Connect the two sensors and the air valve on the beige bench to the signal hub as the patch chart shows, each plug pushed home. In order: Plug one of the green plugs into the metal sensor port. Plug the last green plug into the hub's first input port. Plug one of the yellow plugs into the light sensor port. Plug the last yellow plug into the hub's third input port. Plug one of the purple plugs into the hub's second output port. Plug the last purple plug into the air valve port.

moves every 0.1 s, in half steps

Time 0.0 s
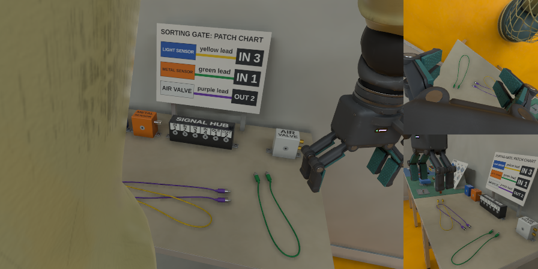C535 R562582338500600501401500488112e496440281

hold
B505500498
B516500494
B531500489
B544499485
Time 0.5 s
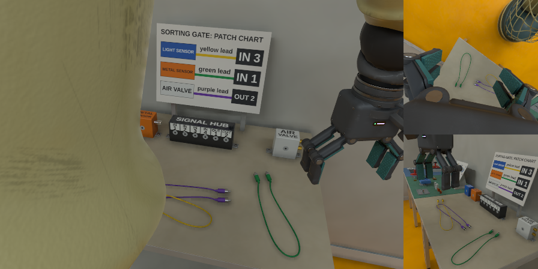C535 R564582343500600501400500490112e496440287

B552499481
R500500502 B556499481
B555499482
B548499484
B536500488
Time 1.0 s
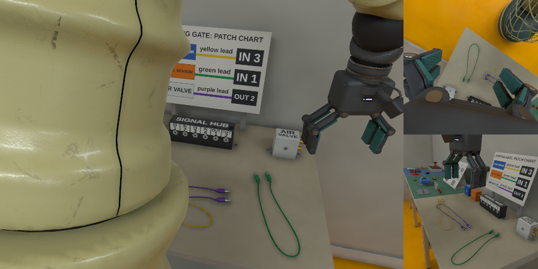C535 R570582362500600501400500497112e499440310

B522500493
hold
hold
hold
hold
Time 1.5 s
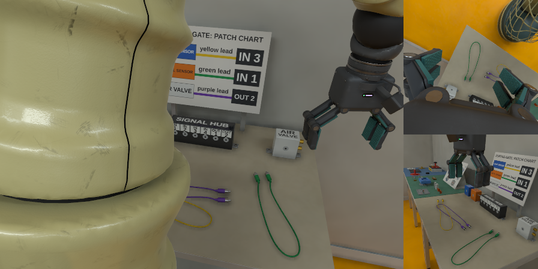C535 R571582364500600501400500498112e499440314

hold
hold
hold
hold
hold
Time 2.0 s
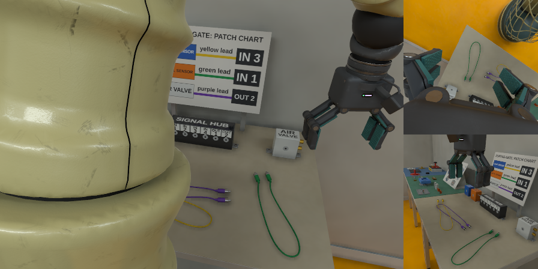C535 R571582364500600501400500498112e499440314

R497512512500500500460
R492528525498500500460
R485554549498498500460
R480578568500496500460
R476596582500494500461
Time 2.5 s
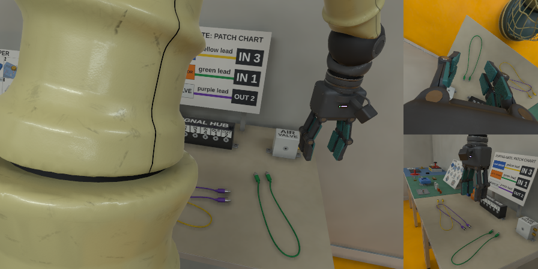C535 R568595376500600500400500496043e504446325

R474602588500494500500
R472604590502494500500e531566597
R471602592502494500500
R473604592502494500500
R474604590502494500500
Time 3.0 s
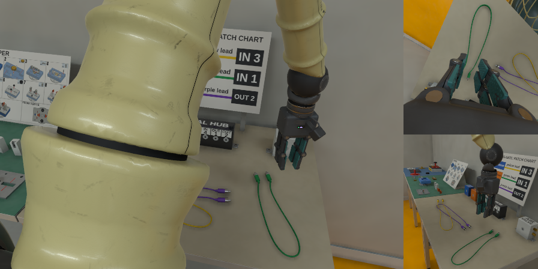C535 R561623400500600499400500490028e511464352

R474604590502494500500
R474600588502494500500
R475588578
R480572564504496500500e499566554
R486548545e499546536
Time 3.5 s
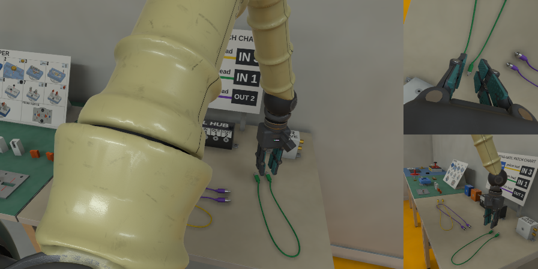C535 R555647421500600499401499486028e513486372

R492526525e500526518
R495510512e503512506
Re504502500
hold
hold
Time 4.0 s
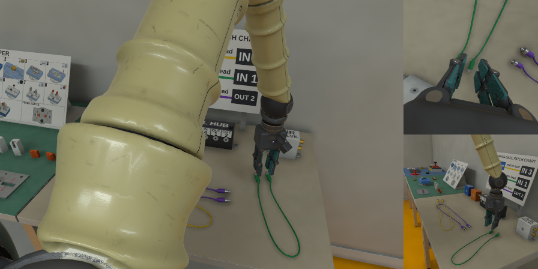C535 R554649423500600500401500486028e513490375

R494522503500504498500
R487542505500506498500
R486558505
R489558505500504500500
R496546502
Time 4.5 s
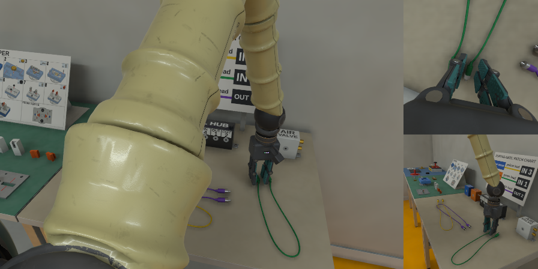C535 R552662424500600500401500490028e513498380

R498526500
R498510498
R498506498500500500490
R498506498500500500490
R498506498500500500490
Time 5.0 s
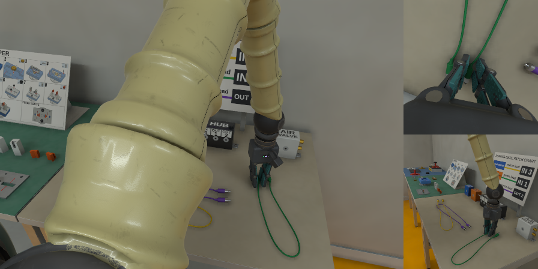C535 R552663424500600501401501490017e515500381

R500504500498500500483
R500504500498500500500
hold
R500502500
R500490500
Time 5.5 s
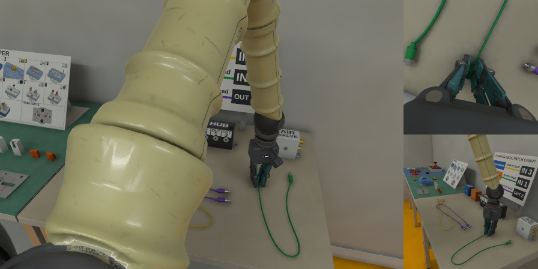C535 R552663424500600500401500490013e515500381

R500474500
R498454500
R498446498
R498464500
R500488500
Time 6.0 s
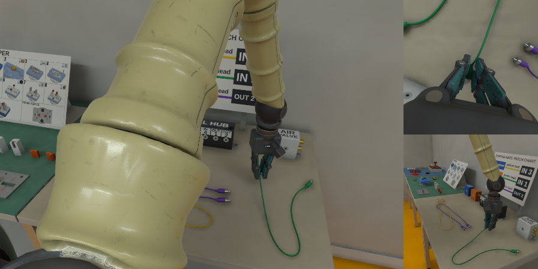C535 R552654424501600500401501490013e512493377

hold
hold
R498498500
hold
R498498502
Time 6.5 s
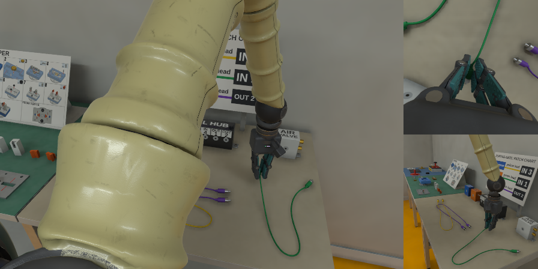C535 R552654424500600500401500490013e512493377

R498498502
hold
hold
hold
R488488503
R471474507
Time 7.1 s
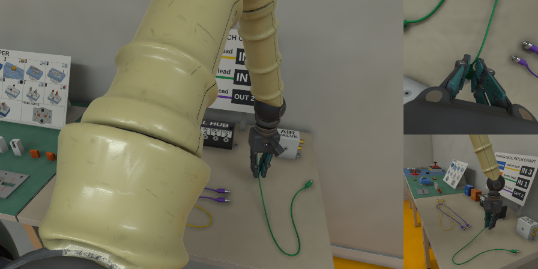C535 R550652425500600500401500490013e511492377

R442456515500504500500
R416446520500508500500e418464494
R393454528500508500500e398472501
R378470535498510500500
R374486537498512500500
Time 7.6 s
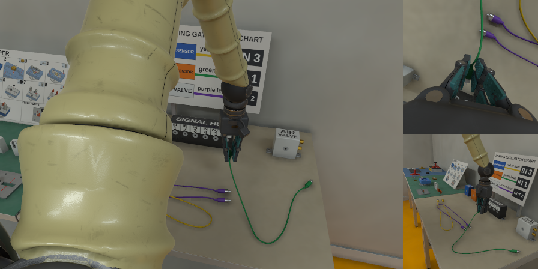C535 R524642432501600500400501497013e488485377

R372496536500512502500
R370500536500512502500
R372500536500512500500e393514502
R370500538500510500500e394518498
R370500538500510500500e398520495
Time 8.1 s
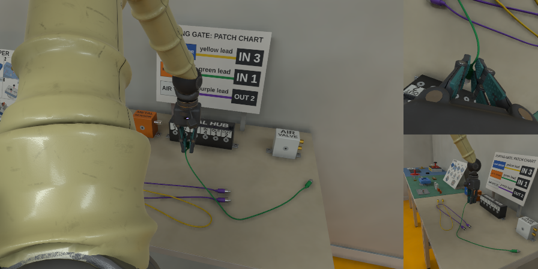C535 R489642442501600499400501508013e459488377

R370500536502512502500e412518492
R372500536502512502500e446510493
R370502536500512500500e478506498
R374506539500510500500e493510505
R379520545500510502500e497526516
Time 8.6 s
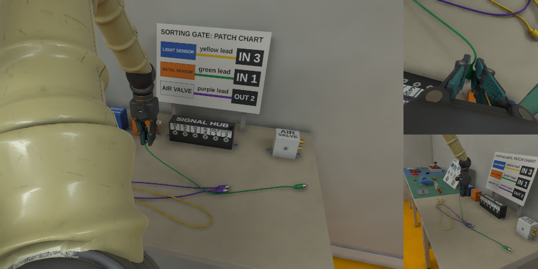C535 R454643453501600500402501519013e445492377

R395534550500508502500e499544528
R434544562e505560537
R478546566
R503534553
R509520533
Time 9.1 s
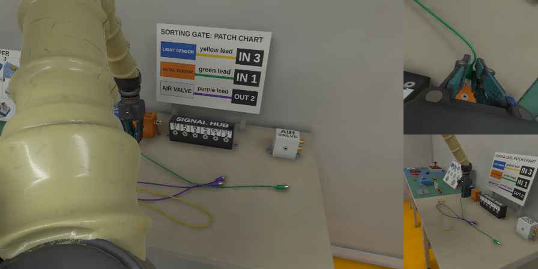C535 R443652467500600499402500521013e445507385

R505506514
hold
R502500500502500500500
hold
hold
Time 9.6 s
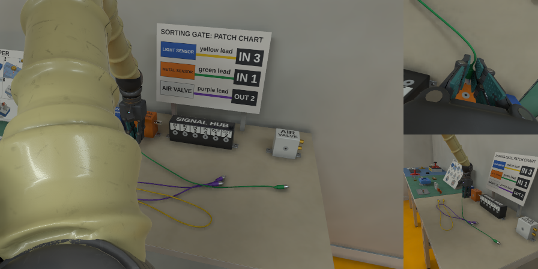C535 R444653469500600500402500521013e446508386

hold
hold
R500500498
hold
hold
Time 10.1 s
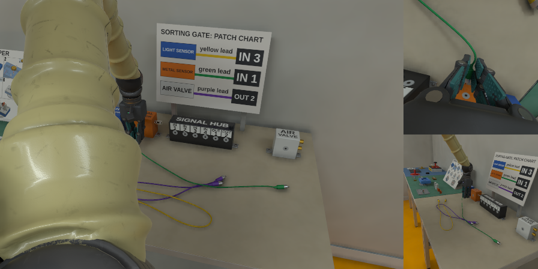C535 R444653468500600500402500521013e446508386

R500500500
hold
hold
hold
hold
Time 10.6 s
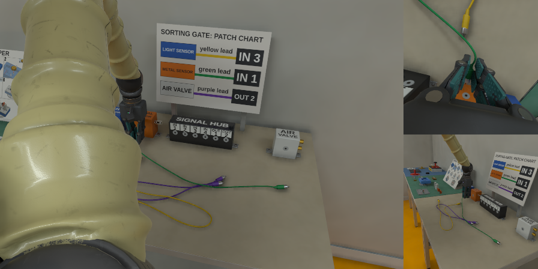C535 R444653468500600500402500521013e446508386

hold
hold
hold
hold
hold
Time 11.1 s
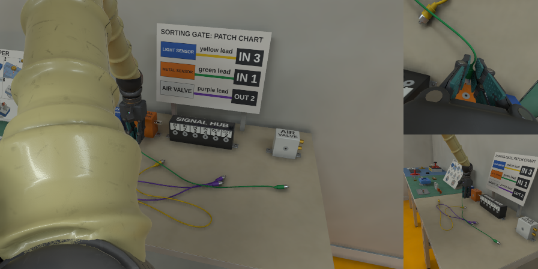C535 R444653468500600500402500521013e446508386

hold
hold
R497500508
R494500518500502500500
R494500526
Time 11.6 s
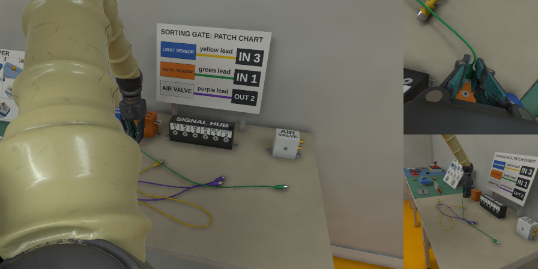C535 R443654471500600500402500522013e446510387

R493498528
R498498526
R500500520
R503500516
R503500512
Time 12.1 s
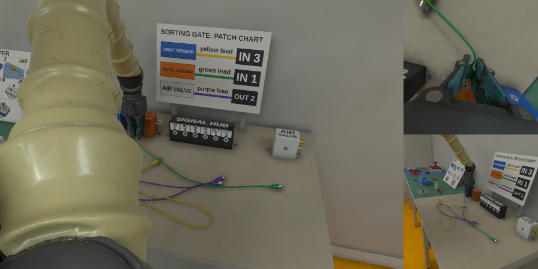C535 R443654477500600500402500522013e446514389

R503498512
R503498510
R503500512
R503500516
R504500518
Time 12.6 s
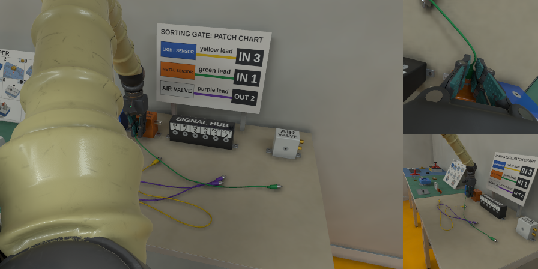C535 R444653479500600499403500522013e447516390

R504500518
R503500514
hold
hold
hold
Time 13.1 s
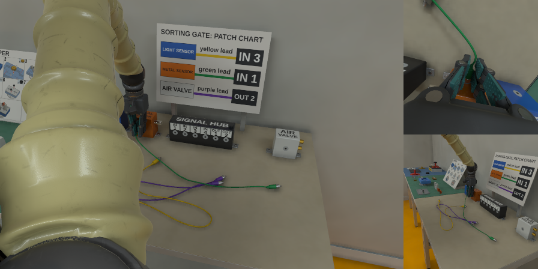C535 R444653480500600499403500522013e447517390

hold
hold
hold
hold
hold
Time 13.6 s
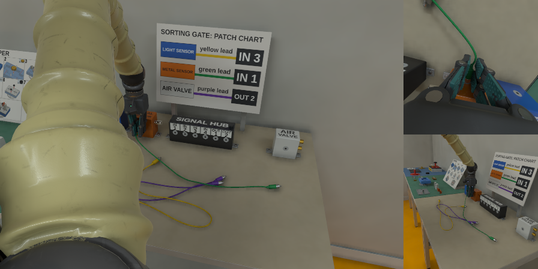C535 R444653480500600499403500522013e447517390

R502500504
R500500498
R498500496
hold
hold
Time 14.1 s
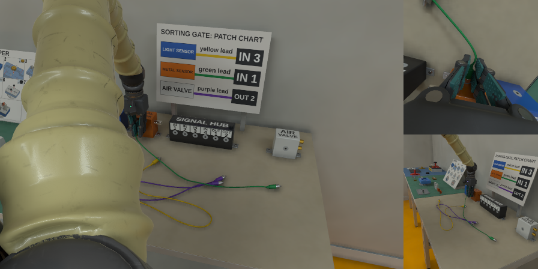C535 R444653480500600500402500522013e447516390

hold
hold
hold
hold
hold
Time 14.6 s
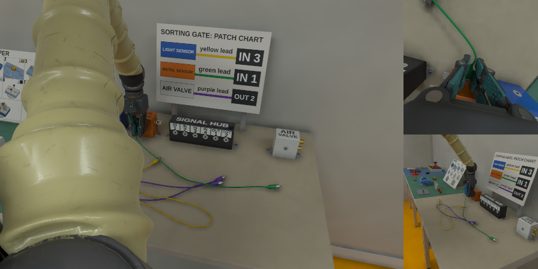C535 R444653480500600500402500522013e447516390

hold
hold
hold
hold
hold
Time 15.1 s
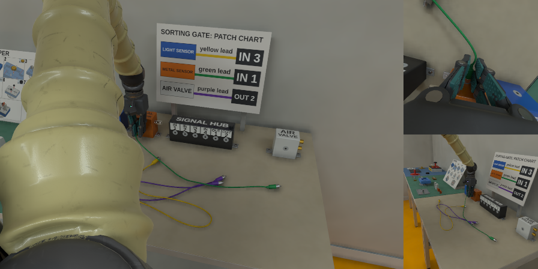C535 R444653480500600500402500522013e447516390

hold
hold
hold
hold
R500500496500500500515
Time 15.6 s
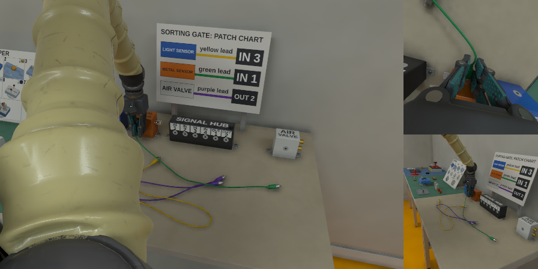C535 R444653480500600500402500522013e447516390

hold
hold
hold
R498492498
R497478494
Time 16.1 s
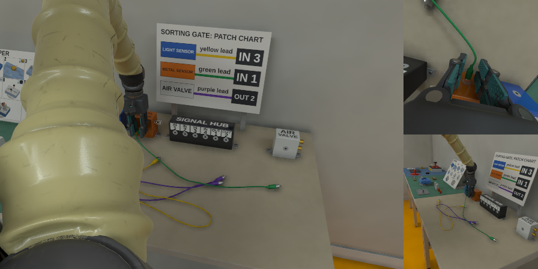C535 R444652479500600500402500522028e447515390

R504456480
R520436458
R544436434500508500500
R568458414500520500500
R589482410498530500500
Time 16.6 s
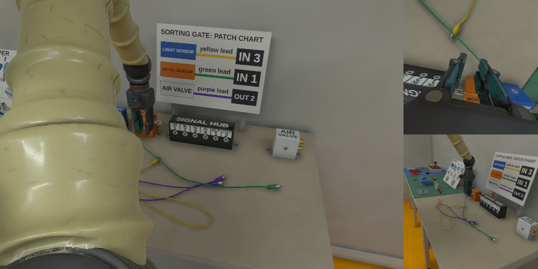C535 R454640463500600501405499531028e450497381

R606494417498538500500
R617500431498542498500
R620502439498542498500
R622502445498542500500
R623502449498542500500
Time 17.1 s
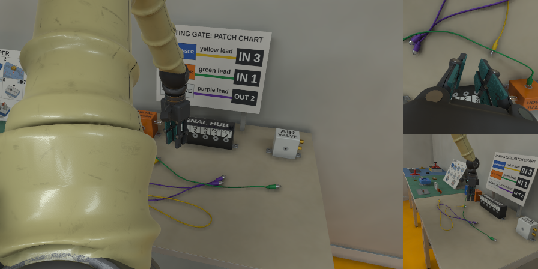C535 R486640446500600501424499565028e464486377

R625504449498542498500e555488497
R623504449498542498500e553492497
R621502449500542500500e558492497
R623502449500542500500e563494496
R623502449500540498500e565498496
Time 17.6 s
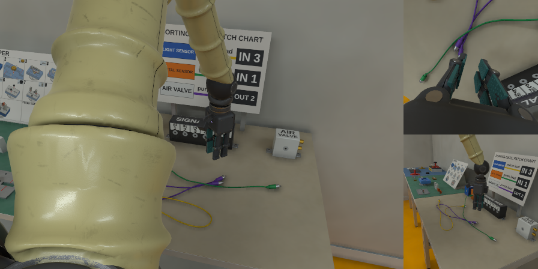C535 R520641432499600500455499589028e481484376

R623506449498540498500
R619512451498540498500
R617524451500540498500
R609532456500532498500
R592534462500520500500
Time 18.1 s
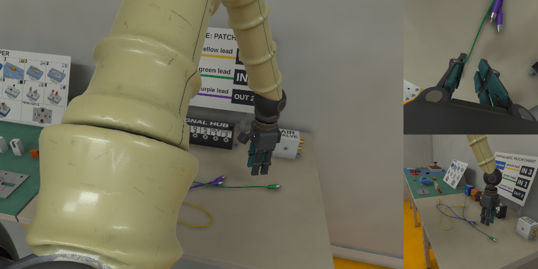C535 R551647419500600500486500599028e501487376

R569530472500510500500
R544520482500504498500
R521510488
R507502495
hold
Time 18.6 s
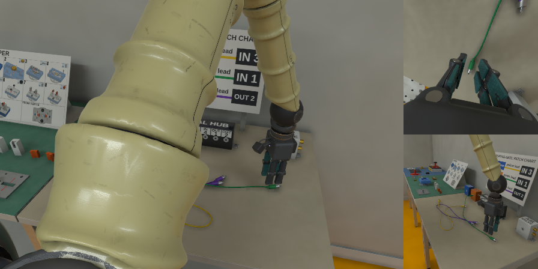C535 R560651416500600500489500599028e511491376

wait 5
R498500500
hold
hold
R498498500
R498500500
R498514504
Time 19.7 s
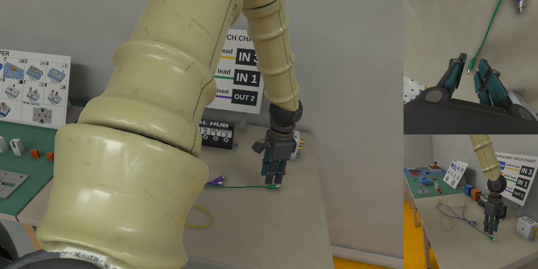C535 R559651416500600500489500599028e511491376

R497530508
R497542508
R497546506
R498538502500498502500
R498522500
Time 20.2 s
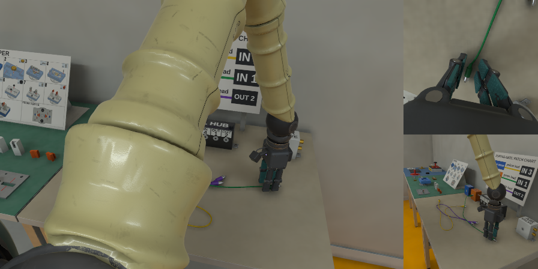C535 R559661417500600500489500599028e514499380

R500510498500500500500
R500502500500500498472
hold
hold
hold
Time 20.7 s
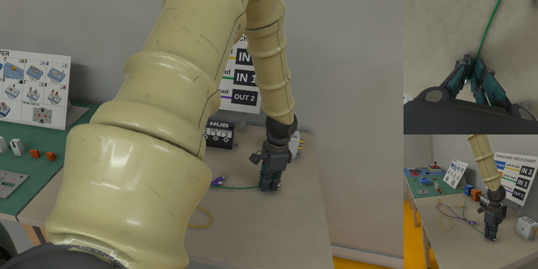C535 R559663417500600500488500599013e514500381

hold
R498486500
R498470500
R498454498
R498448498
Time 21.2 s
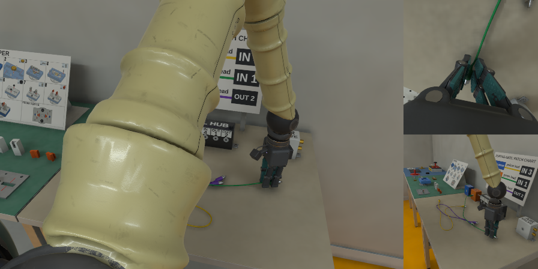C535 R559657417500600500488500599013e512496379

R498462500
R500486500
hold
hold
hold
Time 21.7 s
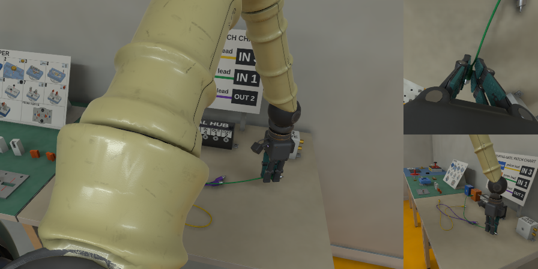C535 R559653417500600500488500599012e511493377

hold
hold
hold
hold
hold
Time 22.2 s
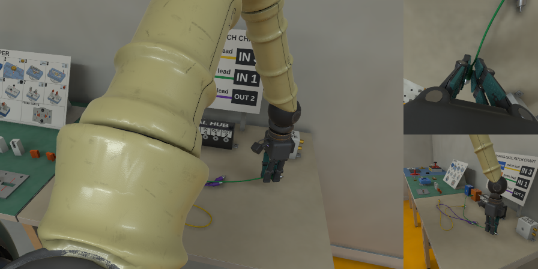C535 R559653417500600500488500599012e511493377

hold
hold
hold
hold
hold
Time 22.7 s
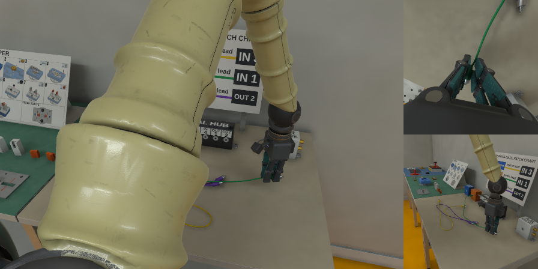C535 R559653417500600500488500599012e511493377

hold
hold
hold
R487488505
R471474511502496500500
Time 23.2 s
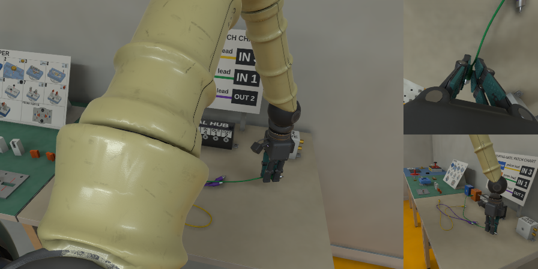C535 R558652418500600500488500599012e510492377

R440456521502480500500
R413448530500464500500
R388456540500452500500
R375474547500444502500
R371490548500442502500
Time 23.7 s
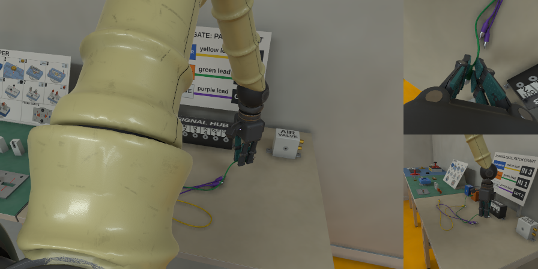C535 R534642427500600501455499590012e495483374

R371498548500442502500
R369500548500440500500
R369498548500440500500e433506510
R369500550500442502500
R369504552500442502500
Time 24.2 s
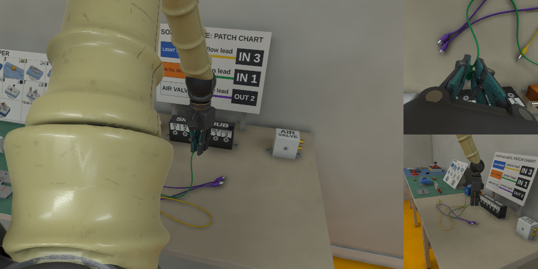C535 R499641440500600500415500553012e477484377

R376516555502446502500
R392530558502454502500
R434542566502472502500
R475546572
R501536556
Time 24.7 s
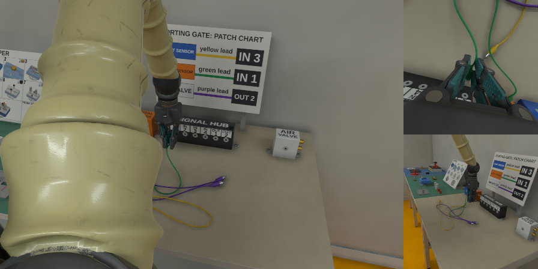C535 R476649457500600500402500522012e468497384

R509522535502500500500
R507506515
R502500504
hold
hold
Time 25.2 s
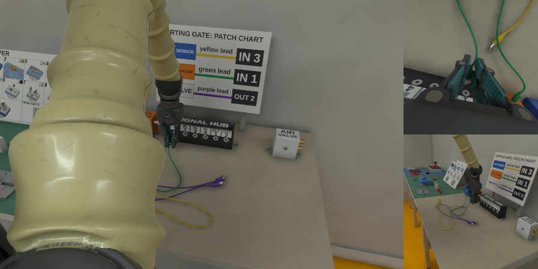C535 R477652461500600501402500522012e469501387

hold
hold
hold
R502500498
hold
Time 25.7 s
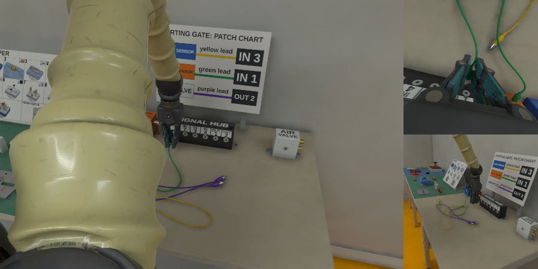C535 R477652461500600501402500522012e469501387

hold
hold
hold
hold
hold
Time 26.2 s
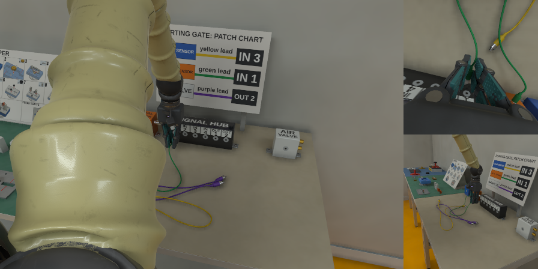C535 R477652461500600501402500522012e469501387

hold
hold
hold
hold
hold
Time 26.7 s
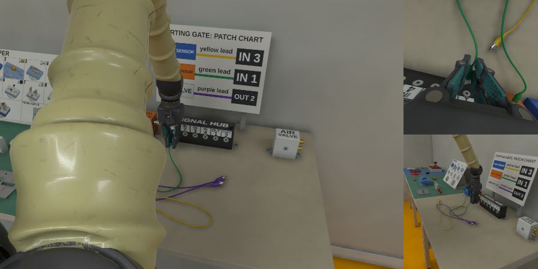C535 R478652461500600501402500522012e469501387

hold
hold
hold
hold
hold
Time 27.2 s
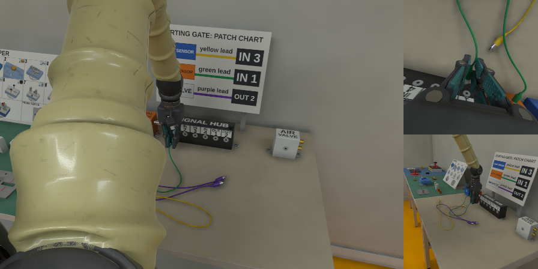C535 R477652461500600501402500522012e469501387

hold
hold
R495500508
R490502517498500500500
R490504521
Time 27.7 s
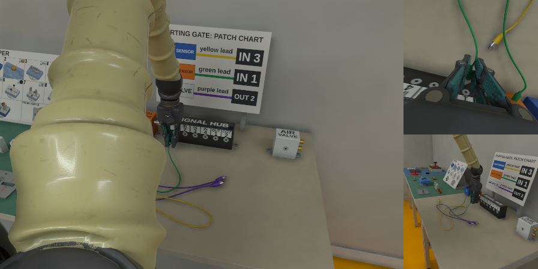C535 R477652463500600500402500522012e468502387

R492504523
R496504520
R500500518
R503500514
R503498512
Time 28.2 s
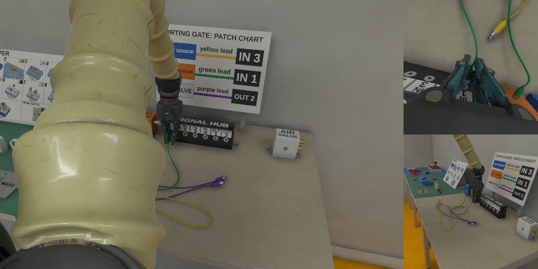C535 R476653468500600500402500522012e468506389

R503500510
R501500510
R503500514
R502500518
R502500518
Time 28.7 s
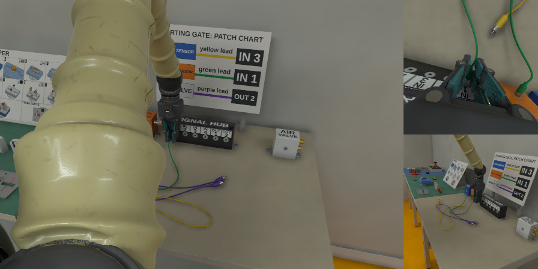C535 R477653471500600499402500522012e468508390

R502502518
R503502514
hold
hold
R499502506
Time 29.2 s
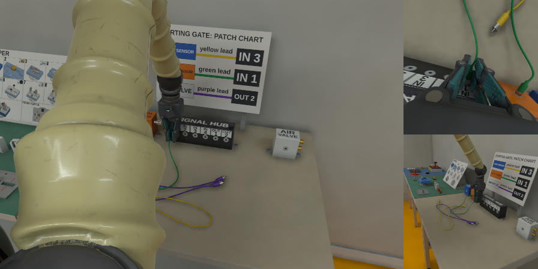C535 R477653471500600499402500522012e469509390

R498500498
R498500496
hold
hold
R498500498500500500516
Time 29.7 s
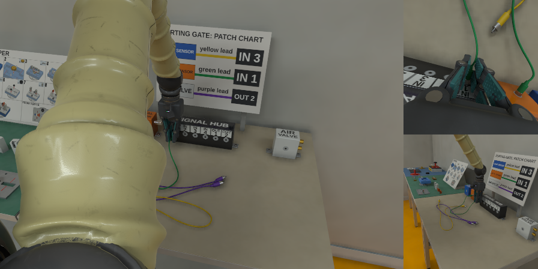C535 R477653471500600500402500522012e468508390

hold
hold
hold
R500498498
R498486496
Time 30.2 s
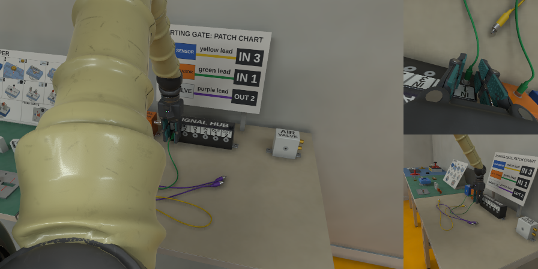C535 R477653471500600500402500522029e468507390

R497470492
R485448470500496500500
R469432445500490500500
R445444421500468500500
R424470407500442500500
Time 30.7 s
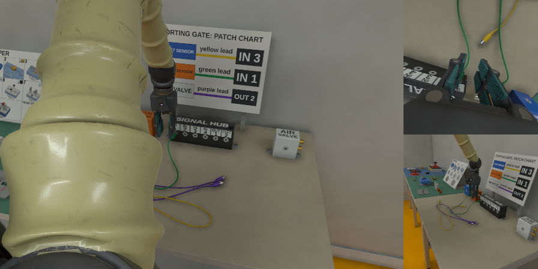C535 R470641460500600501401500511029e466492382

R408494407498426500500
R397502416498420500500
R389506423498420500500
R384510427498420502500
R386518431498420502500
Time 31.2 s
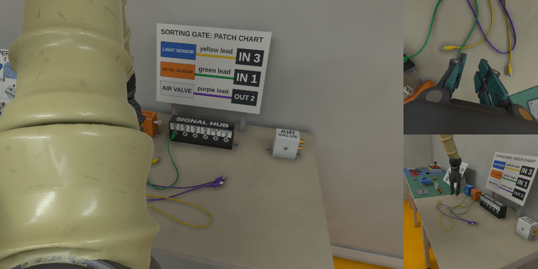C535 R442641438501600500418501443029e458483374

R391530436498422502500
R405538441498438502500
R420538452500456502500
R445530467500476502500
R468520479
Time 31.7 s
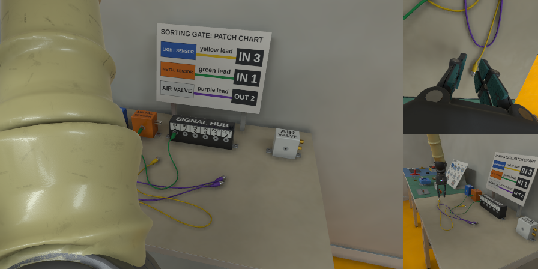C535 R419650424501600500456500410029e448487374

R485510491
hold
hold
hold
R499516494500498500500
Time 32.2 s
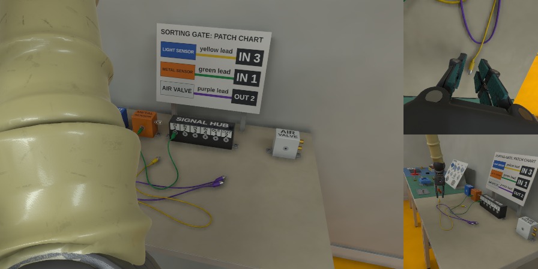C535 R417651423500600500456500410029e446488375

R497532490500494500500
R497544492
R498544496500496500500
R500534496
R500520498502500500500
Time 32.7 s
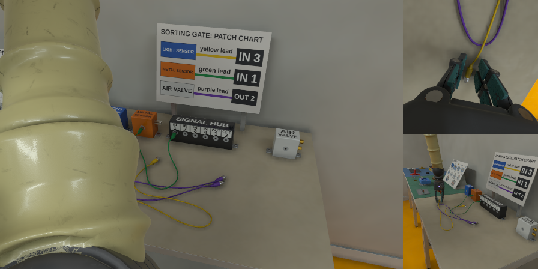C535 R417662421500600500459500409029e444495378

R500510500
R500502500500500500472
R500500500
hold
hold
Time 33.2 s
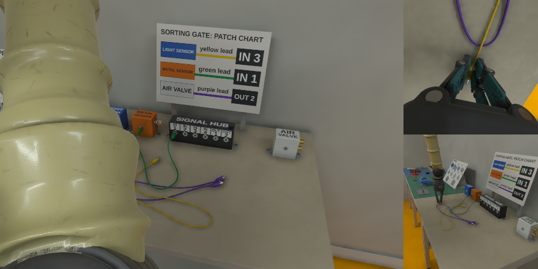C535 R416663421500600500459500409013e443496379

R500498500
R500484500
R500470500
R500454500
R500450500
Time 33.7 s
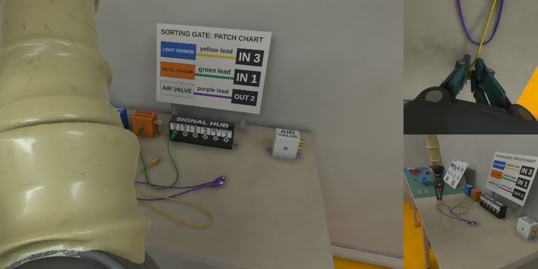C535 R417655421500600500459500409013e445492376

R500466500
hold
R498500500
hold
hold
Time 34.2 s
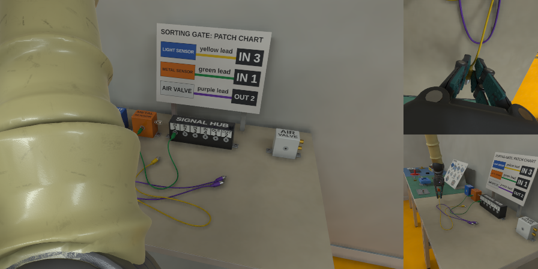C535 R416652421500600500459500409013e446488375

hold
R499490512500506500500
R496478526502514500500e489492491
R492468541502532498500e481490486
R489462553500550498500e477494488
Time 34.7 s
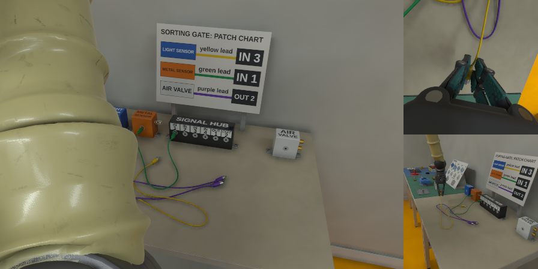C535 R415647428500600501444501417013e444487373

R488464565500564500500
R487470575500570500500e478512500
R485484579500572500500e495526516
R484494581502574500500e500536524
R484504581502574500500e503544530
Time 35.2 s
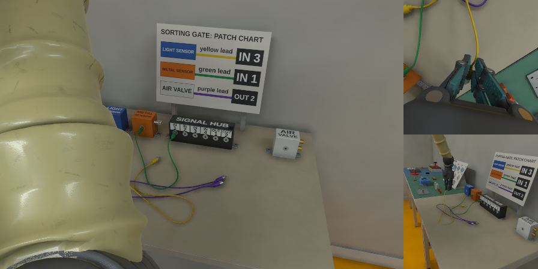C535 R412642446500600500407500463013e440492375

R484510581502572498500e505552535
R490520583502572498500e506562539
R496530584502566500500e502570540
R505538581502542500500e502574538
R507540571502516500500
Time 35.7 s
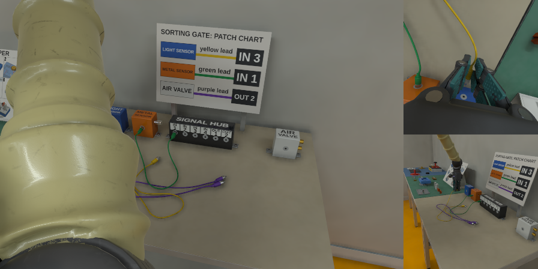C535 R411649470501600500402501521013e442509385

R507532551502504500500
R507518531
R503506512
hold
hold
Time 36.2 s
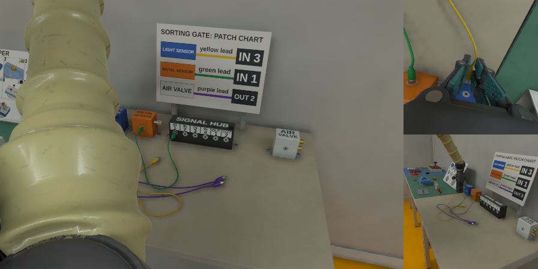C535 R412652476500600500402500522013e443518389

R500500500
hold
hold
R497500508
R493500515500500502500
R492500521
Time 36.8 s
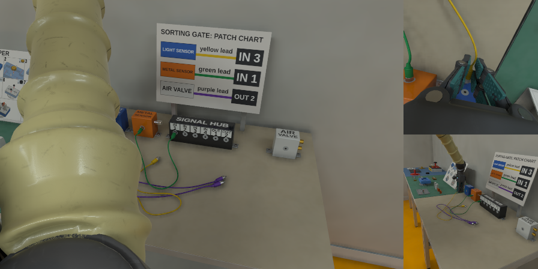C535 R411653478500600500402500522013e443519390

R496500524
R498502520
R500500518
R503500514
R503500512
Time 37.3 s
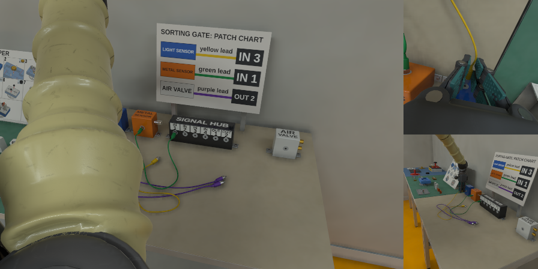C535 R411653483500600500402500522013e443524392

R503500512
R503498512
R503500514
R503500516
R502500518
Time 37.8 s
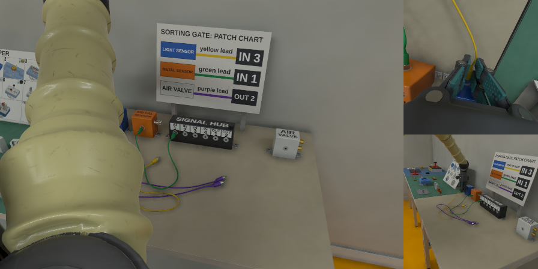C535 R411653486500600499403500522013e444527393

R504500520
hold
hold
hold
hold
R499502506
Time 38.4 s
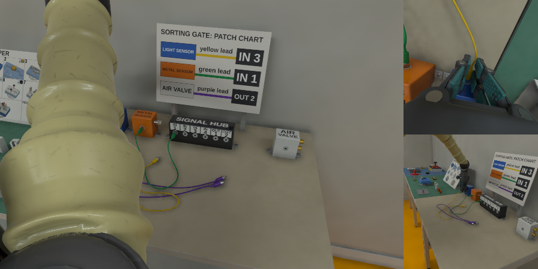C535 R412653486500600499403500522013e444528393

R498502498
R498500496
hold
hold
R498500498500500500515
hold
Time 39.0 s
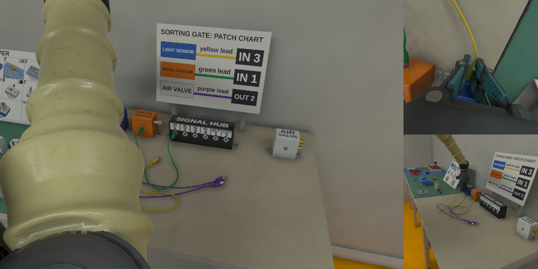C535 R411653486500600500402499522014e444527393

hold
hold
R500492498
R501478494
R502456480
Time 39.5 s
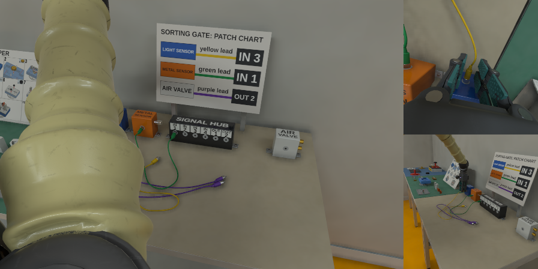C535 R411651485500600500402500522028e444525392

R506434460
R522438434498506500500
R542462412498514500500
R567488408498520500500
R588502420498524500500
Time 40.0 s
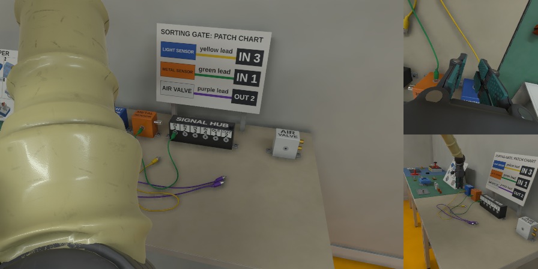C535 R420640468499600501405499530028e447501383

R603508433498526500500
R608510440498524498500
R606516444498524498500
R605526446498524500500
R595534453498520500500
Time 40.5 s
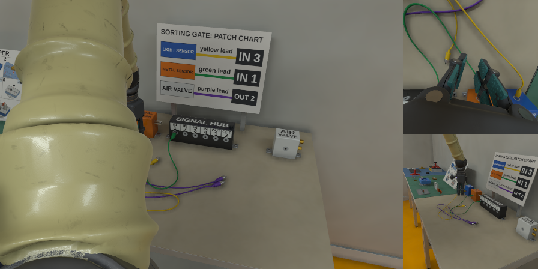C535 R448644451499600501414499551028e459491379

R580538461498514500500
R555532471500508498500
R534522481500504498500
R517512490
hold
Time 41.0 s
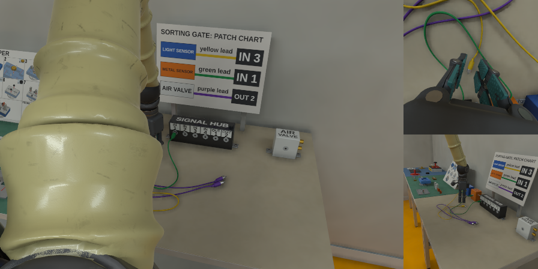C535 R461651445500600500418499558028e466492381

R502500500
hold
hold
R500506504
R501516510
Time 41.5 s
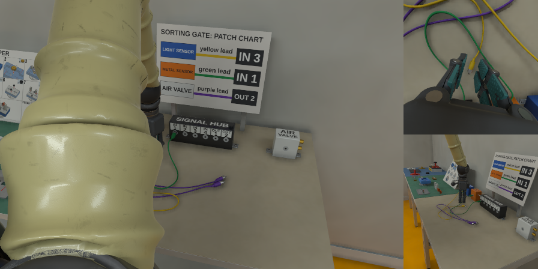C535 R462652445500600500418500558028e466492381

R501526514
R501530516500498500500
R499532512
R498534504
R493526493
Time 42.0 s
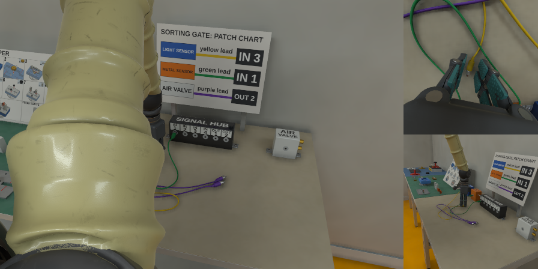C535 R462660448500600500418500557028e466500386

R490516483
R490508483
R493502489
hold
R498500498498500500472
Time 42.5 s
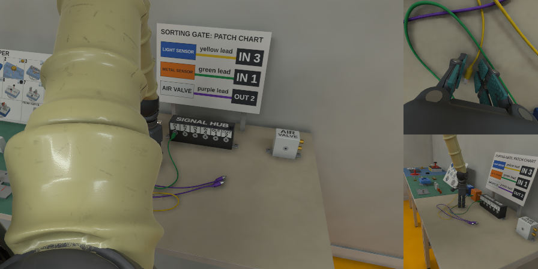C535 R460662445500600500418500557028e465500386

hold
hold
R500500500
R500498500
R500486500
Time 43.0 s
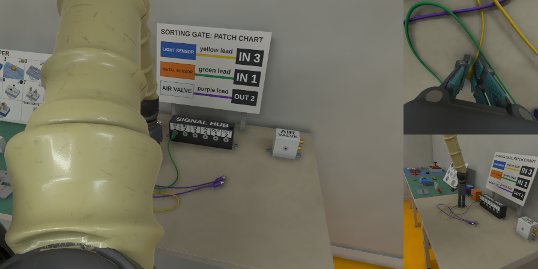C535 R460662445500600499418500557013e464500386

R500470500
R500454500
R500448500e506462478
R500466500e505476486
R498488500e503492494
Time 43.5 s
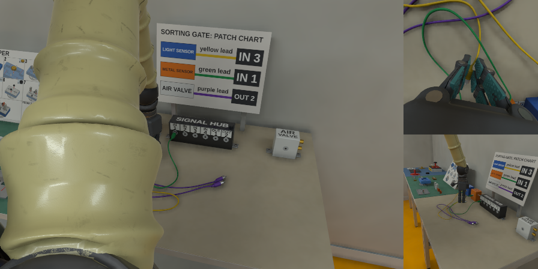C535 R460652445500600500418500557013e465493382

Re502500500
hold
hold
hold
hold
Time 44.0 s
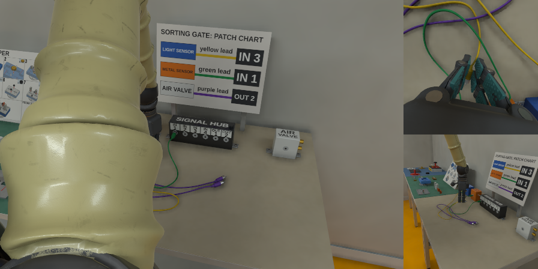C535 R460652445500600499418500557013e466493382

hold
hold
hold
hold
R500500500
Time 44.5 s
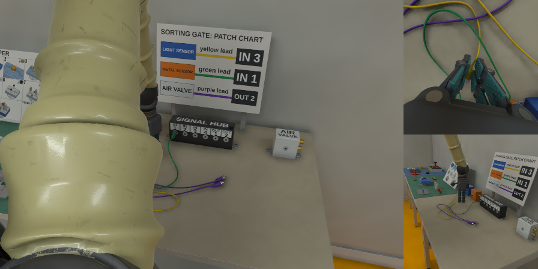C535 R460652445500600499418500557013e466493382

hold
hold
hold
hold
hold
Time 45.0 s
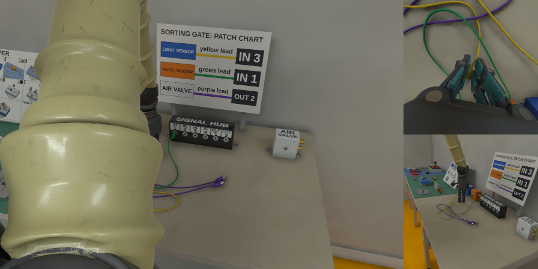C535 R460652445500600499418500557013e466493382

hold
hold
hold
hold
hold
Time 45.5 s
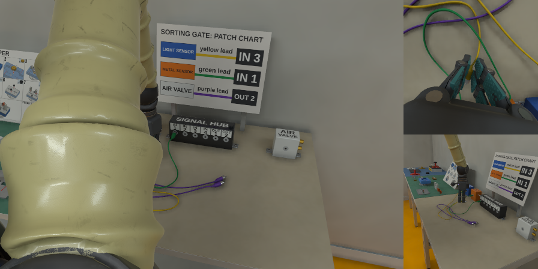C535 R460652445500600499418500557013e466493382

hold
R510488499502498500500
R524476500502496500500
R548458500500486500500
R570450499500474500500
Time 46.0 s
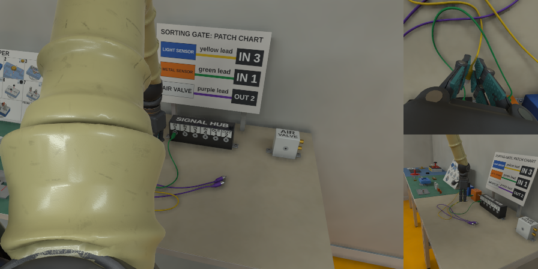C535 R465648445500600500415500552013e470489380

R593460499500468500500
R606484502500466500500
R607514514500466500500
R596536527500470500500
R564544542500482500500
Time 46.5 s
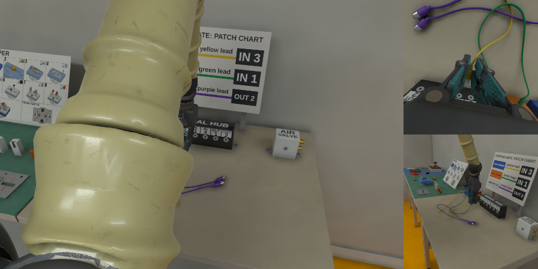C535 R492646448500600500403500525013e495490379

R533540553500494498500
R514528545
R503516528
R501506512
hold
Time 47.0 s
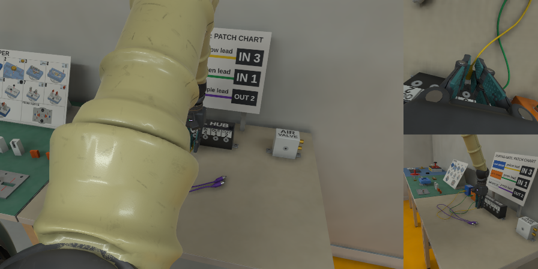C535 R497653457500600500402500522013e498500385

hold
hold
hold
hold
R495498508
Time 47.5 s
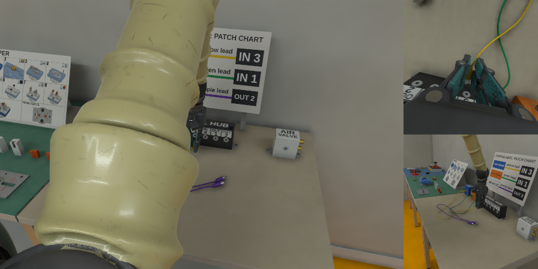C535 R497653457500600500402500522013e498500385

R493498515500498502500
R492500521
R494502522
R496500520
R499498516
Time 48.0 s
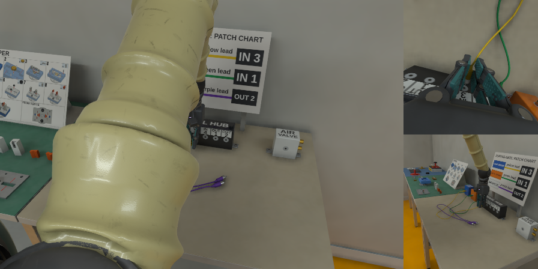C535 R495653463500600500402500521013e498503386

R501498514
R503500512
R503500510
R501500512
R501500514
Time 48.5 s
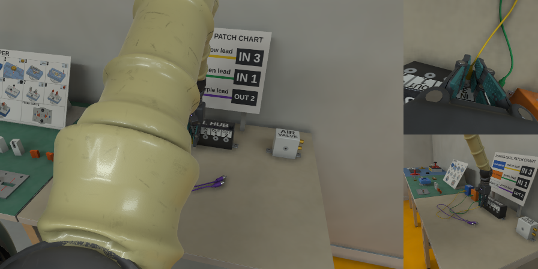C535 R496653465500600499402500522013e498505387

R503500516
R502500518
R502500520
hold
R501500514
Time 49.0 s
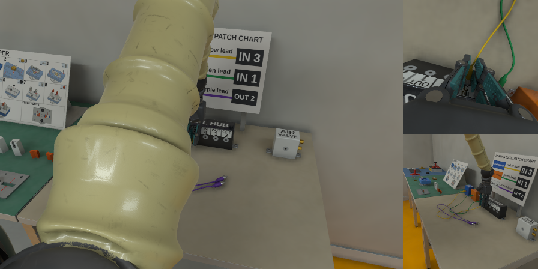C535 R497653467499600498402500522013e498506388

hold
hold
R499500506
R498500498
hold
R498500498502500500500
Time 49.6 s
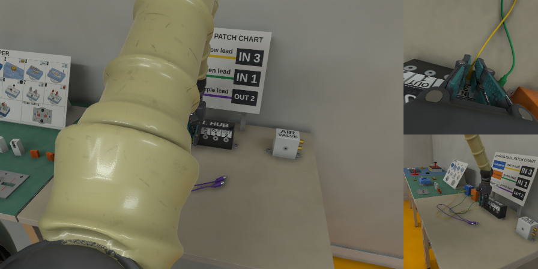C535 R497653467500600500402500522013e498505388

hold
hold
R498498498500500500515
hold
hold
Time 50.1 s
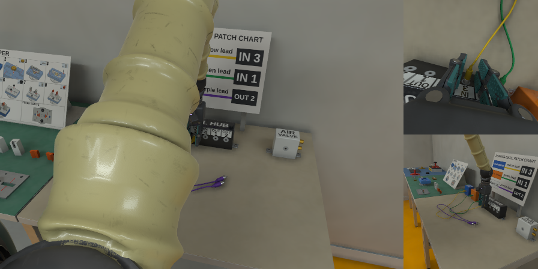C535 R496653467500600500402500522028e498505387

hold
R498498500
R498486496
R499470490
R501446472e507450472
R505432450500506500500e508430459
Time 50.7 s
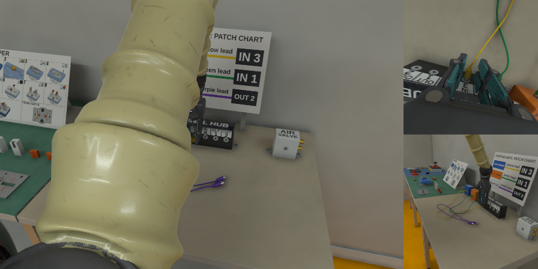C535 R496647464500600501402499522028e498499384

R521448424500526500500e504428454
R543476408498546500500e502438458
R566496412498556500500e511458469
R585508428498560500500e524476476
R596522437498560500500e533494487
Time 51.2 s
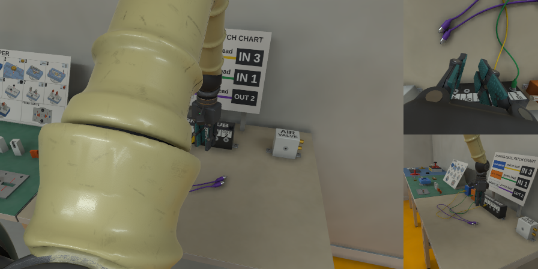C535 R510641443499600501419499558028e502485374

R594530444498556500500e532506497
R579538453498546498500e532516503
R560540463498532498500e527522509
R538532475
R521520488500504500500
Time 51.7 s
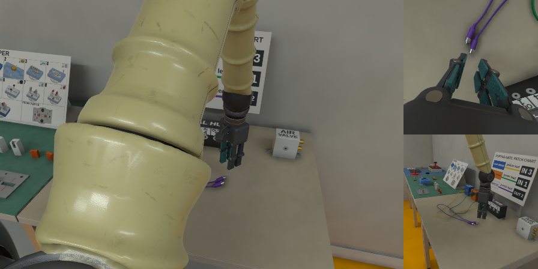C535 R529650431499600500444500583028e511488374

R509510495
hold
hold
R498498500
hold
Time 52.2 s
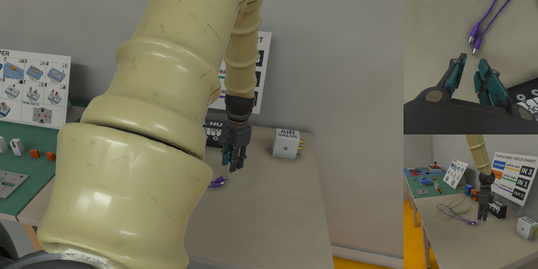C535 R530651431499600500444499583028e512489375

hold
R496510500500502498500
R492524499500504498500
R492538499500504500500
R494544499500504500500
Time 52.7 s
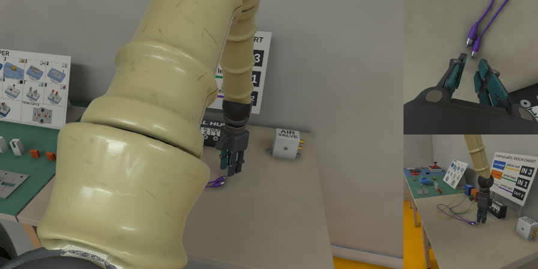C535 R529656431500600500446500584028e511492377

R498538498
R496524498
R491510493
R483502488
R471498483
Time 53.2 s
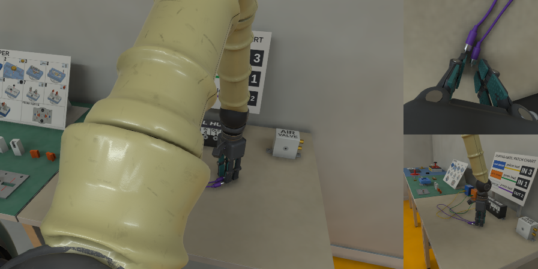C535 R526662429500600500447500585028e510496380

R464498479
R462498476
R464500477
R472500481
R483500488
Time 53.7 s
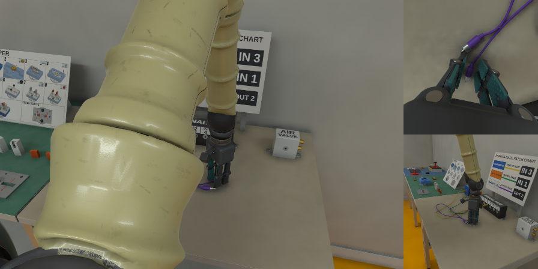C535 R518662424500600500447500585028e504494380

R492498495
hold
hold
hold
R498500500
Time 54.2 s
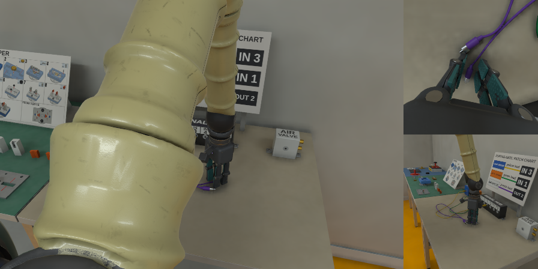C535 R517662423500600500447500585028e503493380

hold
R498502500
R498506500498502500500
hold
R500502500500500500472
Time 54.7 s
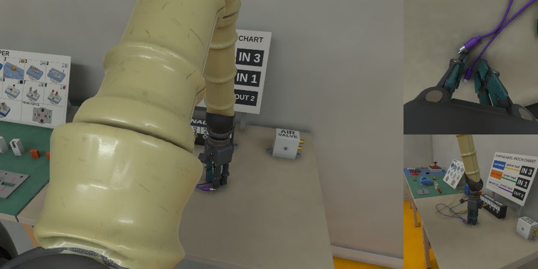C535 R517663424500600499448501585028e503494381

hold
hold
hold
R498498500
R498488500
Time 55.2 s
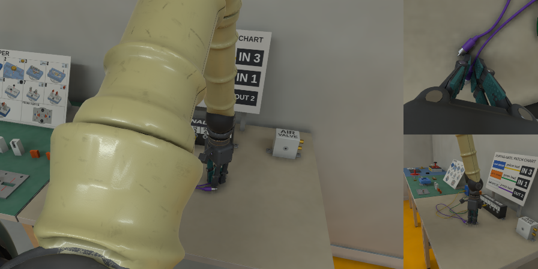C535 R517663424500600500448500585012e503494380

R500472500
R500456500
R498448500
R498462500
R500484502
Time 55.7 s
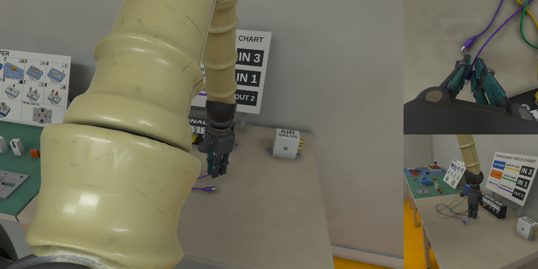C535 R517653423500600500448500585012e502486376

hold
hold
hold
R503494506500494500500
R508490517500484500500
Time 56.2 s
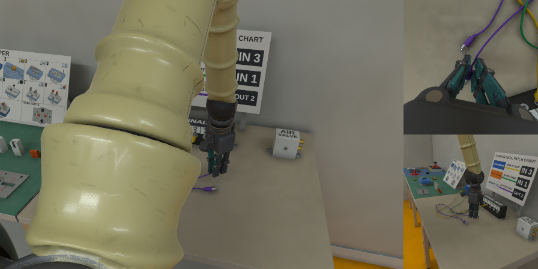C535 R517652425500600500445500583012e502486376

R512486527500466500500
R515486534502450500500
R516486540502440500500
R518488544500434500500
R520492548500432500500
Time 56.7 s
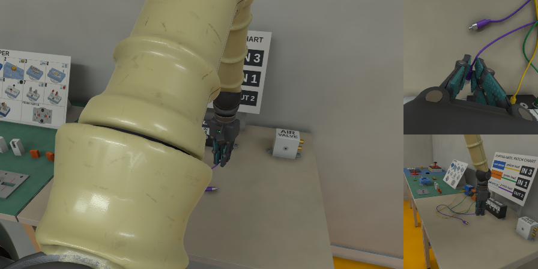C535 R522649435500600500411500546012e511488374

R519500552500436502500
R519512558500460502500
R518520562502484500500
R511520551
R505514531
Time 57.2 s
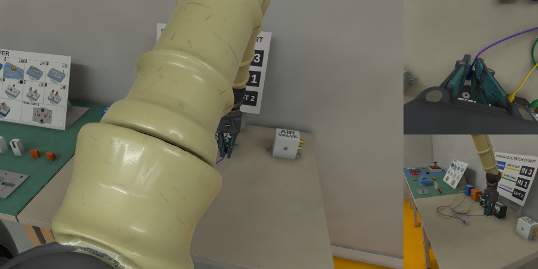C535 R526653449500600500402500522012e519498378

R501506512
Re506504501
hold
hold
hold
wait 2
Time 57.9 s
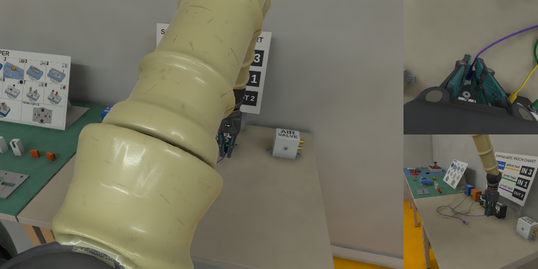C535 R526653450500600500403500522012e520499378

hold
hold
R493500507498498500500
R491500515
R490500521
R494500522
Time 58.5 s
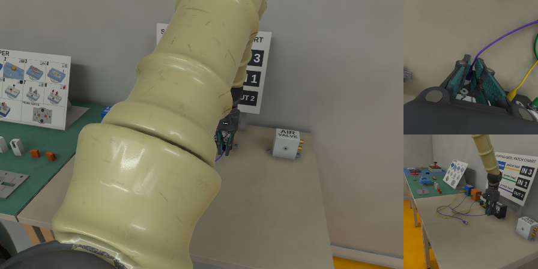C535 R525653453500600499402500521012e519501380

R498500520
R500500518
R501500514
R501500512
R501498510
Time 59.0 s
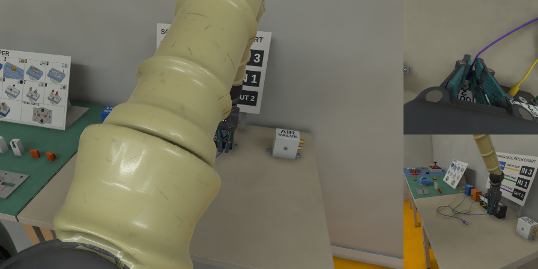C535 R525653458500600499402500521012e519504381

R501500510
R501500514
R503500516
R502500518
R502500518
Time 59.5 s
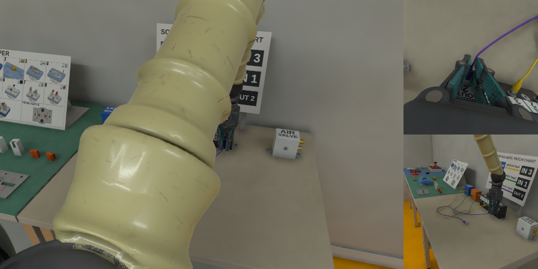C535 R526653460500600499402500522012e519505382

R501500514
hold
hold
R500500504
R498500498
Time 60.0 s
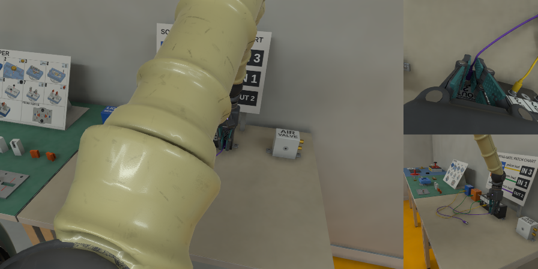C535 R526653460500600499402500522012e519506382

R496500496
R496500496
hold
hold
R496500498500498500516
hold
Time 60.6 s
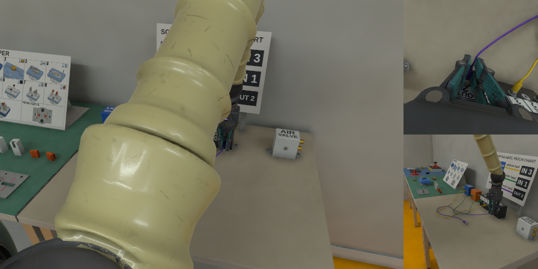C535 R526653460500600500402500522016e518505382

hold
hold
R500490498
R499476494
R494456479500504500500
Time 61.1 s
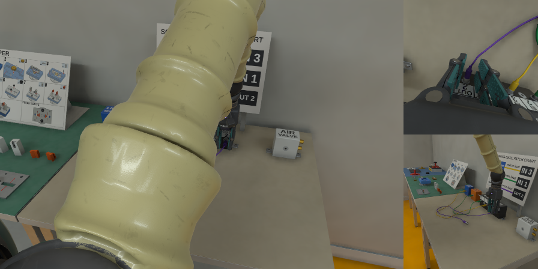C535 R525650459500600500402500521029e518503381

R488436457500508500500
R482436438500526500500
R477458426498550500500
R473486421498566500500
R471498423498572498500
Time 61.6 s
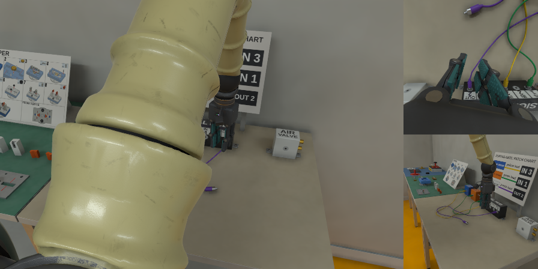C535 R520640441500600500418500558029e510486373

R469502423498574498500
R467506423498574500500
R467514425498572500500
R466524429498572500500
R470530437498564498500
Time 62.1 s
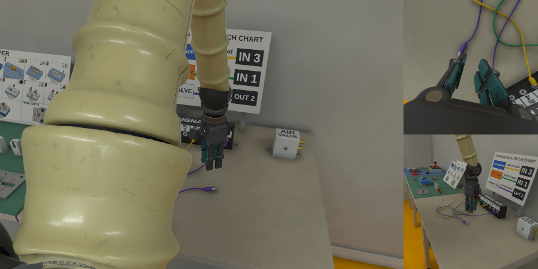C535 R511644421500600500473500596029e494479371

R473536443500552498500
R480534456500534500500
R487528471
R492516483
R495506493
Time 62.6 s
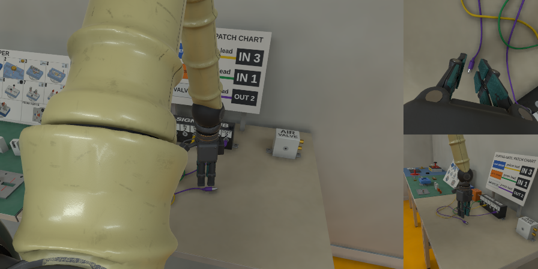C535 R507651413500600500493500600029e489481374

R498500498500500500500
hold
hold
hold
hold
R500500502
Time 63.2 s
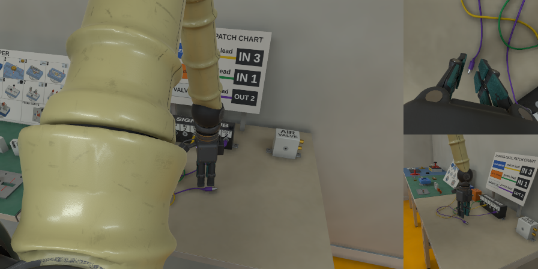C535 R507651413500600500493500600029e489481374

hold
R500500500
hold
hold
R498516504
R495532508500498500500
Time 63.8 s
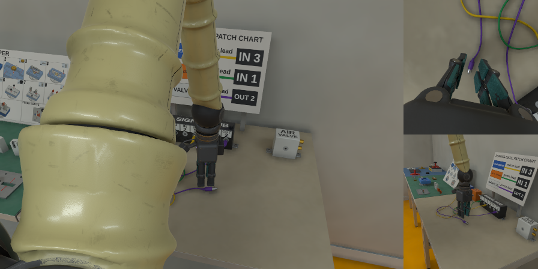C535 R507652413500600500493500600029e490482375

R497544508
R498546504
R498536500
R498522500
R498510500
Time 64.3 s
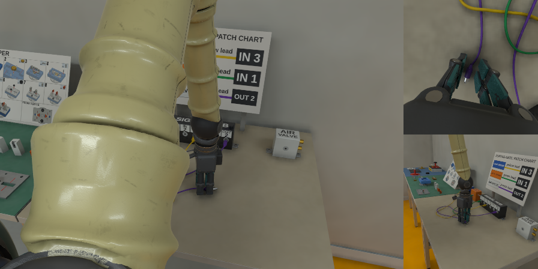C535 R506662414500600500492500600029e491491380

R500502500500500500472
R500498500
hold
hold
R500498500
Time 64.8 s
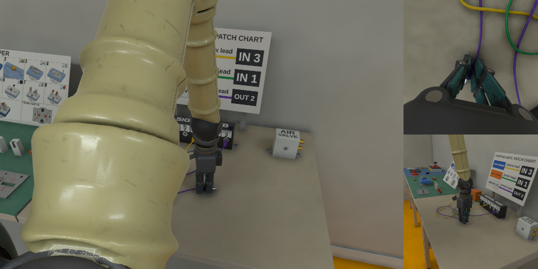C535 R506663414500600500492500600013e491491381

R500484500
R500470500
R498454500
R498450498e495462471
R500466500
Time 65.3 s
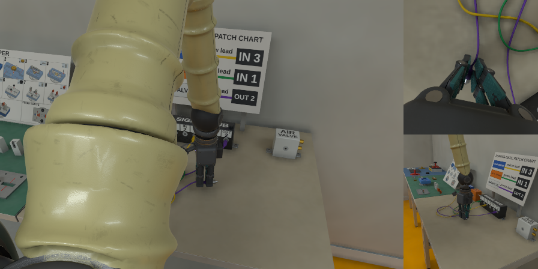C535 R506655414500600500492500600013e490484376

R500488500
R500500500
hold
hold
hold
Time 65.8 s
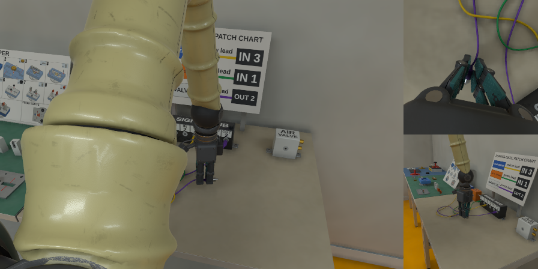C535 R506653414500600500492500600013e490483375

R512490503502498500500
R530476507502492500500
R559460510500474500500
R587450514500454500500
R611458518500440502500
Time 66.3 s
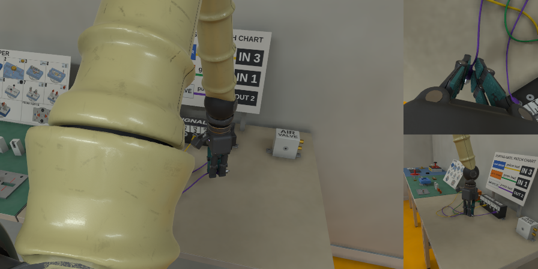C535 R518645416500600500473500596013e500478370

R627474522500432500500
R632490524500428500500
R634496525502428500500
R632502524502428500500
R632506524502428498500
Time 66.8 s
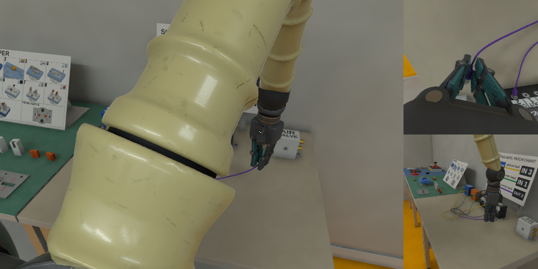C535 R554642422499600500420499560013e534484360

R626518530500432498500
R613530541500442498500
R579542554502464498500
R542544562
R517532552502498498500e509552529
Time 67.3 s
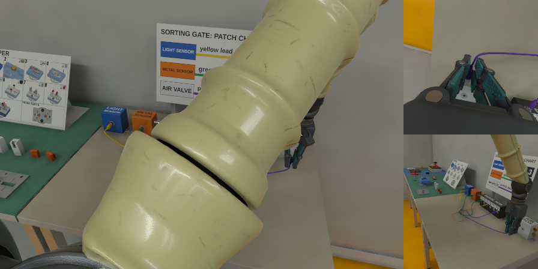C535 R580651434499600500402499522013e555502359

R503518534e504532518
R497504516
hold
hold
hold
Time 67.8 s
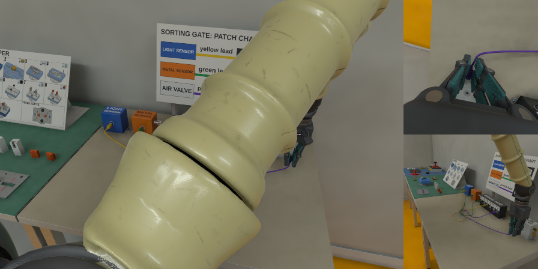C535 R581653438500600500402500522013e555506361

hold
R496498500
R494498499
R496498500
hold
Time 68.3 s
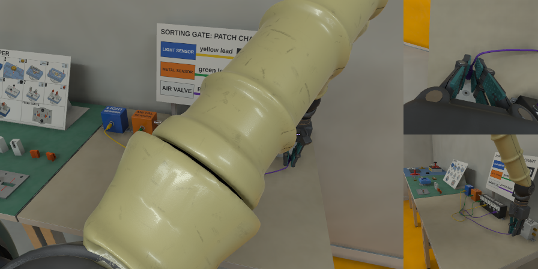C535 R580653438500600500402500522013e555506361

hold
R495498508
R493500515498500500500
R492500519
R494500520
R497500516
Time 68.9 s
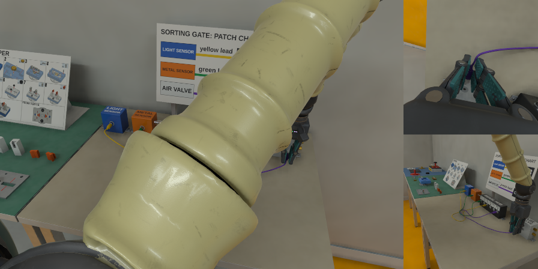C535 R579653442500600499402500522013e553508364

R499498516
R501498514
R501498512
R501498510
R501498510
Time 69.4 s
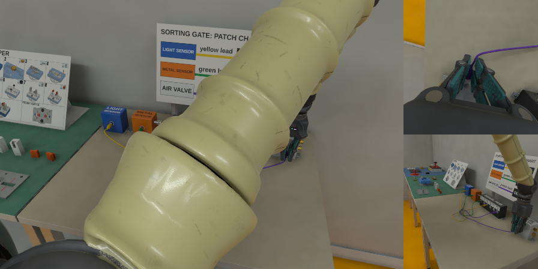C535 R579653446500600499402500522013e553510366

R501498514
R503498516
R502500518
R502500520
hold
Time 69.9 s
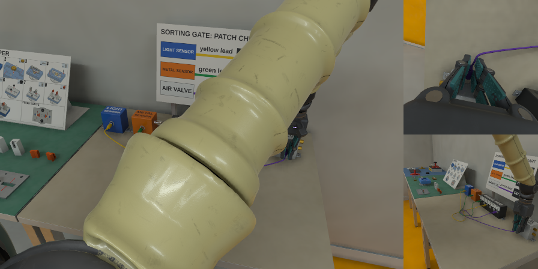C535 R580653448500600498402500522013e552512367

hold
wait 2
R500500504
R498500498
R496500496
hold
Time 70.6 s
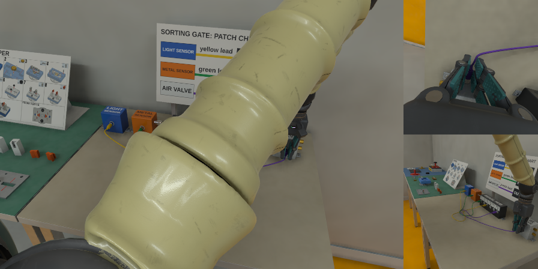C535 R580653448500600500403500522013e552511367

R496498498
hold
R496498498500498500515
hold
hold
hold
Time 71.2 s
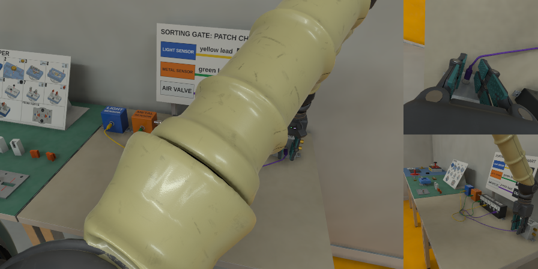C535 R579653448500600500402500522028e552511366

R500496498
R498486496
R497468492
R494440479
R491416463500500500540
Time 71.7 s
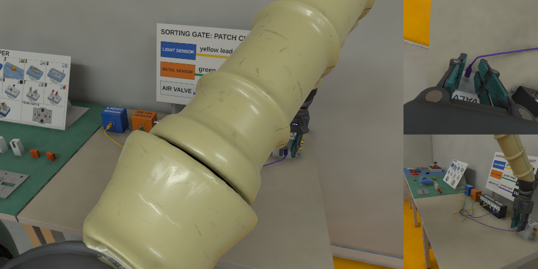C535 R579647445500600500402500522028e552505363

R487404449
R484402438e498412432
R485416440
R489434447
R491456463
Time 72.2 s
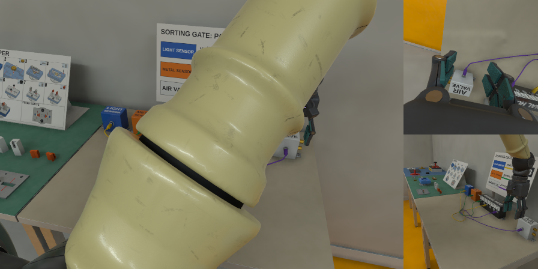C535 R576624431500600501402500522068e551484347

R494472477
R497488490
hold
R498500500
hold
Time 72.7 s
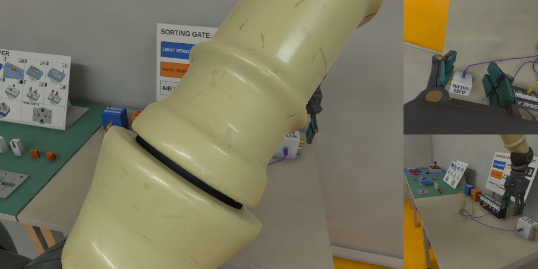C535 R575621428500600500402500522068e550481344

hold
hold
hold
hold
hold
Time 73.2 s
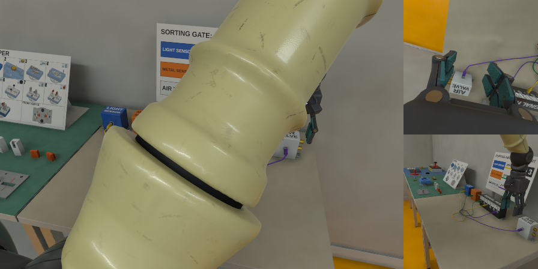C535 R575621428500600500402500522068e550481344

hold
hold
hold
hold
hold
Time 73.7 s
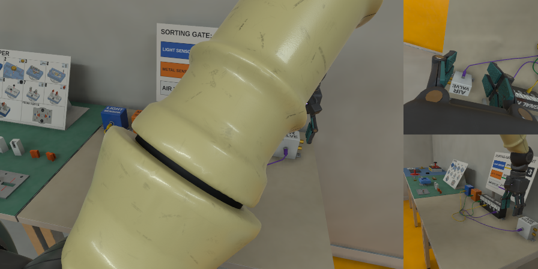C535 R575621428500600500402500522068e550481344

done
